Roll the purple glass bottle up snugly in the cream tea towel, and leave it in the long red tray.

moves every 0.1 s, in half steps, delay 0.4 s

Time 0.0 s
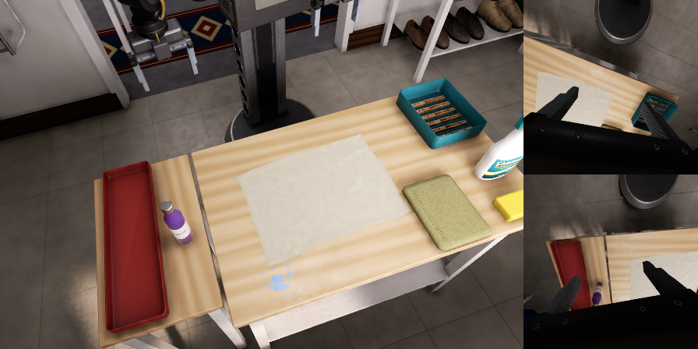C556 R441633410500600500590500544110e405558462 L543632454500600500590500544110e567546520

hold
B504500498
B516500495
B531500489
B544499484
B553499481
B558499481
B557499482
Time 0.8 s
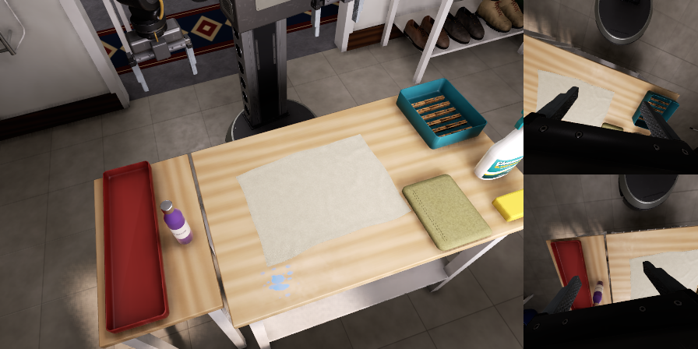C556 R441632407500600499591500542110e406558458 L544632449500600499591500542110e569545513

B551499482
B540499486
B527500491
B513500497
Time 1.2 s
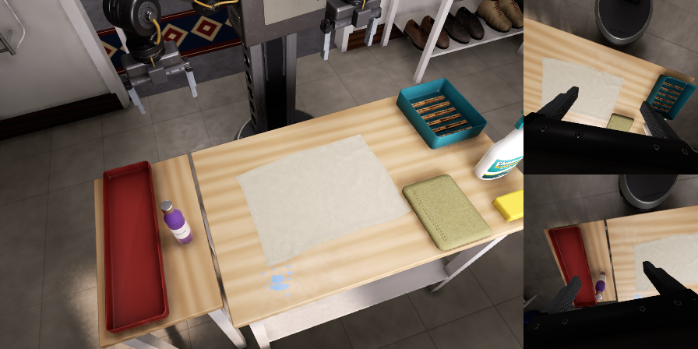C556 R443633384500600500593500536110e410558441 L548633420500600500593500536110e576546487

hold
hold
hold
hold
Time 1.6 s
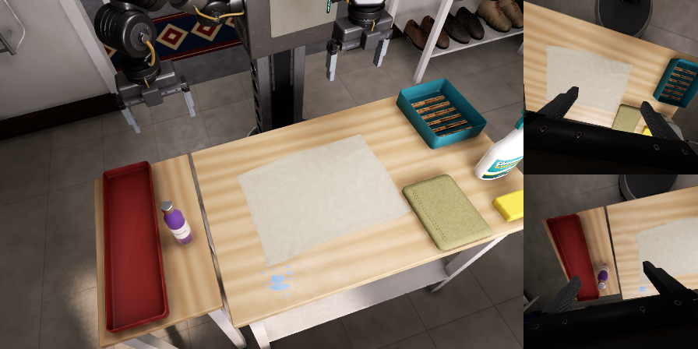C556 R443633376500600500594500534110e412558432 L549633410500600501594500534110e579546473

hold
R492508498498498499495 L507512504503496497479
R481516501494496500490e480506511 L515524515506490493460
R465536492487494501500 L530550527513480489460
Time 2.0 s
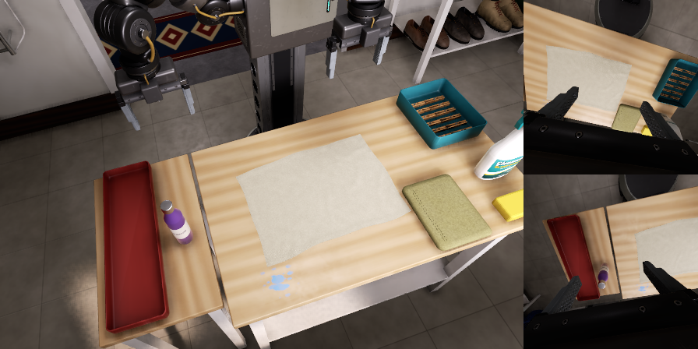C556 R443632378500600500594500534110e412558433 L549632411500600500594500534110e579546473

R450558479482490499500 L544572535519472485460
R442584463472486496500 L563592543525460478460e513540448
R443600451462484495500 L576600549527450472460e530558432
R456614444454484493500 L584598557526444468470e545570423
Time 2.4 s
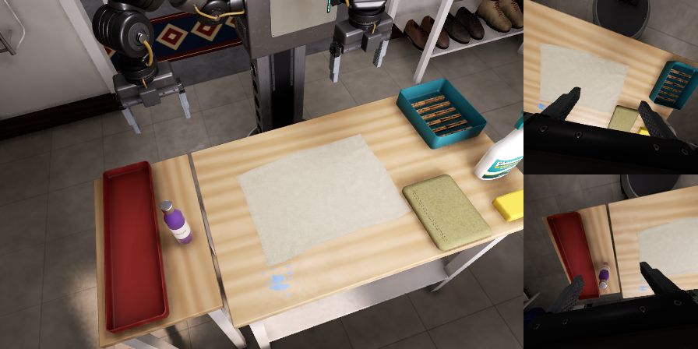C556 R439636377500600495593502537100e408560434 L552638414504600505591494541089e578547471

R474614445447486489500 L579588560523442469500e551574429
R497600453446494485500 L554568551517450476500e547566443
R511582462449502483500 L526552541511458482500e534552460
R518564468454506485500e448704523 L508536529506468485500e520538473
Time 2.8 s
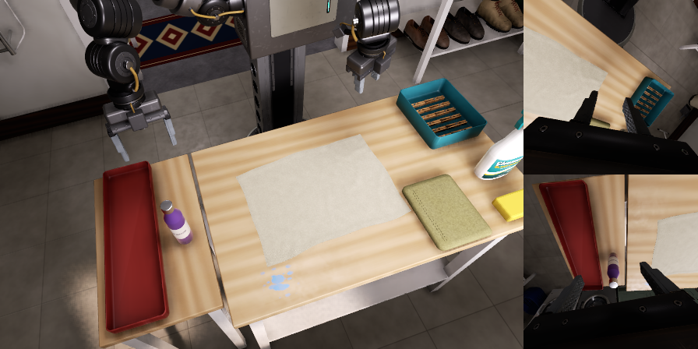C556 R428656367505596472589508545100e390579436 L566657424516595526570470565031e584557459

R524546476462508487500e475724514 L503524518503478490500e513524485
R524532480468510489500e501700511 L502514507502486494500
R518522487476510491500 L506514502499482496500
R512514495483508493500 L510522503498470493500
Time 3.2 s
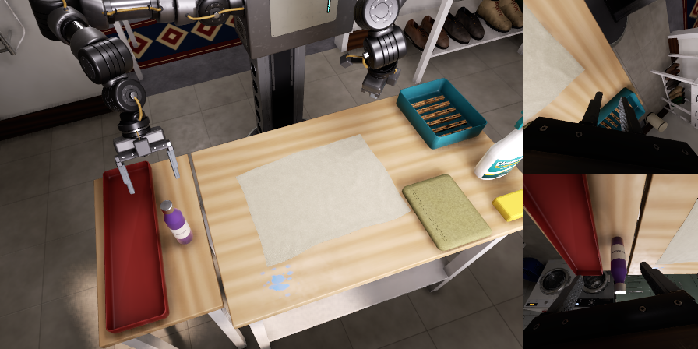C556 R429673359515579441590514542100e374615442 L573669433518590541543456579030e592569450

R513510498484510491500 L512530493494456490500
R518512497479518488500 L518534474489442487500
R521516500473528484500 L523534455482434484500
R519514505471536479500 L528532437477432485500
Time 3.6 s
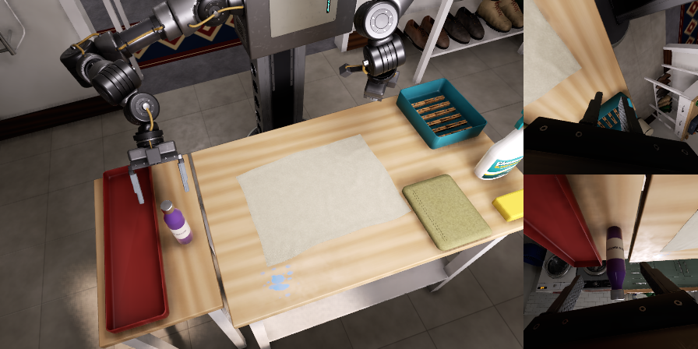C556 R433678356517566427593514534100e375645444 L574672434516589543528454584030e596572448

R518510511474536480500 L536528425475432485500
R511504513483526485500 L544524419475434485500
R506502508492516491500 L552522413473434484500
L559520409471436484500e535538493
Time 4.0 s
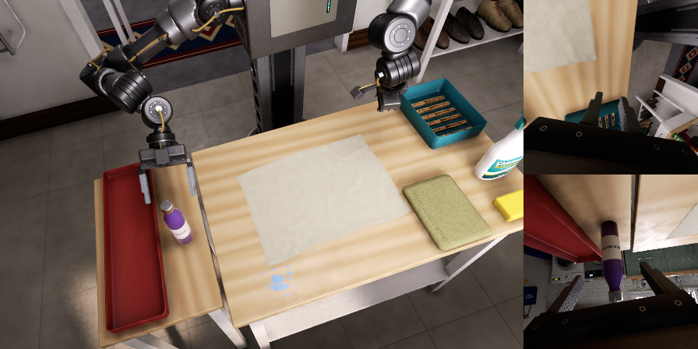C556 R436681356509551415599507515100e380665450 L579679425507592538484463592030e605580445

R500500500498502499500 L564516406469436483500e531540492
L564512406469436483500
L549506402468436487500
L526498395465434492500
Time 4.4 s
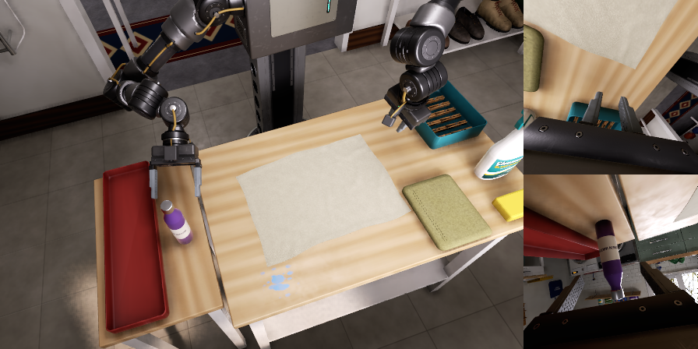C556 R438682358501544410600500501100e385676453 L589684408503597524440483578030e612588444

L505490393465436498500
L497486401466438501500
L496486418472442503500
L496490441480456505500
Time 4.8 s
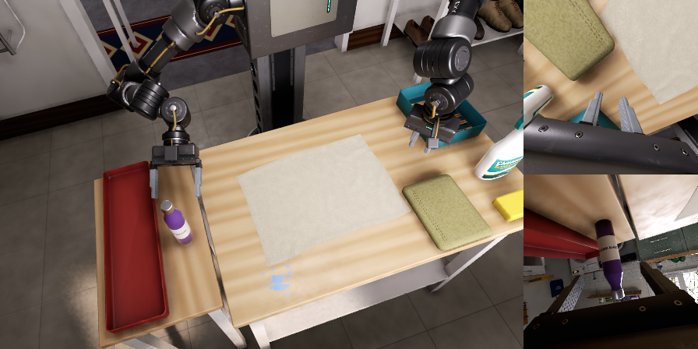C556 R438682358501544410600500501100e386678454 L599686388505600504410503544030e614594441

L497494460486468504500
L497496472491476504500
L498496477491472502500
L497498472491462504500
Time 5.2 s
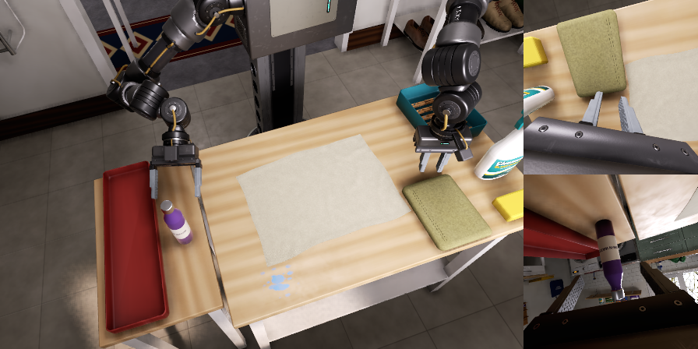C556 R438682358501544410600500501100e386678454 L600683372506599488400506504030e610599439

L497500474490460506500
L499502481492468506500
L501500490495480503500
L501500496
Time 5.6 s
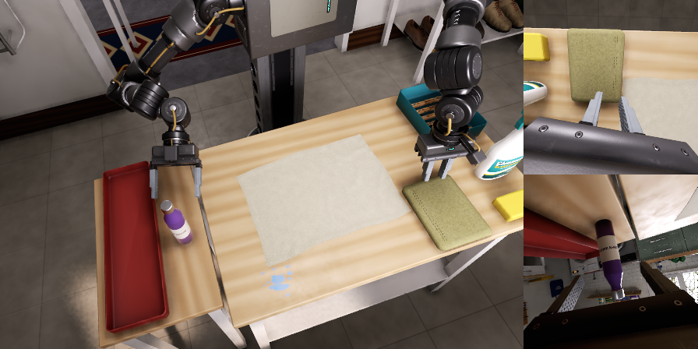C556 R438682358501544410600500501100e386678454 L599683366507598483402504482030e607602437

L499500498500498500500
hold
hold
R502504494500500500497
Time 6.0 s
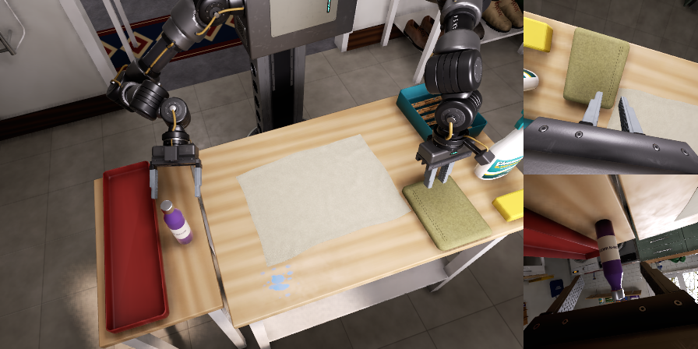C556 R438682358501544410600500501100e386678454 L599683363507598480406500466030e606604436

R501510488500500500490
R499520473
R499526460500500500487
R499530454
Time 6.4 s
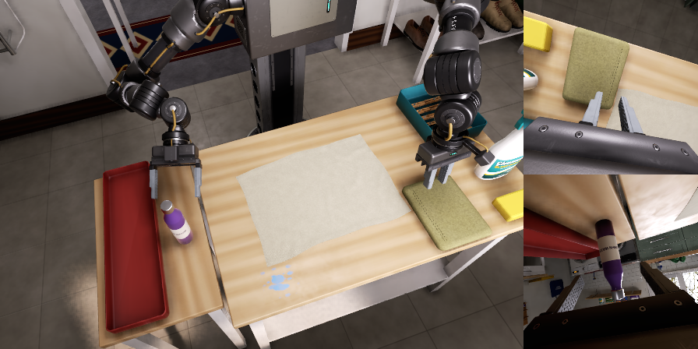C556 R438682357501544410600500501100e387679454 L599683363507598481406500466030e606604436

R500528454500500500493
R500526456
R499524458498500499497
R501518469
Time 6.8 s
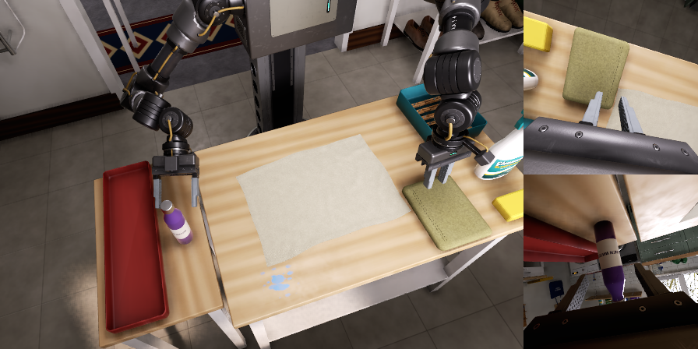C556 R438687350501545410600500501082e396689454 L599683363507598481406500466030e606604436

R500512479498500499460
R500504492500500500460
R501500498500500500460
R500498500500500500460
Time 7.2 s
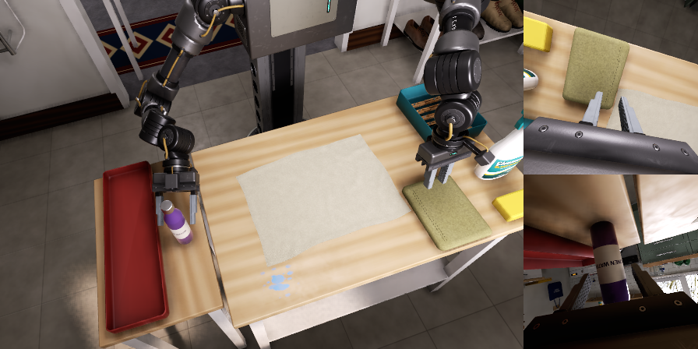C556 R438692342501544410600500501072e402695453 L599683363507598481406500466030e606604436

R500498500500500500490
R500498500500500500490
R500498500500500500490
hold
hold
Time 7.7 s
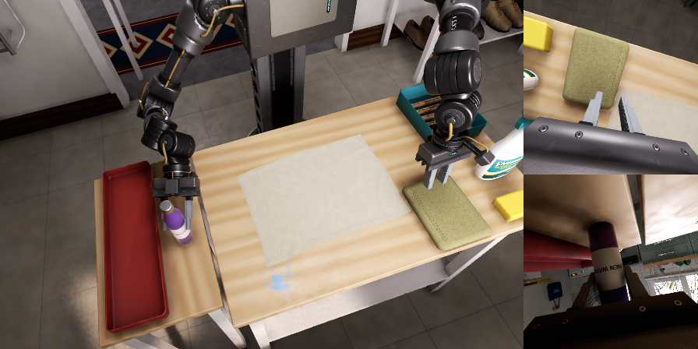C556 R438693341501544410600500501046e403695452 L599683363507598481406500466030e606604436

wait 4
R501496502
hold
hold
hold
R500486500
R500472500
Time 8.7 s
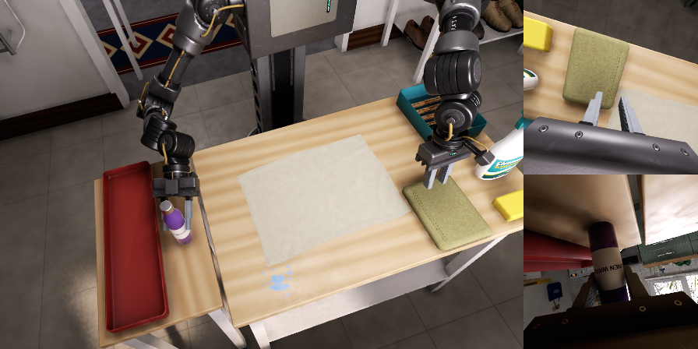C556 R438693341501545410600500501046e403695452 L599683363507598481406500466030e606604436

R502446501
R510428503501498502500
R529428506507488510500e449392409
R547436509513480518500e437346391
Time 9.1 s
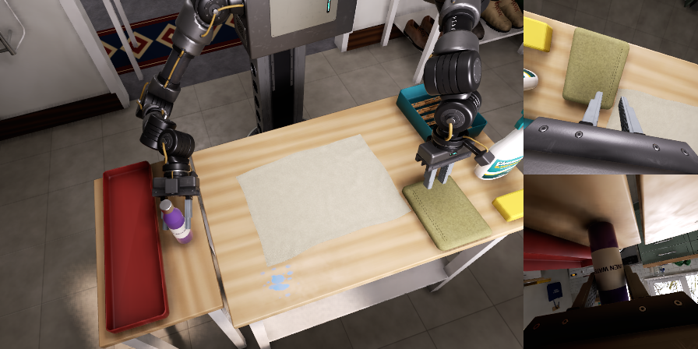C556 R438690340501544410600500501046e402693450 L599683363507598481406500466030e606604436

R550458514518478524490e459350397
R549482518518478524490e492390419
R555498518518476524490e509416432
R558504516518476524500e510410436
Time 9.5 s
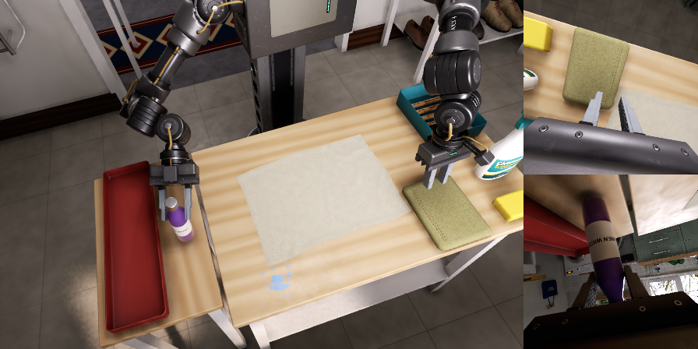C556 R444677341505548412599506509046e394674434 L599683363507598481406500466030e606604436

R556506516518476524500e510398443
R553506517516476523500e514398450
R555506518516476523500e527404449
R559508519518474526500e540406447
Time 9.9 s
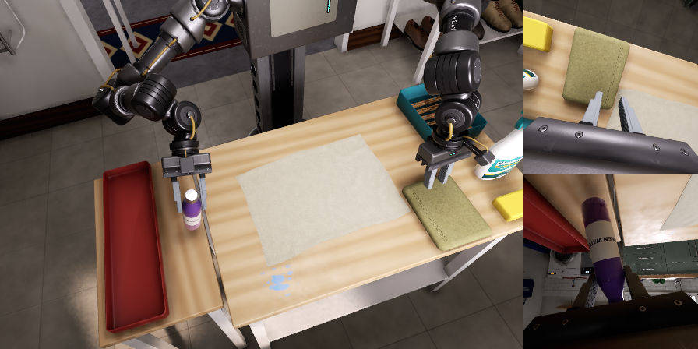C556 R455675345509559420594521526046e395654419 L599683363507598481406500466030e606604436

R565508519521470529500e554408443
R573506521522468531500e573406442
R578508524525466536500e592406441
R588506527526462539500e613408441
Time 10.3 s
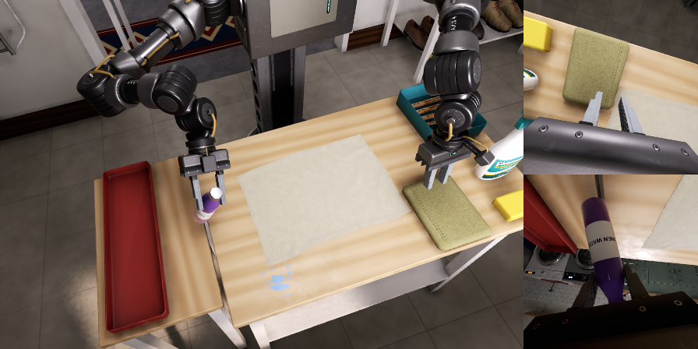C556 R466677348511570429584532544046e400634408 L599683363507598481406500466030e606604436

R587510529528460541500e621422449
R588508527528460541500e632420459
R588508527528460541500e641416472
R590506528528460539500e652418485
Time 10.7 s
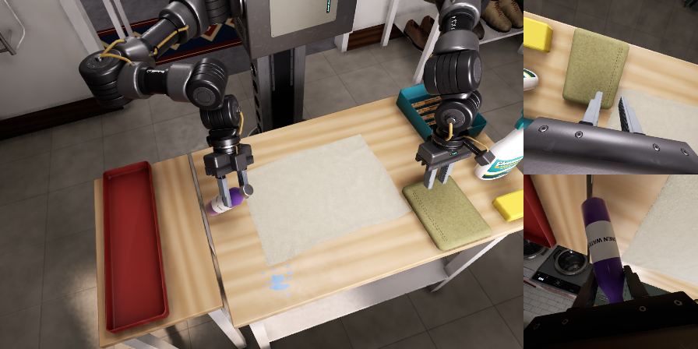C556 R482680353508583445561540569046e418616397 L599683363507598481406500466030e606604436

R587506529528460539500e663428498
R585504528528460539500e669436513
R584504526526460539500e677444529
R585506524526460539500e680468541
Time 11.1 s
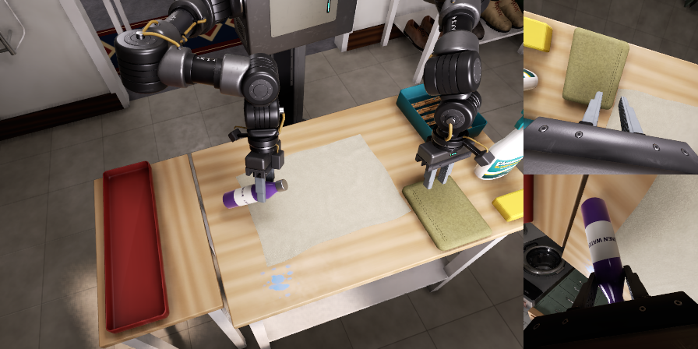C556 R500682359495593463527537589046e447600391 L599683363507598481406500466030e606604436

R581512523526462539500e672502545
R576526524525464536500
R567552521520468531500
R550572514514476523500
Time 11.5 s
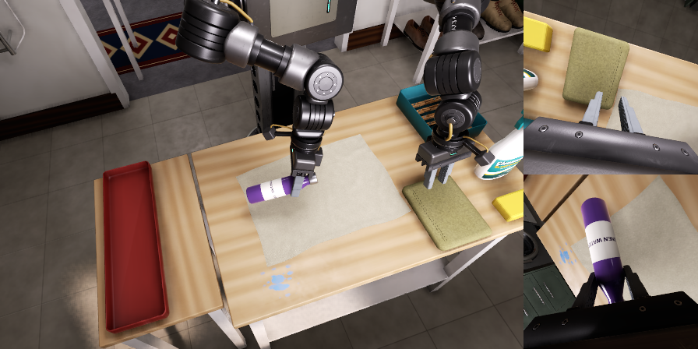C556 R517684364477595478491521597046e482589396 L599683363507598481406500466030e606604436

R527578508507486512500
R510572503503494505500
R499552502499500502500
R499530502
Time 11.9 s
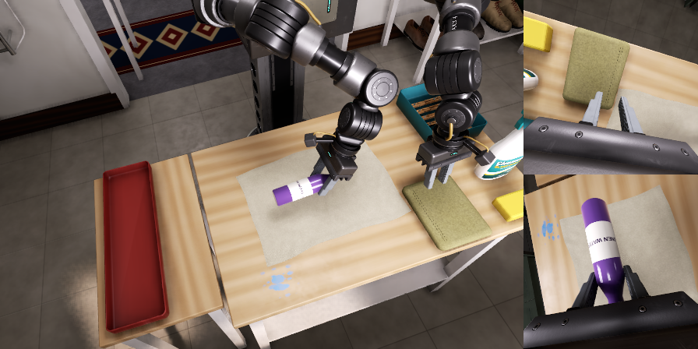C556 R531694369461591485467502594046e510601405 L599683363507598481406500466030e606604436

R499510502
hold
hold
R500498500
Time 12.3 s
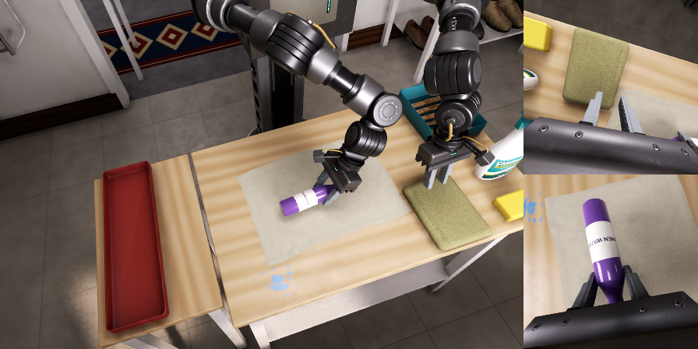C556 R532705369459590485465500594046e514611405 L599683363507598481406500466030e606604436

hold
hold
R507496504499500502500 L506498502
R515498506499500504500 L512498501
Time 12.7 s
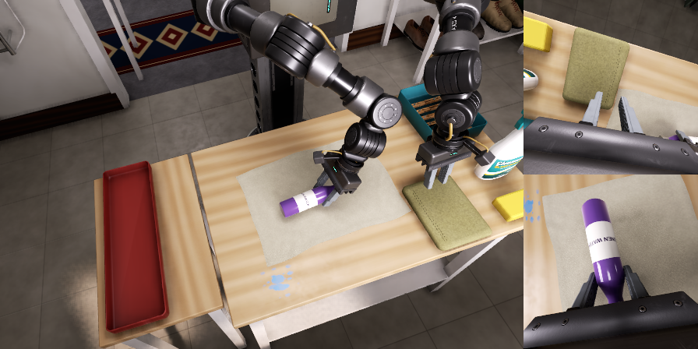C556 R532706369459590485465500594045e514611405 L599683363507598481406500466030e606604436

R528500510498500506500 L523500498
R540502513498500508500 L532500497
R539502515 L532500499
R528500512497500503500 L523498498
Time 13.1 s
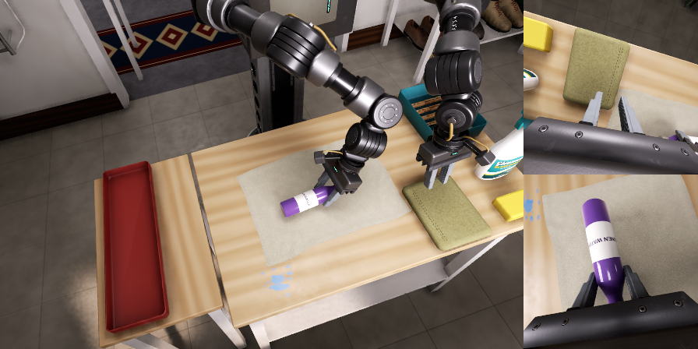C556 R533706370459590485465500594045e516612406 L600683363507598481406500466030e606604436

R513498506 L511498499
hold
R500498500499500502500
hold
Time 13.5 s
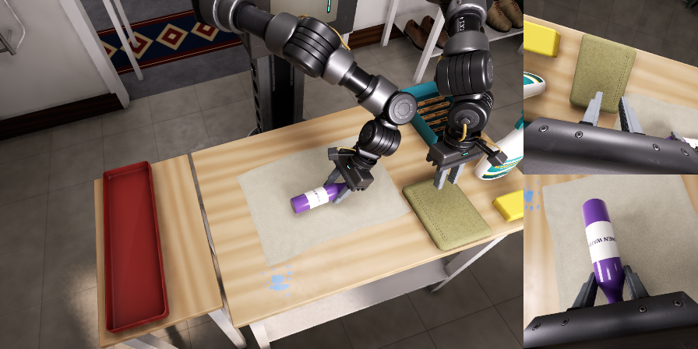C556 R540707372456588484465500594045e524617412 L606683363507598481406500466030e608605437

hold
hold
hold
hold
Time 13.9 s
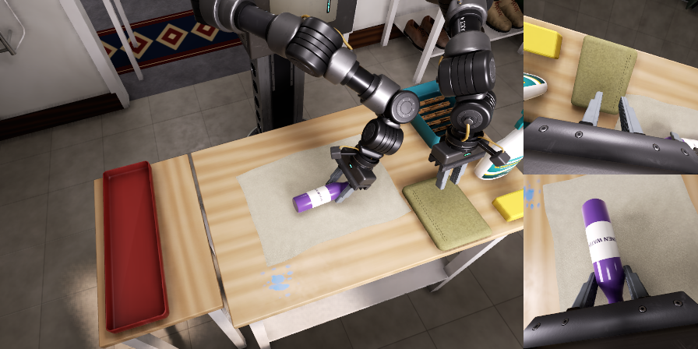C556 R541707372455588484465500594045e526618414 L606683362507598481406500466030e608605437

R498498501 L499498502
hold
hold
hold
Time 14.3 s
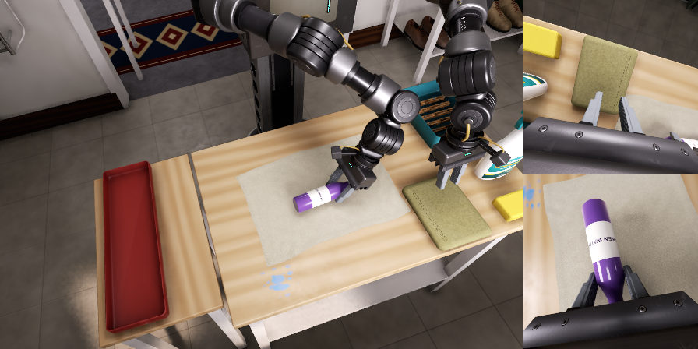C556 R541707372455588484465500594045e526618414 L606683362507598481406500466030e608605437

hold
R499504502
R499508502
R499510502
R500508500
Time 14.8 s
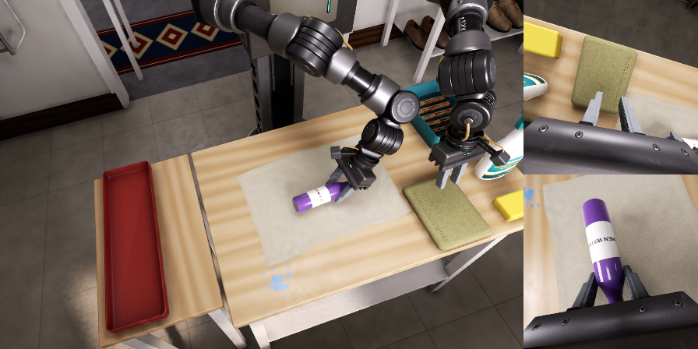C556 R541707372455588483465500594045e525618413 L606683362507598481406500466030e608605437

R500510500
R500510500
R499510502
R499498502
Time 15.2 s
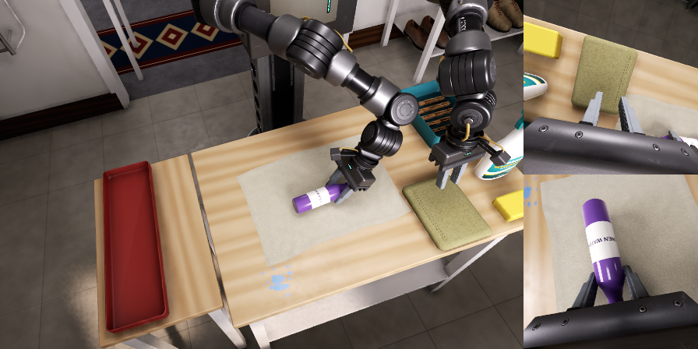C556 R541709372455588483465500594045e526619413 L606683362507598481406500466030e608605437

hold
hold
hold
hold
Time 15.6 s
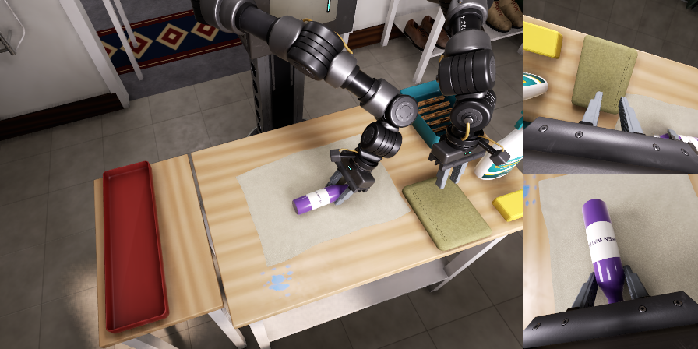C556 R541710373455588483465500594045e526621414 L606683363507598481406500466030e608605437

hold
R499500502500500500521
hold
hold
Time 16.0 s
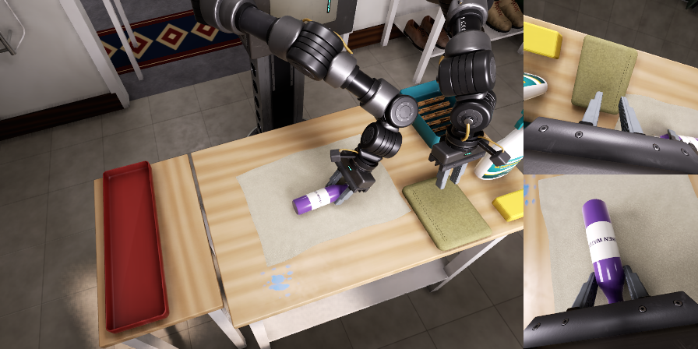C556 R541710372455588483465500594045e526620414 L606683363507598481406500466030e608605437

hold
hold
hold
hold
hold
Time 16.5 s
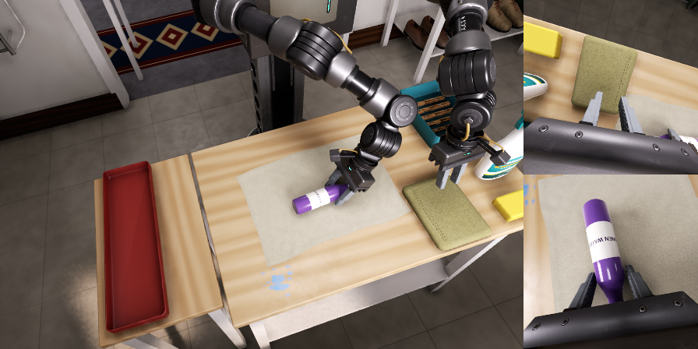C556 R541710373455588483465500594066e526620413 L606683362507598481406500466030e608605437

R500488500
R500474500
R498450499
R497432497500498500497
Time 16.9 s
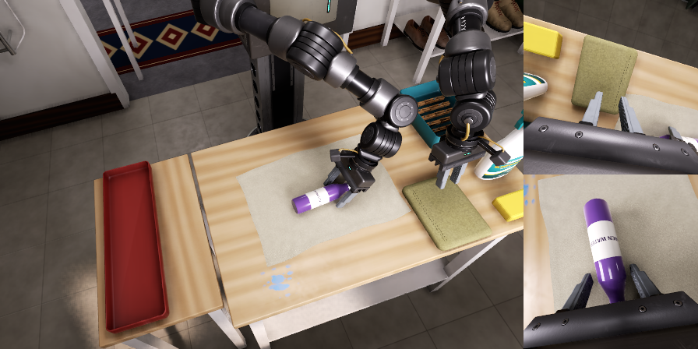C556 R541710373455588483465500594066e526620413 L606683362507598481406500466030e608605437

R487426486502488499500
R477436473507474498500
R461464454509456496495 L494502498
R451494438510444494490 L488508497
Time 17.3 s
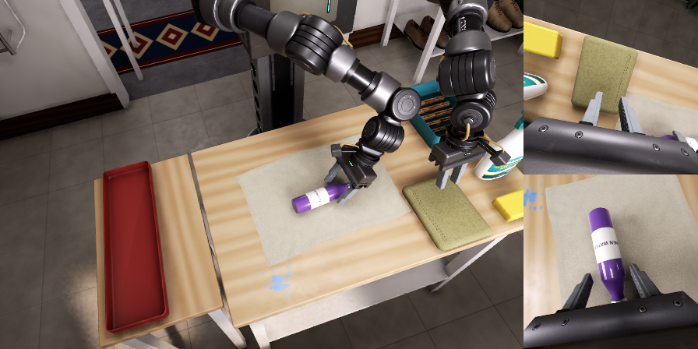C556 R541701372455588483465500594066e524613413 L606683362507598481406500466030e608605437

R444512432512436493500e405472446 L479516494
R444514432512436493494e394492443 L471524492
R448512433512436493500e389506445 L462532489
R448512433512436495495e391516452 L454538487500498500500
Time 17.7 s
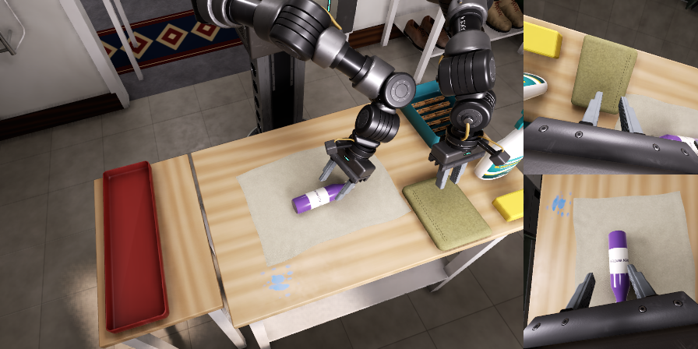C556 R534693364463590476440496580053e512601406 L606684362507598481406500466030e608605436

R446512435512434495500e389522458 L448540485
R446512435512434493495e390528464 L448542485
R446512435512434493500e403524475 L453544489
R447514437510436493495e420526481 L459544490
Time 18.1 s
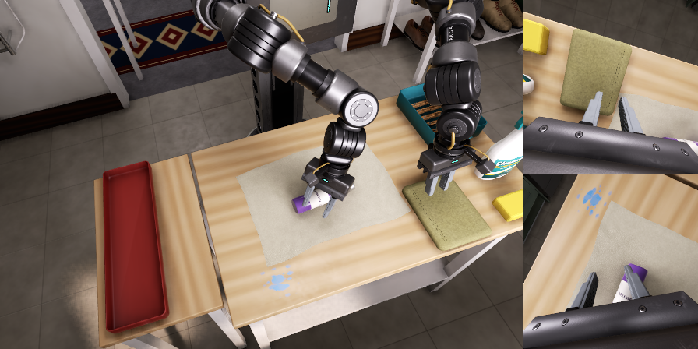C556 R523696350479593471411494545042e491601395 L598690360507598481406500466030e601610434

R449516440510436494500e429534486 L469546491
R451524445510440494500e447542489 L477548493
R461540456507454496500e473546492 L485548496
R475552470505468497500e491556493 L492542498
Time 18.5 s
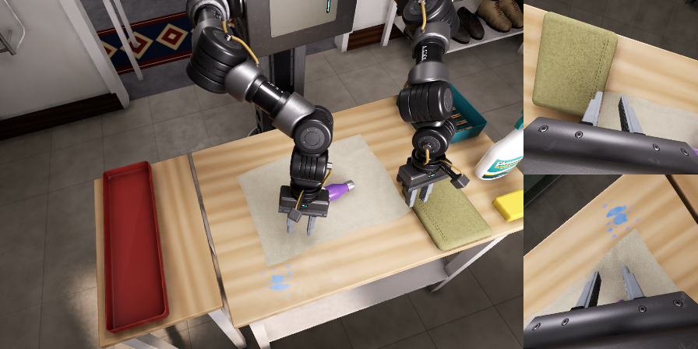C556 R512698336496596474400496501032e471606389 L589699357507598481406500465030e591618431

R489548487502482499500e499546496 L498532499
R495534496501494498497 L502520501
R500516500500500500500 L500508500
R500504500
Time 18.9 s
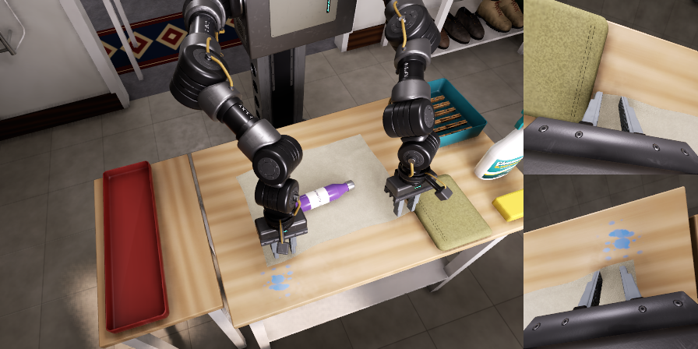C556 R504706327507598480405500467032e465616387 L585708356507598481406500465030e584626431

hold
hold
hold
hold
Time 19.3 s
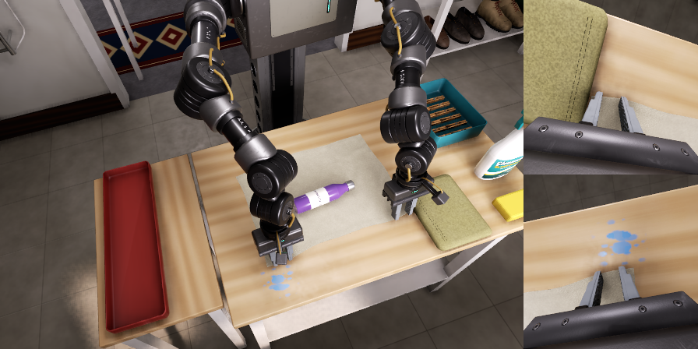C556 R504710326507598481406500465029e465620387 L585711356507598481406500465030e583629431

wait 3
R502500501 L502500501
hold
hold
L500500500
R500500500
hold
R500504500 L500504500
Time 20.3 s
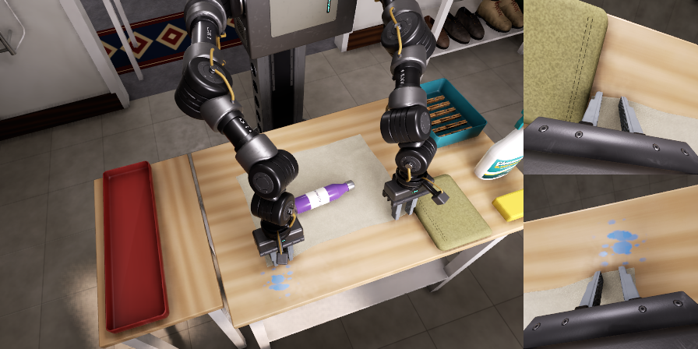C556 R504711326507598481406500465029e466620387 L585711356507598481406500465030e584629431

R502512501 L502512501
R502516501 L502516501
R502514501 L502516501
R504514501500500500490 L500514500500500500490
R506510502502500501490 L496512499502500501490
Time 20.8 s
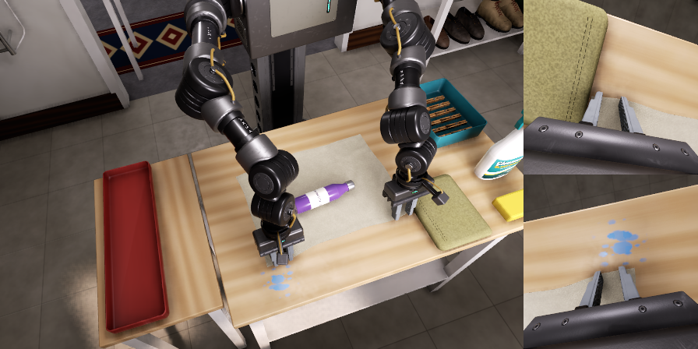C556 R504712326507598481406500465030e466621387 L585712356507598481406500465030e583629431

R508510502502500501490 L495510496502500501490
R508510502 L490510497
R506508502500500500490 L493508496500500500490
R508508502 L493508496
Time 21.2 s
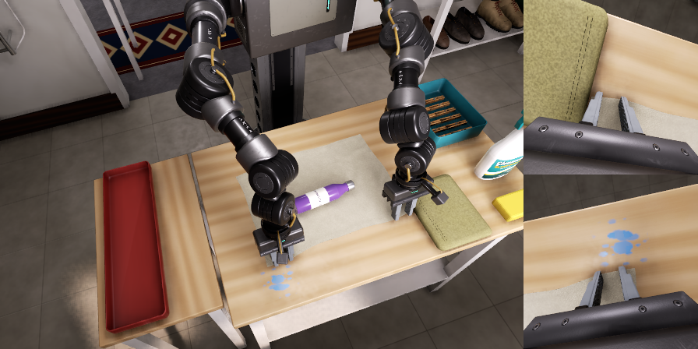C556 R504712326507598480406500465029e466621387 L585712356508598480406500465029e583630431

R506508500502500501495 L493508496502500501490
R508508502502500501495 L492508498502500501494
R506508502 L492508498500500500495
hold
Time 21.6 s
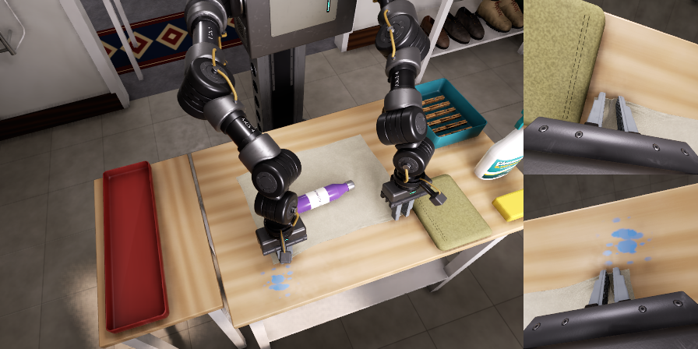C556 R506712327507598480406500465010e467621387 L584712356507598480406500465011e581631431

hold
hold
hold
hold
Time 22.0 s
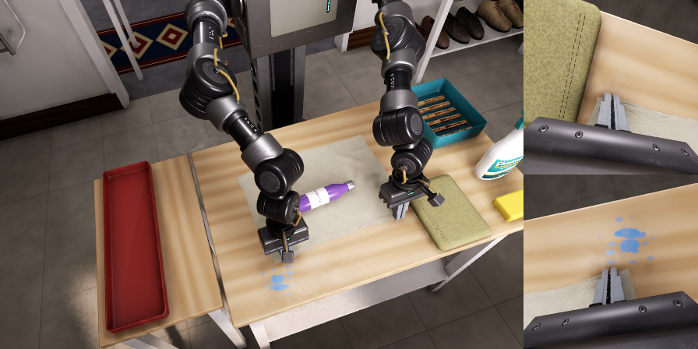C556 R507712327507598481406500465003e468621387 L583712355508598480406500465003e579632431

R498498506 L496502505
R496488513 L494492513
R491470524 L490474526
R487454538 L485452539
R482444549 L482440549
R480446557 L480444555
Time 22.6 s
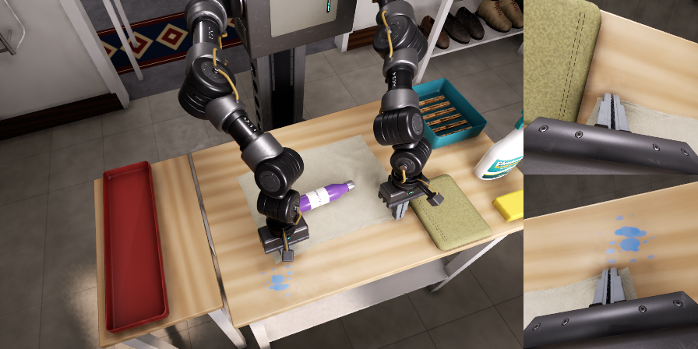C556 R507711328507598481406500465003e466620387 L582711356508598481406500465003e582629431

R476458562 L479456560
R476470564 L477468566e550456514
R477480566 L476480568e542464514
R478488564 L477488566e530468513
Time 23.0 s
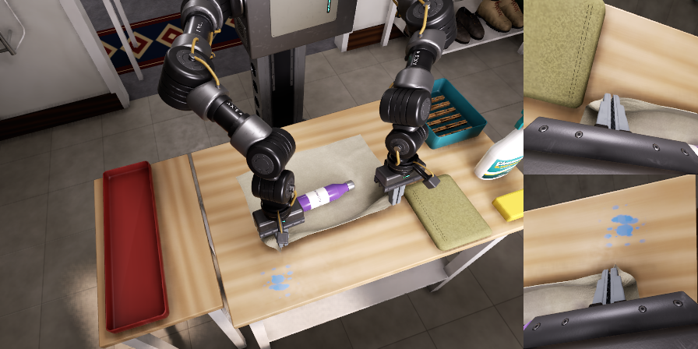C556 R503701337507598480406500465003e454611388 L579701365508598480406500465003e598617433

R480498555 L480500555e516474509
R485508539 L486508542
R490512528 L490514528
R493518523 L493518523
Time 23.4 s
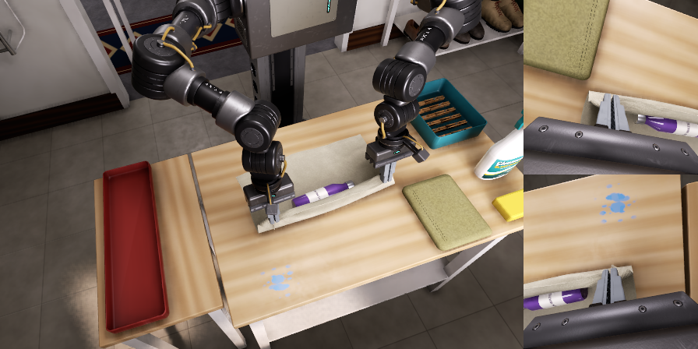C556 R498696351507598480406500465003e443606390 L574696379508598480406500465003e607609435

R494524521 L494524521
R492530521 L494530521
R494530515 L496530515
R496524507500500500519 L497524510500500500519
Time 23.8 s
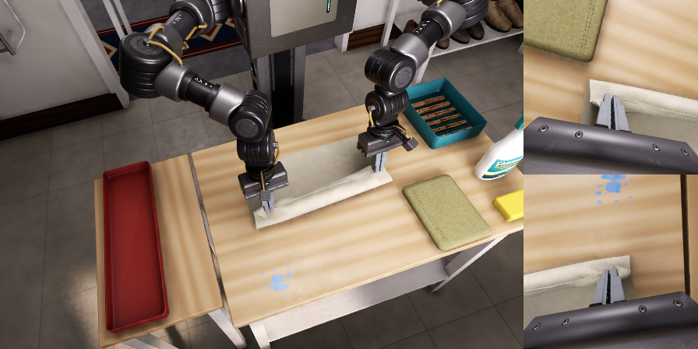C556 R496698357507598481406500465003e438607391 L571698385508598480406500465003e608608436

R499514504 L499514504
hold
R502500501
hold
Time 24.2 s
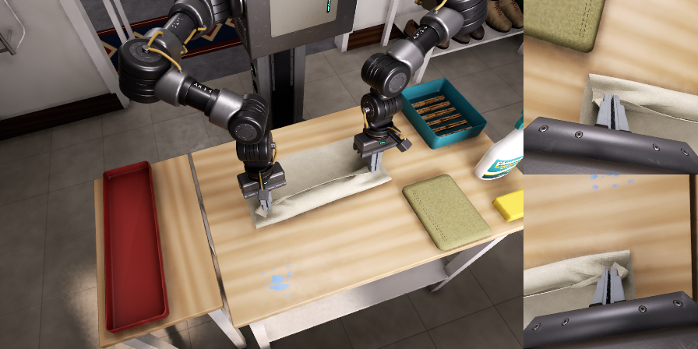C556 R494704360507598481406500465003e437610390 L570704389508598480406500465010e609612436

hold
R500500500
hold
hold
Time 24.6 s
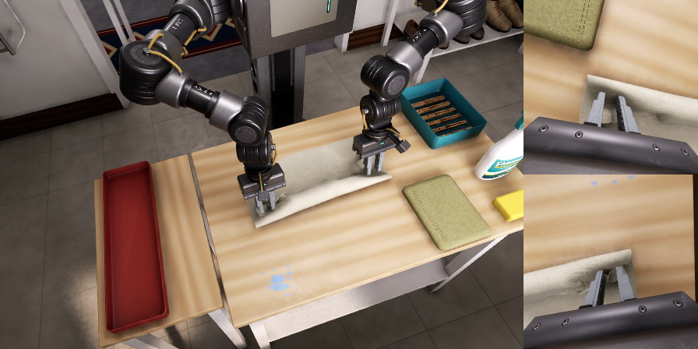C556 R495704360507598481406500465022e437611390 L570704389508598480406500465022e609612436

hold
hold
R500490500500500500504 L500488500500500500504
R502476501500500500515 L502474501500500500512
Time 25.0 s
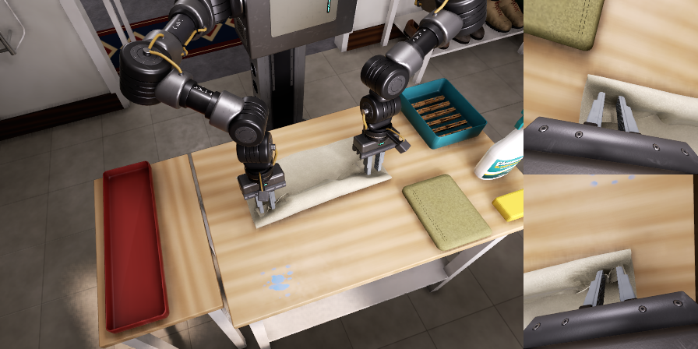C556 R495704360507598481406500465022e437611390 L570704389508598480406500465022e609612436

R510454501502500501500e507466504 L512452503
R525442499504500501517e527458501 L526438510
R562458495509500505500e569472491 L559444521
R598486492515498506516e613494482 L585460530
R617506490517498507500e637504485 L593476531
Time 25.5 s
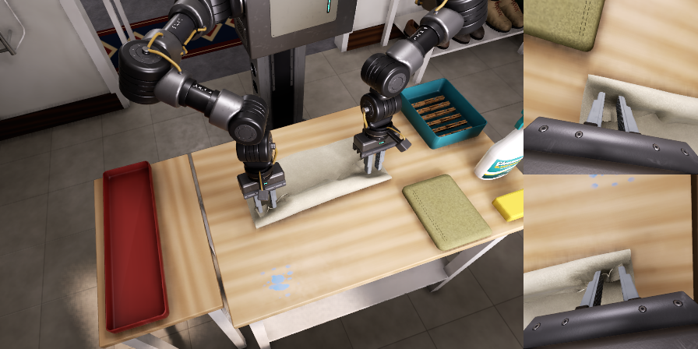C556 R495701360507598481406500465037e437608391 L570701389508598481406500465033e610609437

R620508488517500507511 L585482528
R603506490515502504500 L560488521
R583506494512500503503 L534490514
R555504495508500502500 L513496506
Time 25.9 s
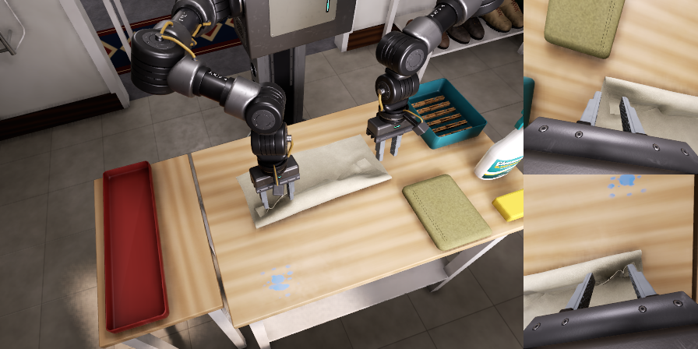C556 R509695359505599488407500464067e457605389 L583691393508598480406500465034e624602444

R534504497506500502500 L503498503
R516502496
L500500500
R500498500
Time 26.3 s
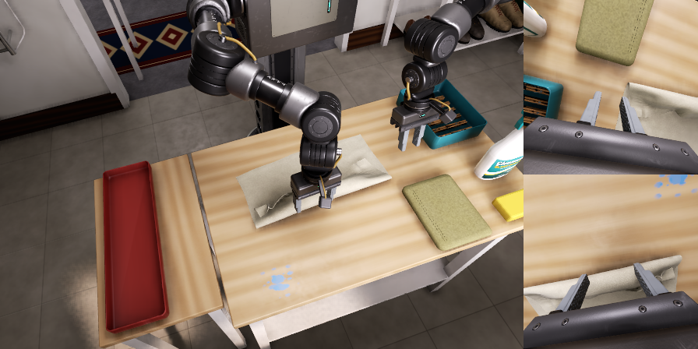C556 R529696358501600499406500465080e480608390 L594688397507598480406500465034e632600449

hold
hold
R499510502
R499522504
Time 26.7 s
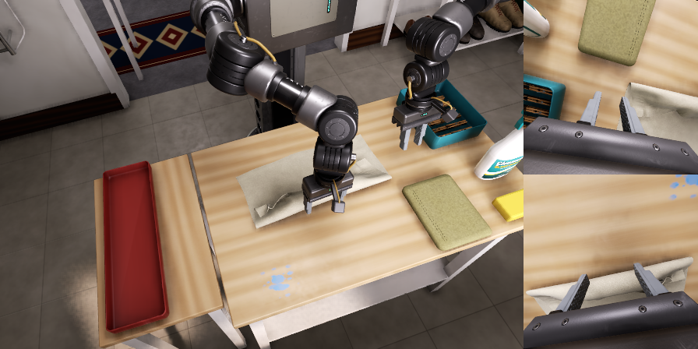C556 R532697358500600501406500465080e484608391 L594688397507598480406500465034e632601449

R498542506
R496554507
R495550511
R494534513
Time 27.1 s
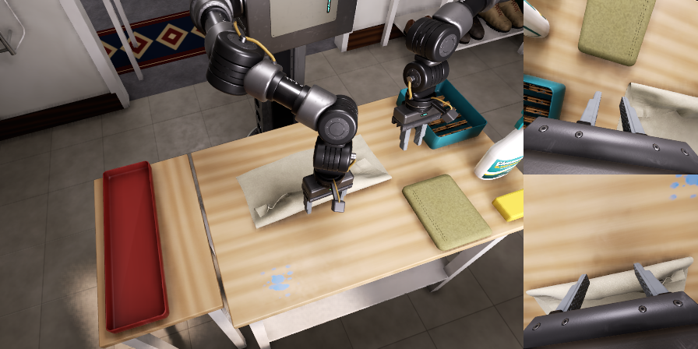C556 R532699358500600500406500465080e483610391 L594688397508598480406500465034e632601449

R493514517
R492500521
R490482528
R488472536
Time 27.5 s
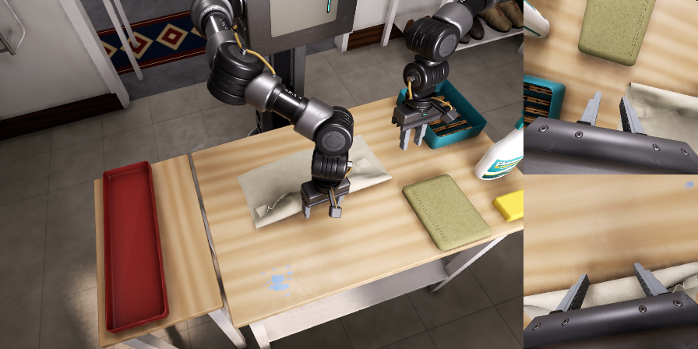C556 R531707360500600500406500465080e482615390 L594688397508598480406500465034e632601449

R484470543
R482474547
R481482551
R481488551
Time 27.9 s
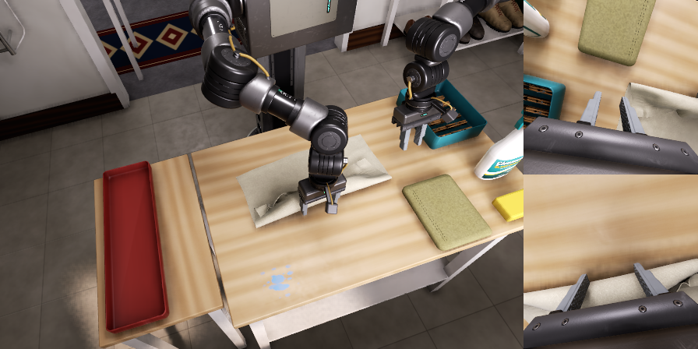C556 R529706365500600500406500465080e477613389 L594688397507598480406500465034e632601449

R481494553
R481498553e477490500
R480504555
R481508551
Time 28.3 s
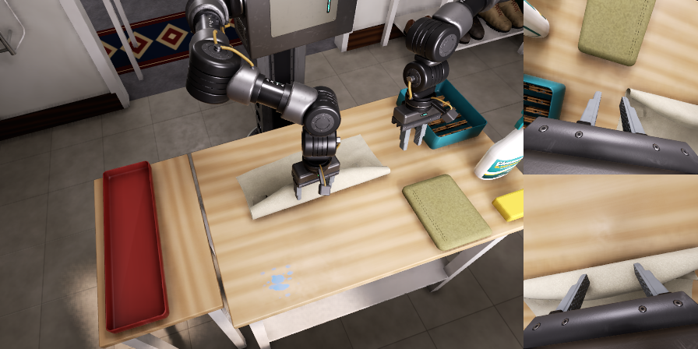C556 R526702374501600500406500465080e470610388 L594688397507598480406500465034e632601449

R485508539
R488506528
R494498515
R499490502e501478504
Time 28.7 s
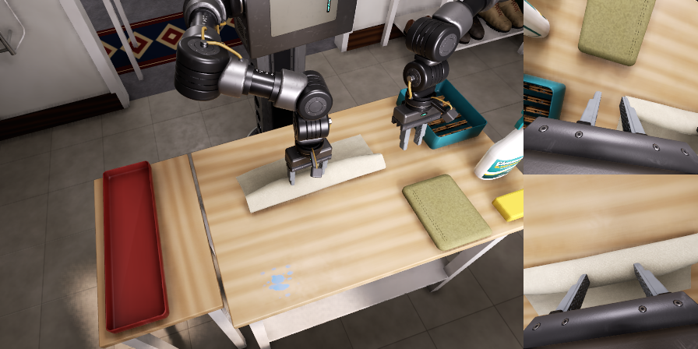C556 R522700385500600500406500465080e465608388 L594688398507598480406500465034e632600449

R508480479e512464508
R515476461e519468507
R522484446
R521494441
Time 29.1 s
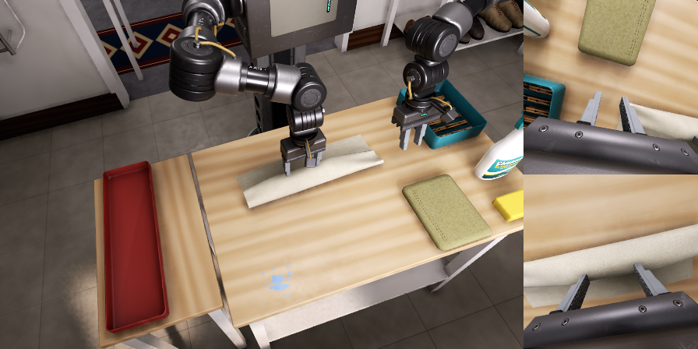C556 R520700390500600500406500465080e464607388 L594688397508598480406500465034e632601449

R516500452
R511500470
R506500487
hold
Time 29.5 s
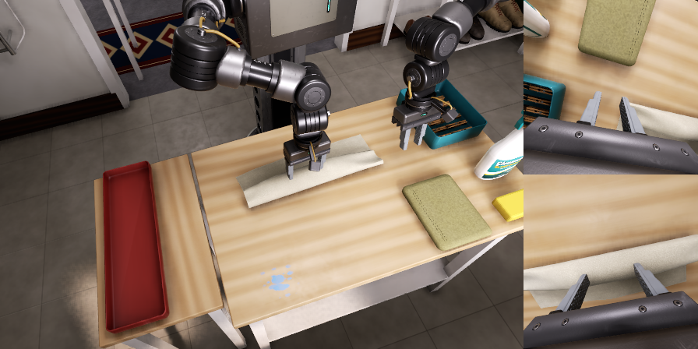C556 R523696381500600500406501465080e468603389 L594688398508598480406500465034e632600449

hold
hold
R503504490
R507512483
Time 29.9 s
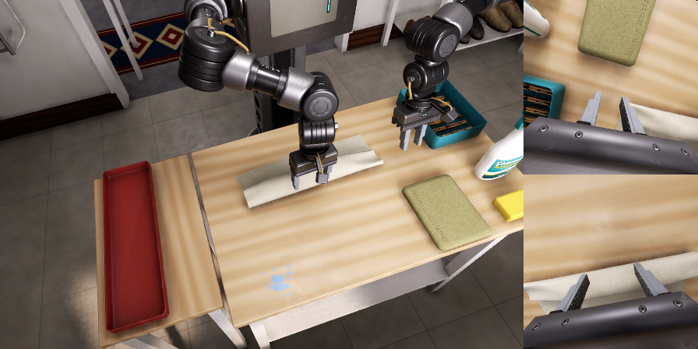C556 R525696376500600501406500465080e470603389 L594688397508598480406500465034e632600449

R506536485
R502558494
R498562501
R498548506
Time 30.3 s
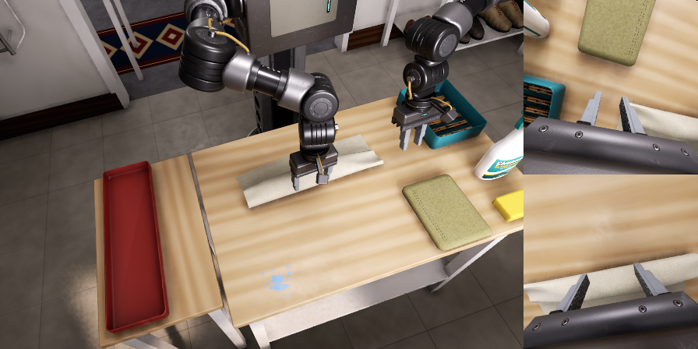C556 R526697374500600500406501465080e471604389 L594688397508598480406500465034e632600449

R496524513
R494504521
R490482528
R486470535
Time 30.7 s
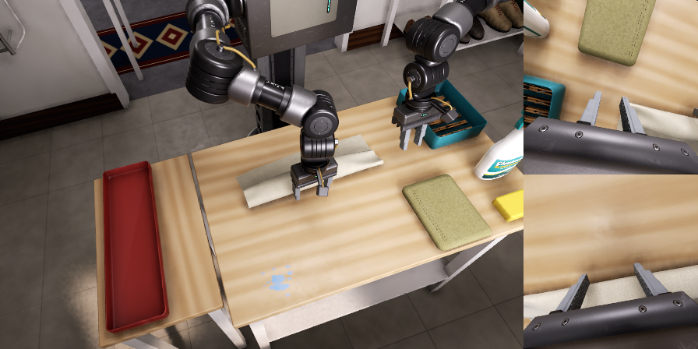C556 R526708374500600501406501465080e473612388 L594688397508598481406500465034e632600449

R484466541
R482472547
R481478551e482478503
R481484553
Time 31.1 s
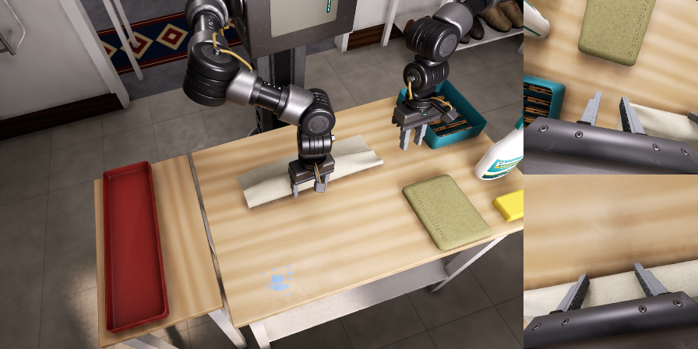C556 R524706379500600500406500465080e469610388 L594688397507598480406500465034e632600449

R480492555
R480498555
R480502557
R480506555
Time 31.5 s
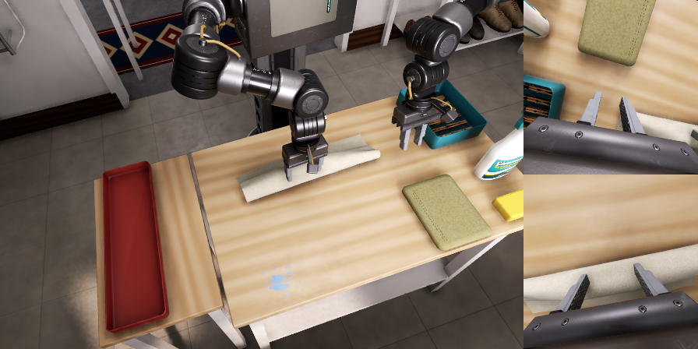C556 R520702389501600500406501465080e465606388 L594688397507598480406500465034e632600449

R483508545
R487506532
R493498517
R498490501
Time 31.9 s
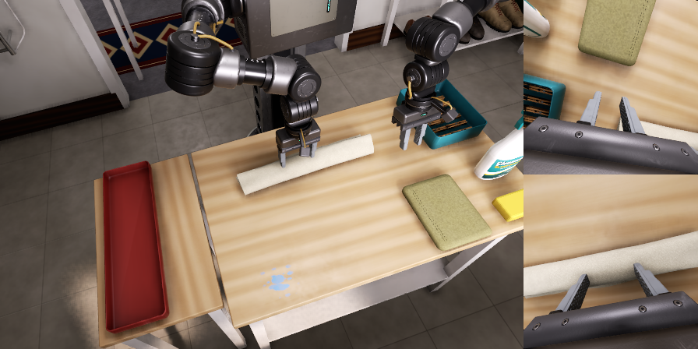C556 R516700400500600500406500465080e462605388 L594688398507598480406500465034e632601449

R508480479
R515478461500500500500
R522484446e512486503
R521494441e516494502
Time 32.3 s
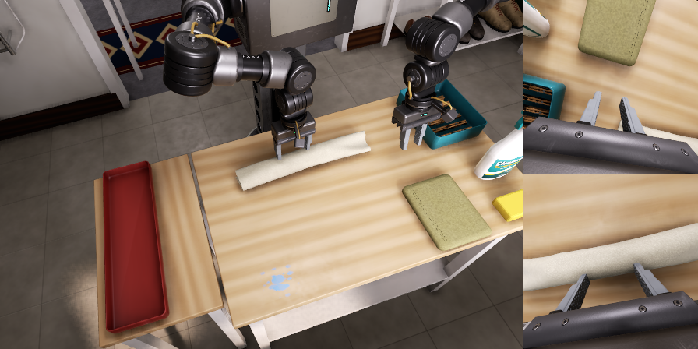C556 R514700404500600500406500465080e461605389 L594688397508598480406500465034e632601449

R516498452e512496501
R511500470
R506500485
hold
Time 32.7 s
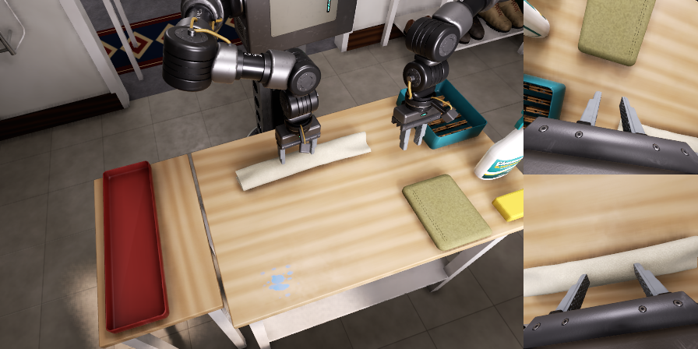C556 R518696394500600500406500465080e463602389 L594688397508598480406500465034e632600449

hold
hold
R503502490
R505510481
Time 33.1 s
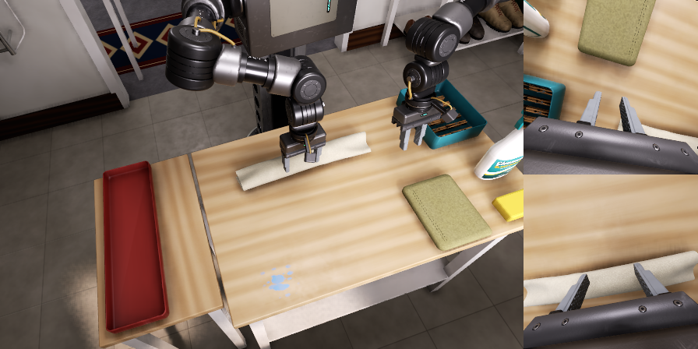C556 R520696390500600500406500465080e464602389 L594688397508598480406500465034e632600449

R507538483
R505562491
R501566498
R497552503
R494528513
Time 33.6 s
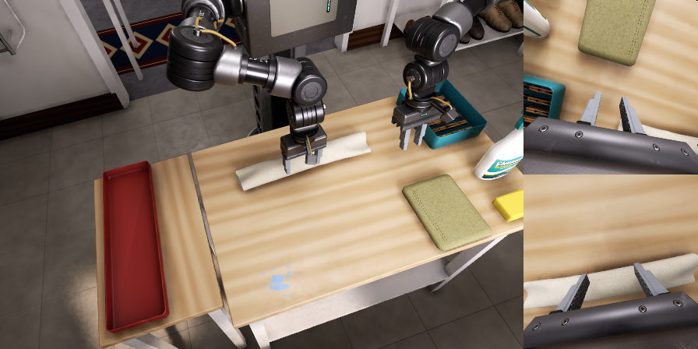C556 R520698388500600500406500465080e465605389 L594688398508598480406500465034e632600449

R494506521
R489484530
R487468538
R484462543
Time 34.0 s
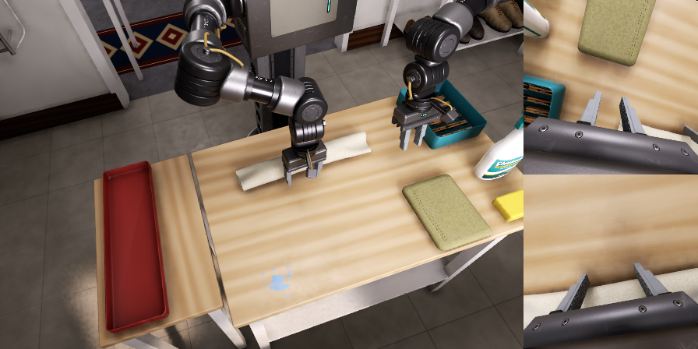C556 R520710388500600500406500465080e466613387 L594688397508598480406500465034e632600449

R482466547
R481476551e493478504
R480482555e496478505
R480490557
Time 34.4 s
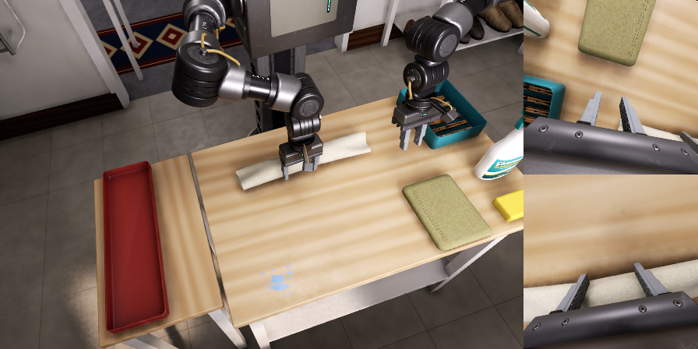C556 R518706394501600500406500465080e463609388 L594688397507598480406500465034e632600449

R480494557
R477500558
R478504556
R482506547
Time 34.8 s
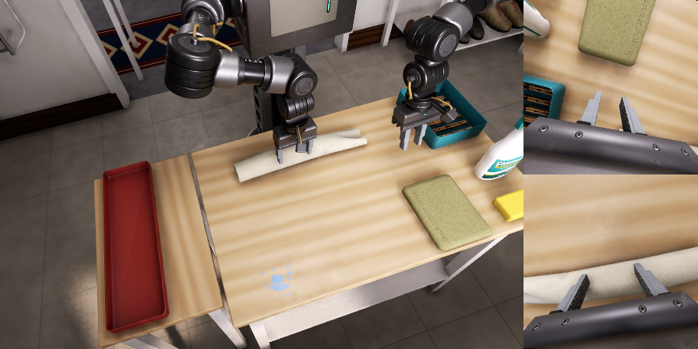C556 R514702405501600500406500465080e462605389 L594689397508598480406500465034e632601449

R488506534
R493496519
R498486506500496500500
R504480499501480498500
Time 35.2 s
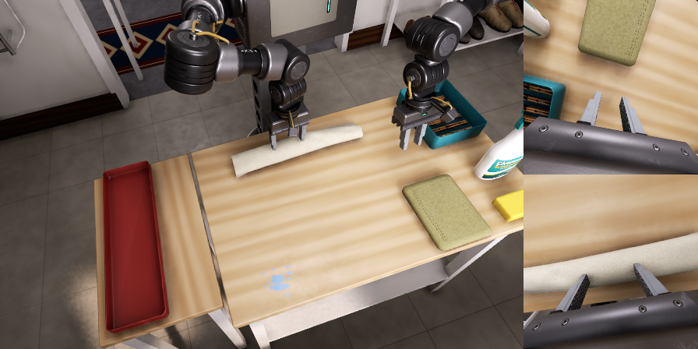C556 R510700416500600500406500465080e463605389 L594688398507598480406500465034e632601449

R507478498499462496500
R509484498498448493500
R509492498496438491503e487496502
R509496496496436491500
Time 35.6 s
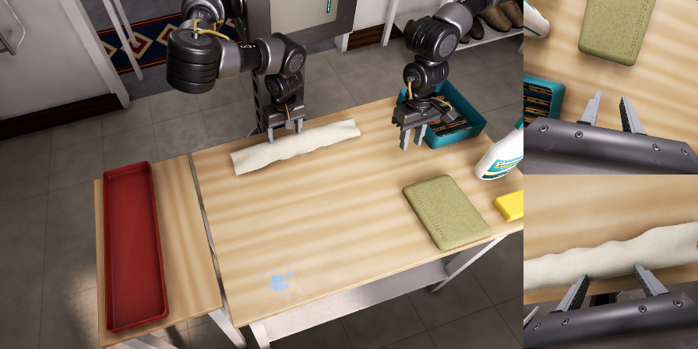C556 R509698419501600500409501460080e463603389 L594688397508598480406500465034e632601449

R509496496496436491500
R509496498496436491500
R509498498494436490500
R509498498494436490500
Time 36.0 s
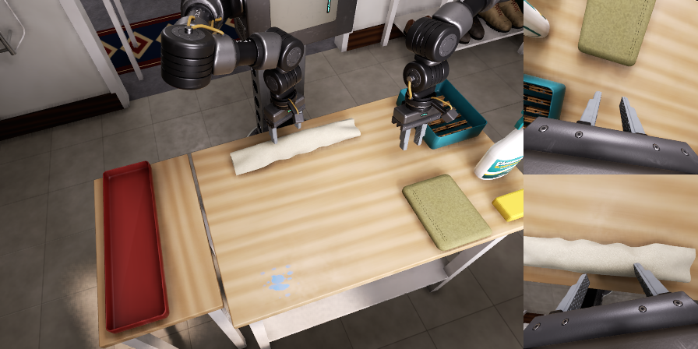C556 R510696419506600499428504431080e460602389 L594688397508598480406500465034e632601449

R509496498496436493500
R508496500496436493500e479506500
R510496501496436491500e477508500
R508496500496440491500e477508500
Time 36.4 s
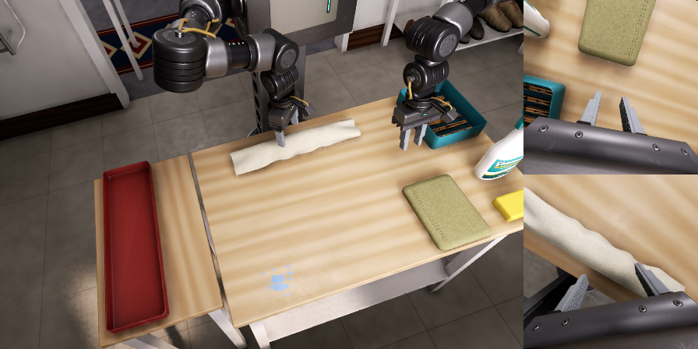C556 R512695418513599500466504406083e455604389 L594688397508598480406500465034e632601449

R506498500498448493500e482508499
R504498499497462495500
R502498499499476498500
R502498501499488498500
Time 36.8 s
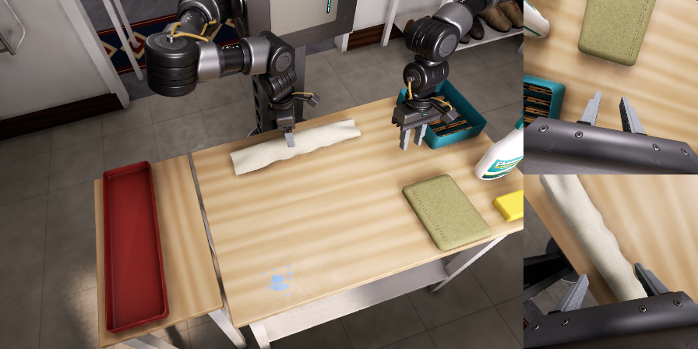C556 R514694418518598504511502401083e451606389 L594688397507598480406500465034e632600449

hold
hold
hold
R499508502
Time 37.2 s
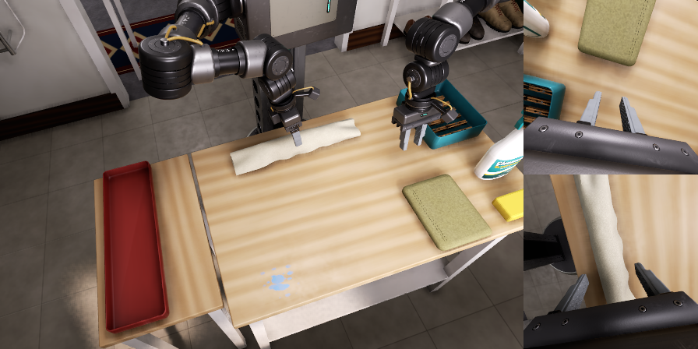C556 R515694418519598507535500406083e449607389 L594688397508598480406500465034e632600449

R499520502
R499536504
R499548504
R499552502
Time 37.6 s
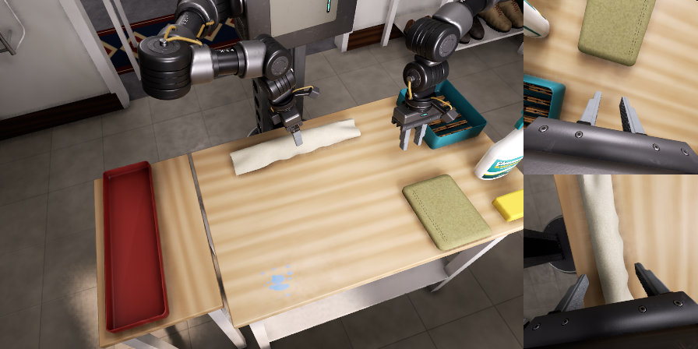C556 R515694418520598507536500407083e449607389 L594688397508598480406500465034e632600449

R500552500
R500542500
R500528500
R499512502
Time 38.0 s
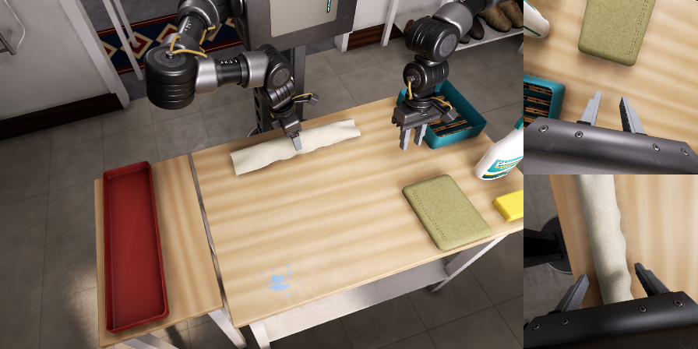C556 R515703419520598507536500407083e450615387 L594688397508598480406500465034e632600449

hold
hold
R500500500500500500460
R500500500500500500460
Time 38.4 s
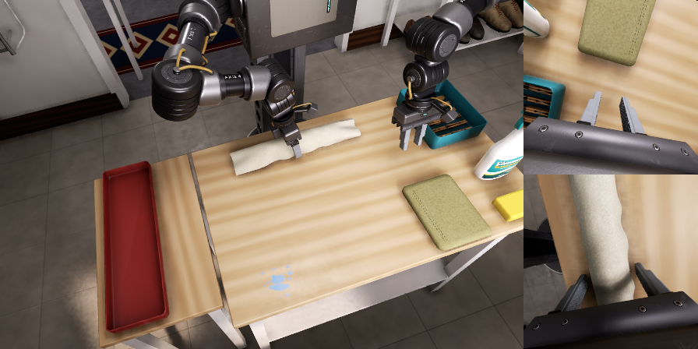C556 R515710419520598507535500406083e451621387 L594688397508598480406500465034e632600449

R500500500500500500460
R500500500500500500460
R500500500500500500490
R500500500500500500490
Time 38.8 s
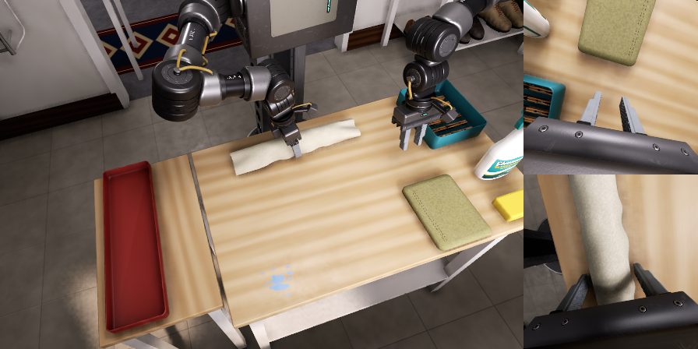C556 R515710419520598507535500406065e451621387 L594688397508598480406500465034e632600449

R500500500500500500490
R500500500500500500490
hold
hold
hold
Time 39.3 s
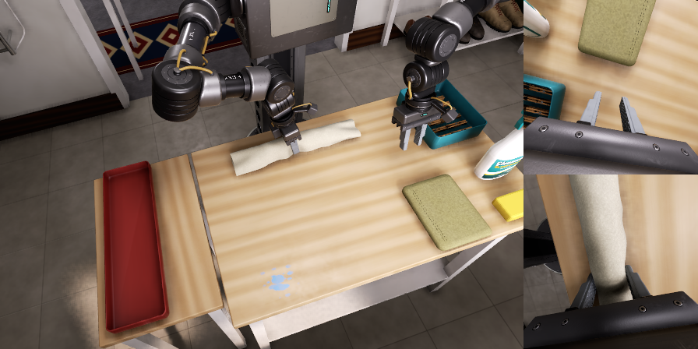C556 R515710419520598507535500406049e451621387 L594688397508598480406500465034e632600449

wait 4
R500490500e502482501
R500478500e501476502
R500456500e497460503
R499438502
R501414498
R496408499500502500500
R486402492500506500500
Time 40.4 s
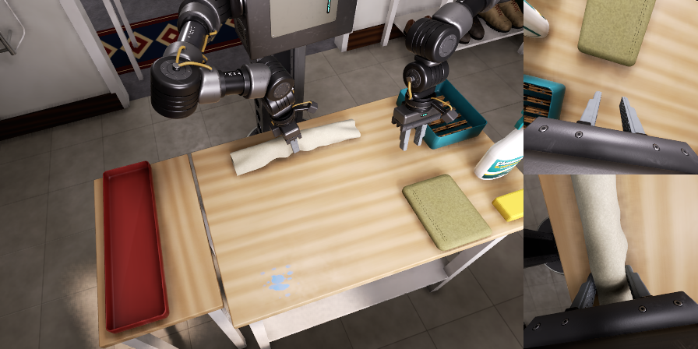C556 R515706419520598508535500406049e451617387 L594689397508598481406500465034e632601449

R467408484500514500500
R436430469500526500500e408448538
R410456458502538501500
R392480448502544501500
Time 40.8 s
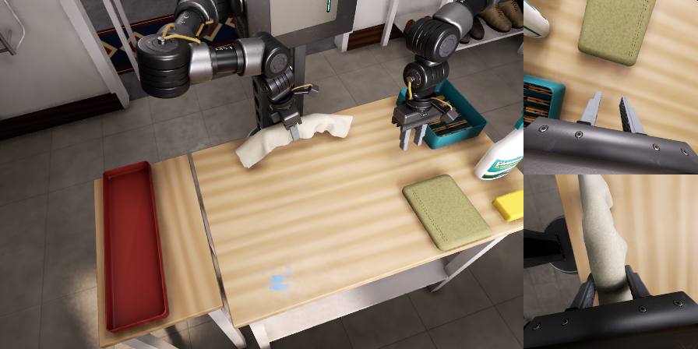C556 R513685418520598507533500405049e446602390 L594689397507598481406500465034e632600448

R385492444500548500500
R381500443499548502500
R385500444499548502500e390526564
R383498444499548502500e401524570
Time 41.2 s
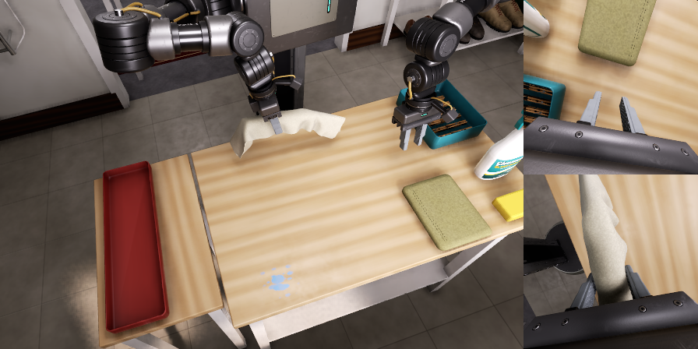C556 R497678410521598503511500401049e424597398 L594688397507598480406500465034e632601449

R383498442499548502500e415514572
R383500442499550502500e427522567
R385498442499550502500e435532561
R381498443499548502500e447536556
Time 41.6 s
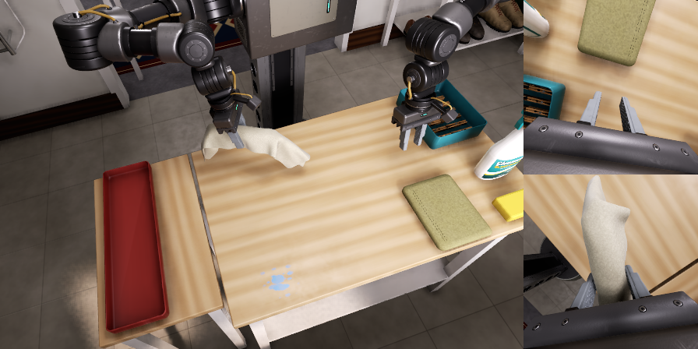C556 R474678398521598496477501403049e400603411 L594688397508598480406500465034e632600449

R381498443499548502500e457534548
R382498441498550501500e465526544
R383498442498548501500e478512533
R383498442499548502500e482502528
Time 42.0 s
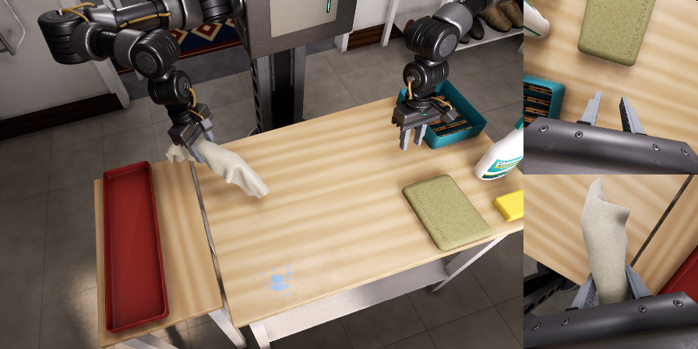C556 R450678386518598489445501416049e386609424 L594688397508598480406500465034e632601449

R382496441499548504500e488496520
R385496444499548504500e495496509
R392498448499544504500e500498500
R414508459499536502500
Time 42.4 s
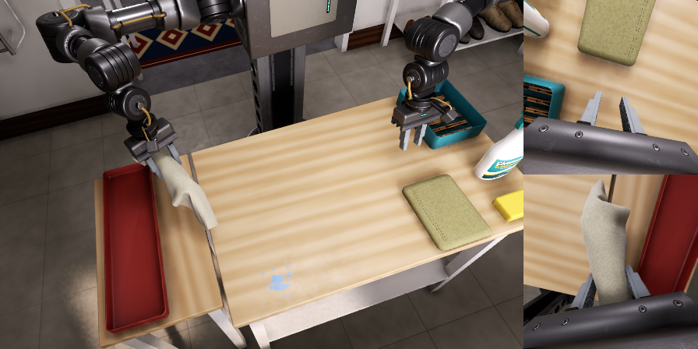C556 R426678374514598484420502440049e380613432 L594688397508598480406500465034e632600449

R440518470499524502500
R468522482497514503500
R490518491
R501510498
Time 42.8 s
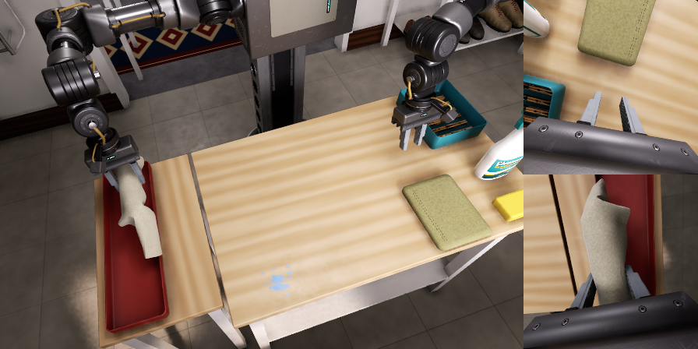C556 R405680364508598481406502466049e379613433 L594688397508598480406500465034e632600449

R502500499500500500500
R500496500
hold
hold
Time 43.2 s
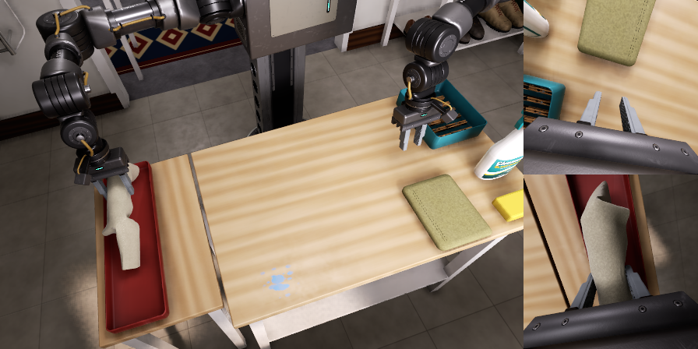C556 R401684361506598480404500472049e379614432 L594688397508598480406500465034e632600449

hold
hold
hold
hold
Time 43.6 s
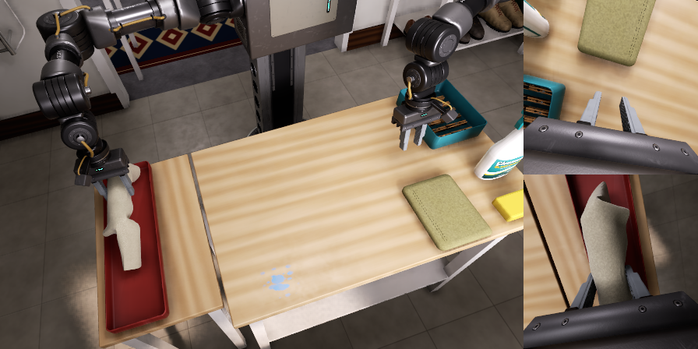C556 R400684361506598480404500472049e379614432 L594688397508598480406500465034e632600449

hold
hold
hold
hold
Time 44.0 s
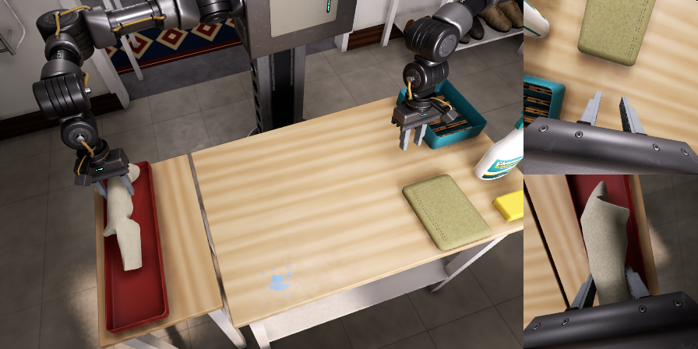C556 R400684361506598480404500472049e379614432 L594688397508598480406500465034e632600449

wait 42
R502508501
R502522501
R500542500
R501554496
R502558484
R504550470e516512471
R508542459e523512463
R507536454e529514456
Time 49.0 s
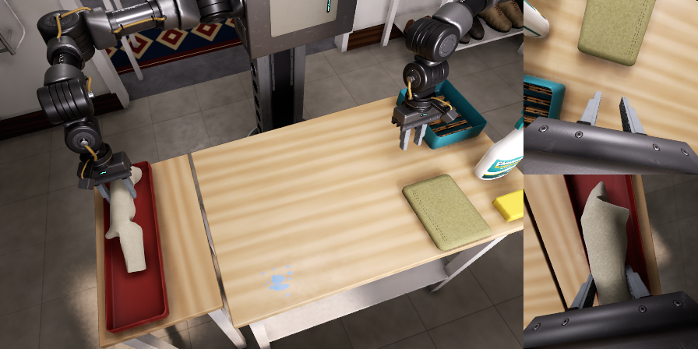C556 R401690361506598480404500472049e379616432 L594688397508598480406500465034e632600449

R506530456
R505528462
R500522471
R495518480
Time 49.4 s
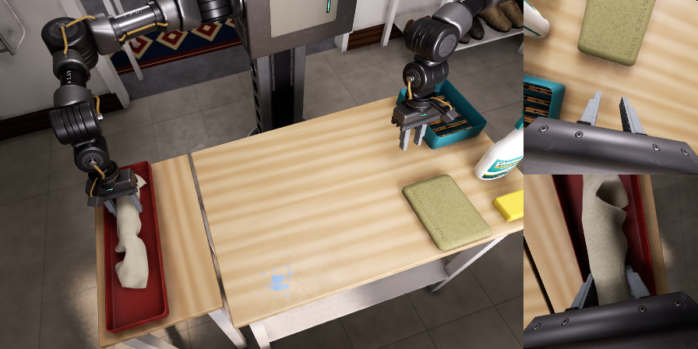C556 R402701354506598481404500472049e384618424 L594688397508598480406500465034e632600449

R493514488
R494514490500500500522
hold
hold
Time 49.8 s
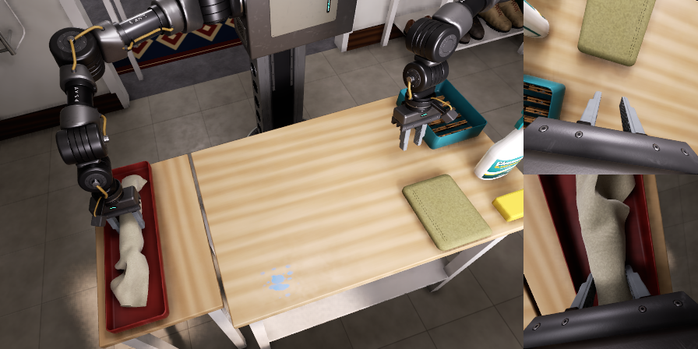C556 R402707347506598480404500472049e389619418 L594688397508598480406500465034e632600449

R498506499
hold
hold
hold
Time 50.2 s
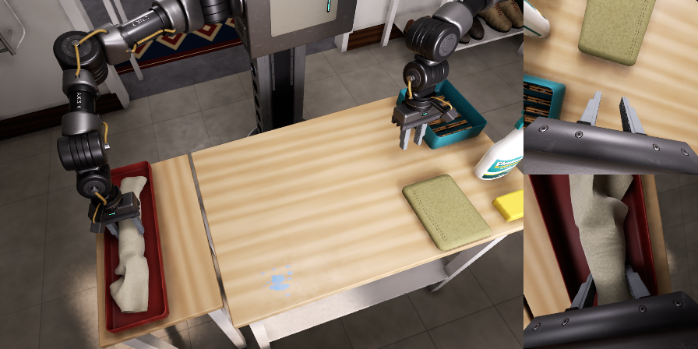C556 R401709345506598480404500472061e390620416 L594688398507598480406500465034e632600449

hold
hold
R500490500
R500476500
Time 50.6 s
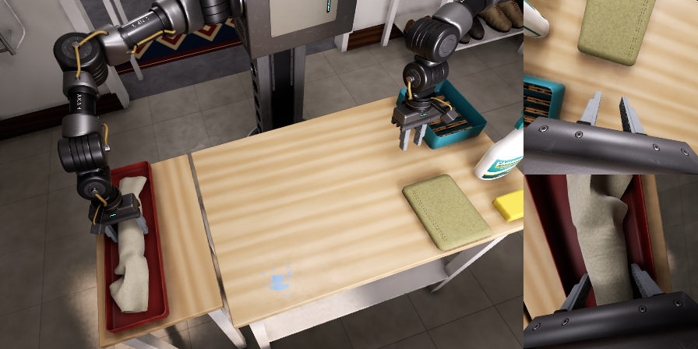C556 R401710345506598480404500472071e391620416 L594688397508598480406500465034e632600449

R500456500
R499438502
R501424504
R506418508
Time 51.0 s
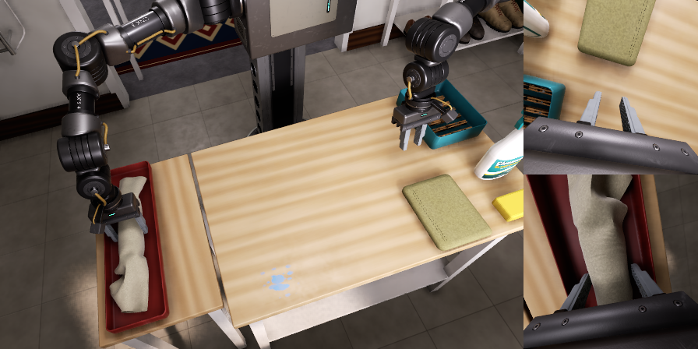C556 R401708345506598480404500472071e390620417 L594688397508598480406500465034e632600449

R513412514
R517408521
R516416523e490470520
R512430522e496466513
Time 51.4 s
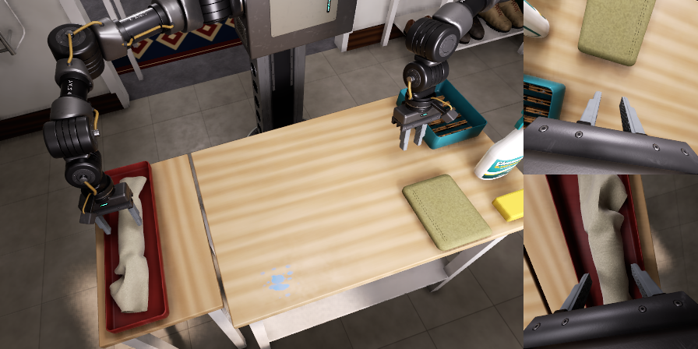C556 R401693346506598480404500472071e389615419 L594688397508598480406500465034e632600449

R510448515e499472510
R508466509e500480506
R503486505
hold
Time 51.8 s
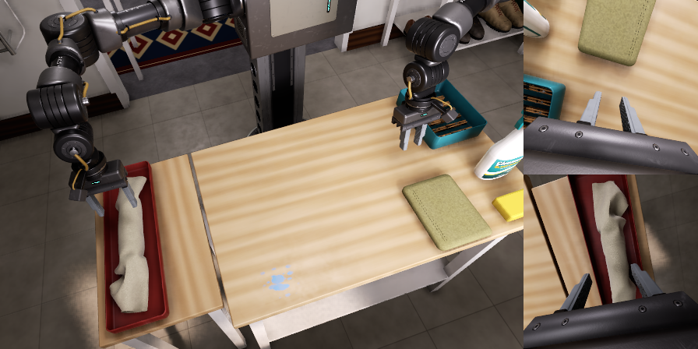C556 R405675351506598480404500472071e387609423 L594688397508598480406500465034e632601449

hold
hold
hold
R502498501
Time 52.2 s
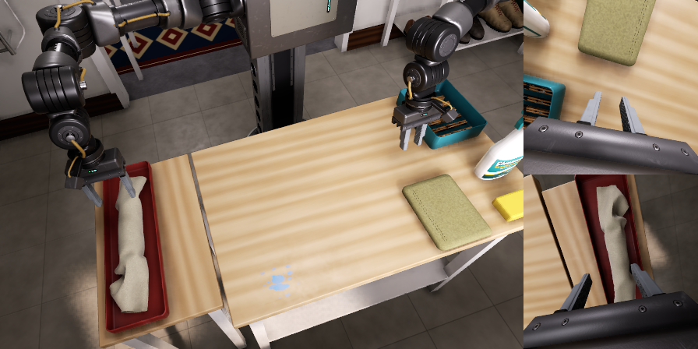C556 R405672352506598480404500472071e387606423 L594688397508598480406500465034e632600449

hold
hold
hold
hold
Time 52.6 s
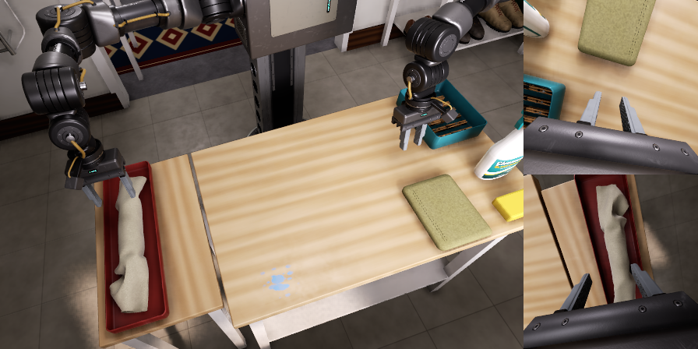C556 R405672352506598480404500472071e387606423 L594688397508598480406500465034e632600449

hold
hold
hold
hold
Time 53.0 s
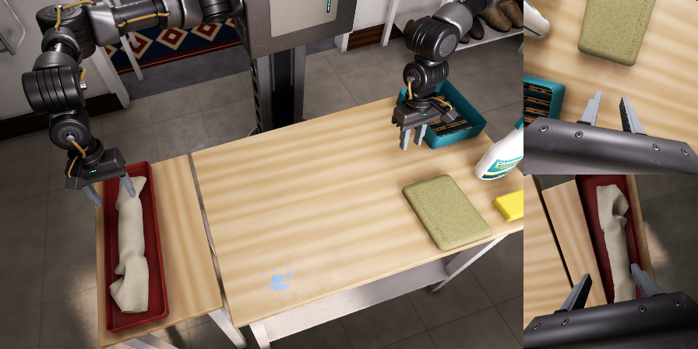C556 R405672352506598480404500472071e387606423 L594688397508598480406500465034e632600449

done
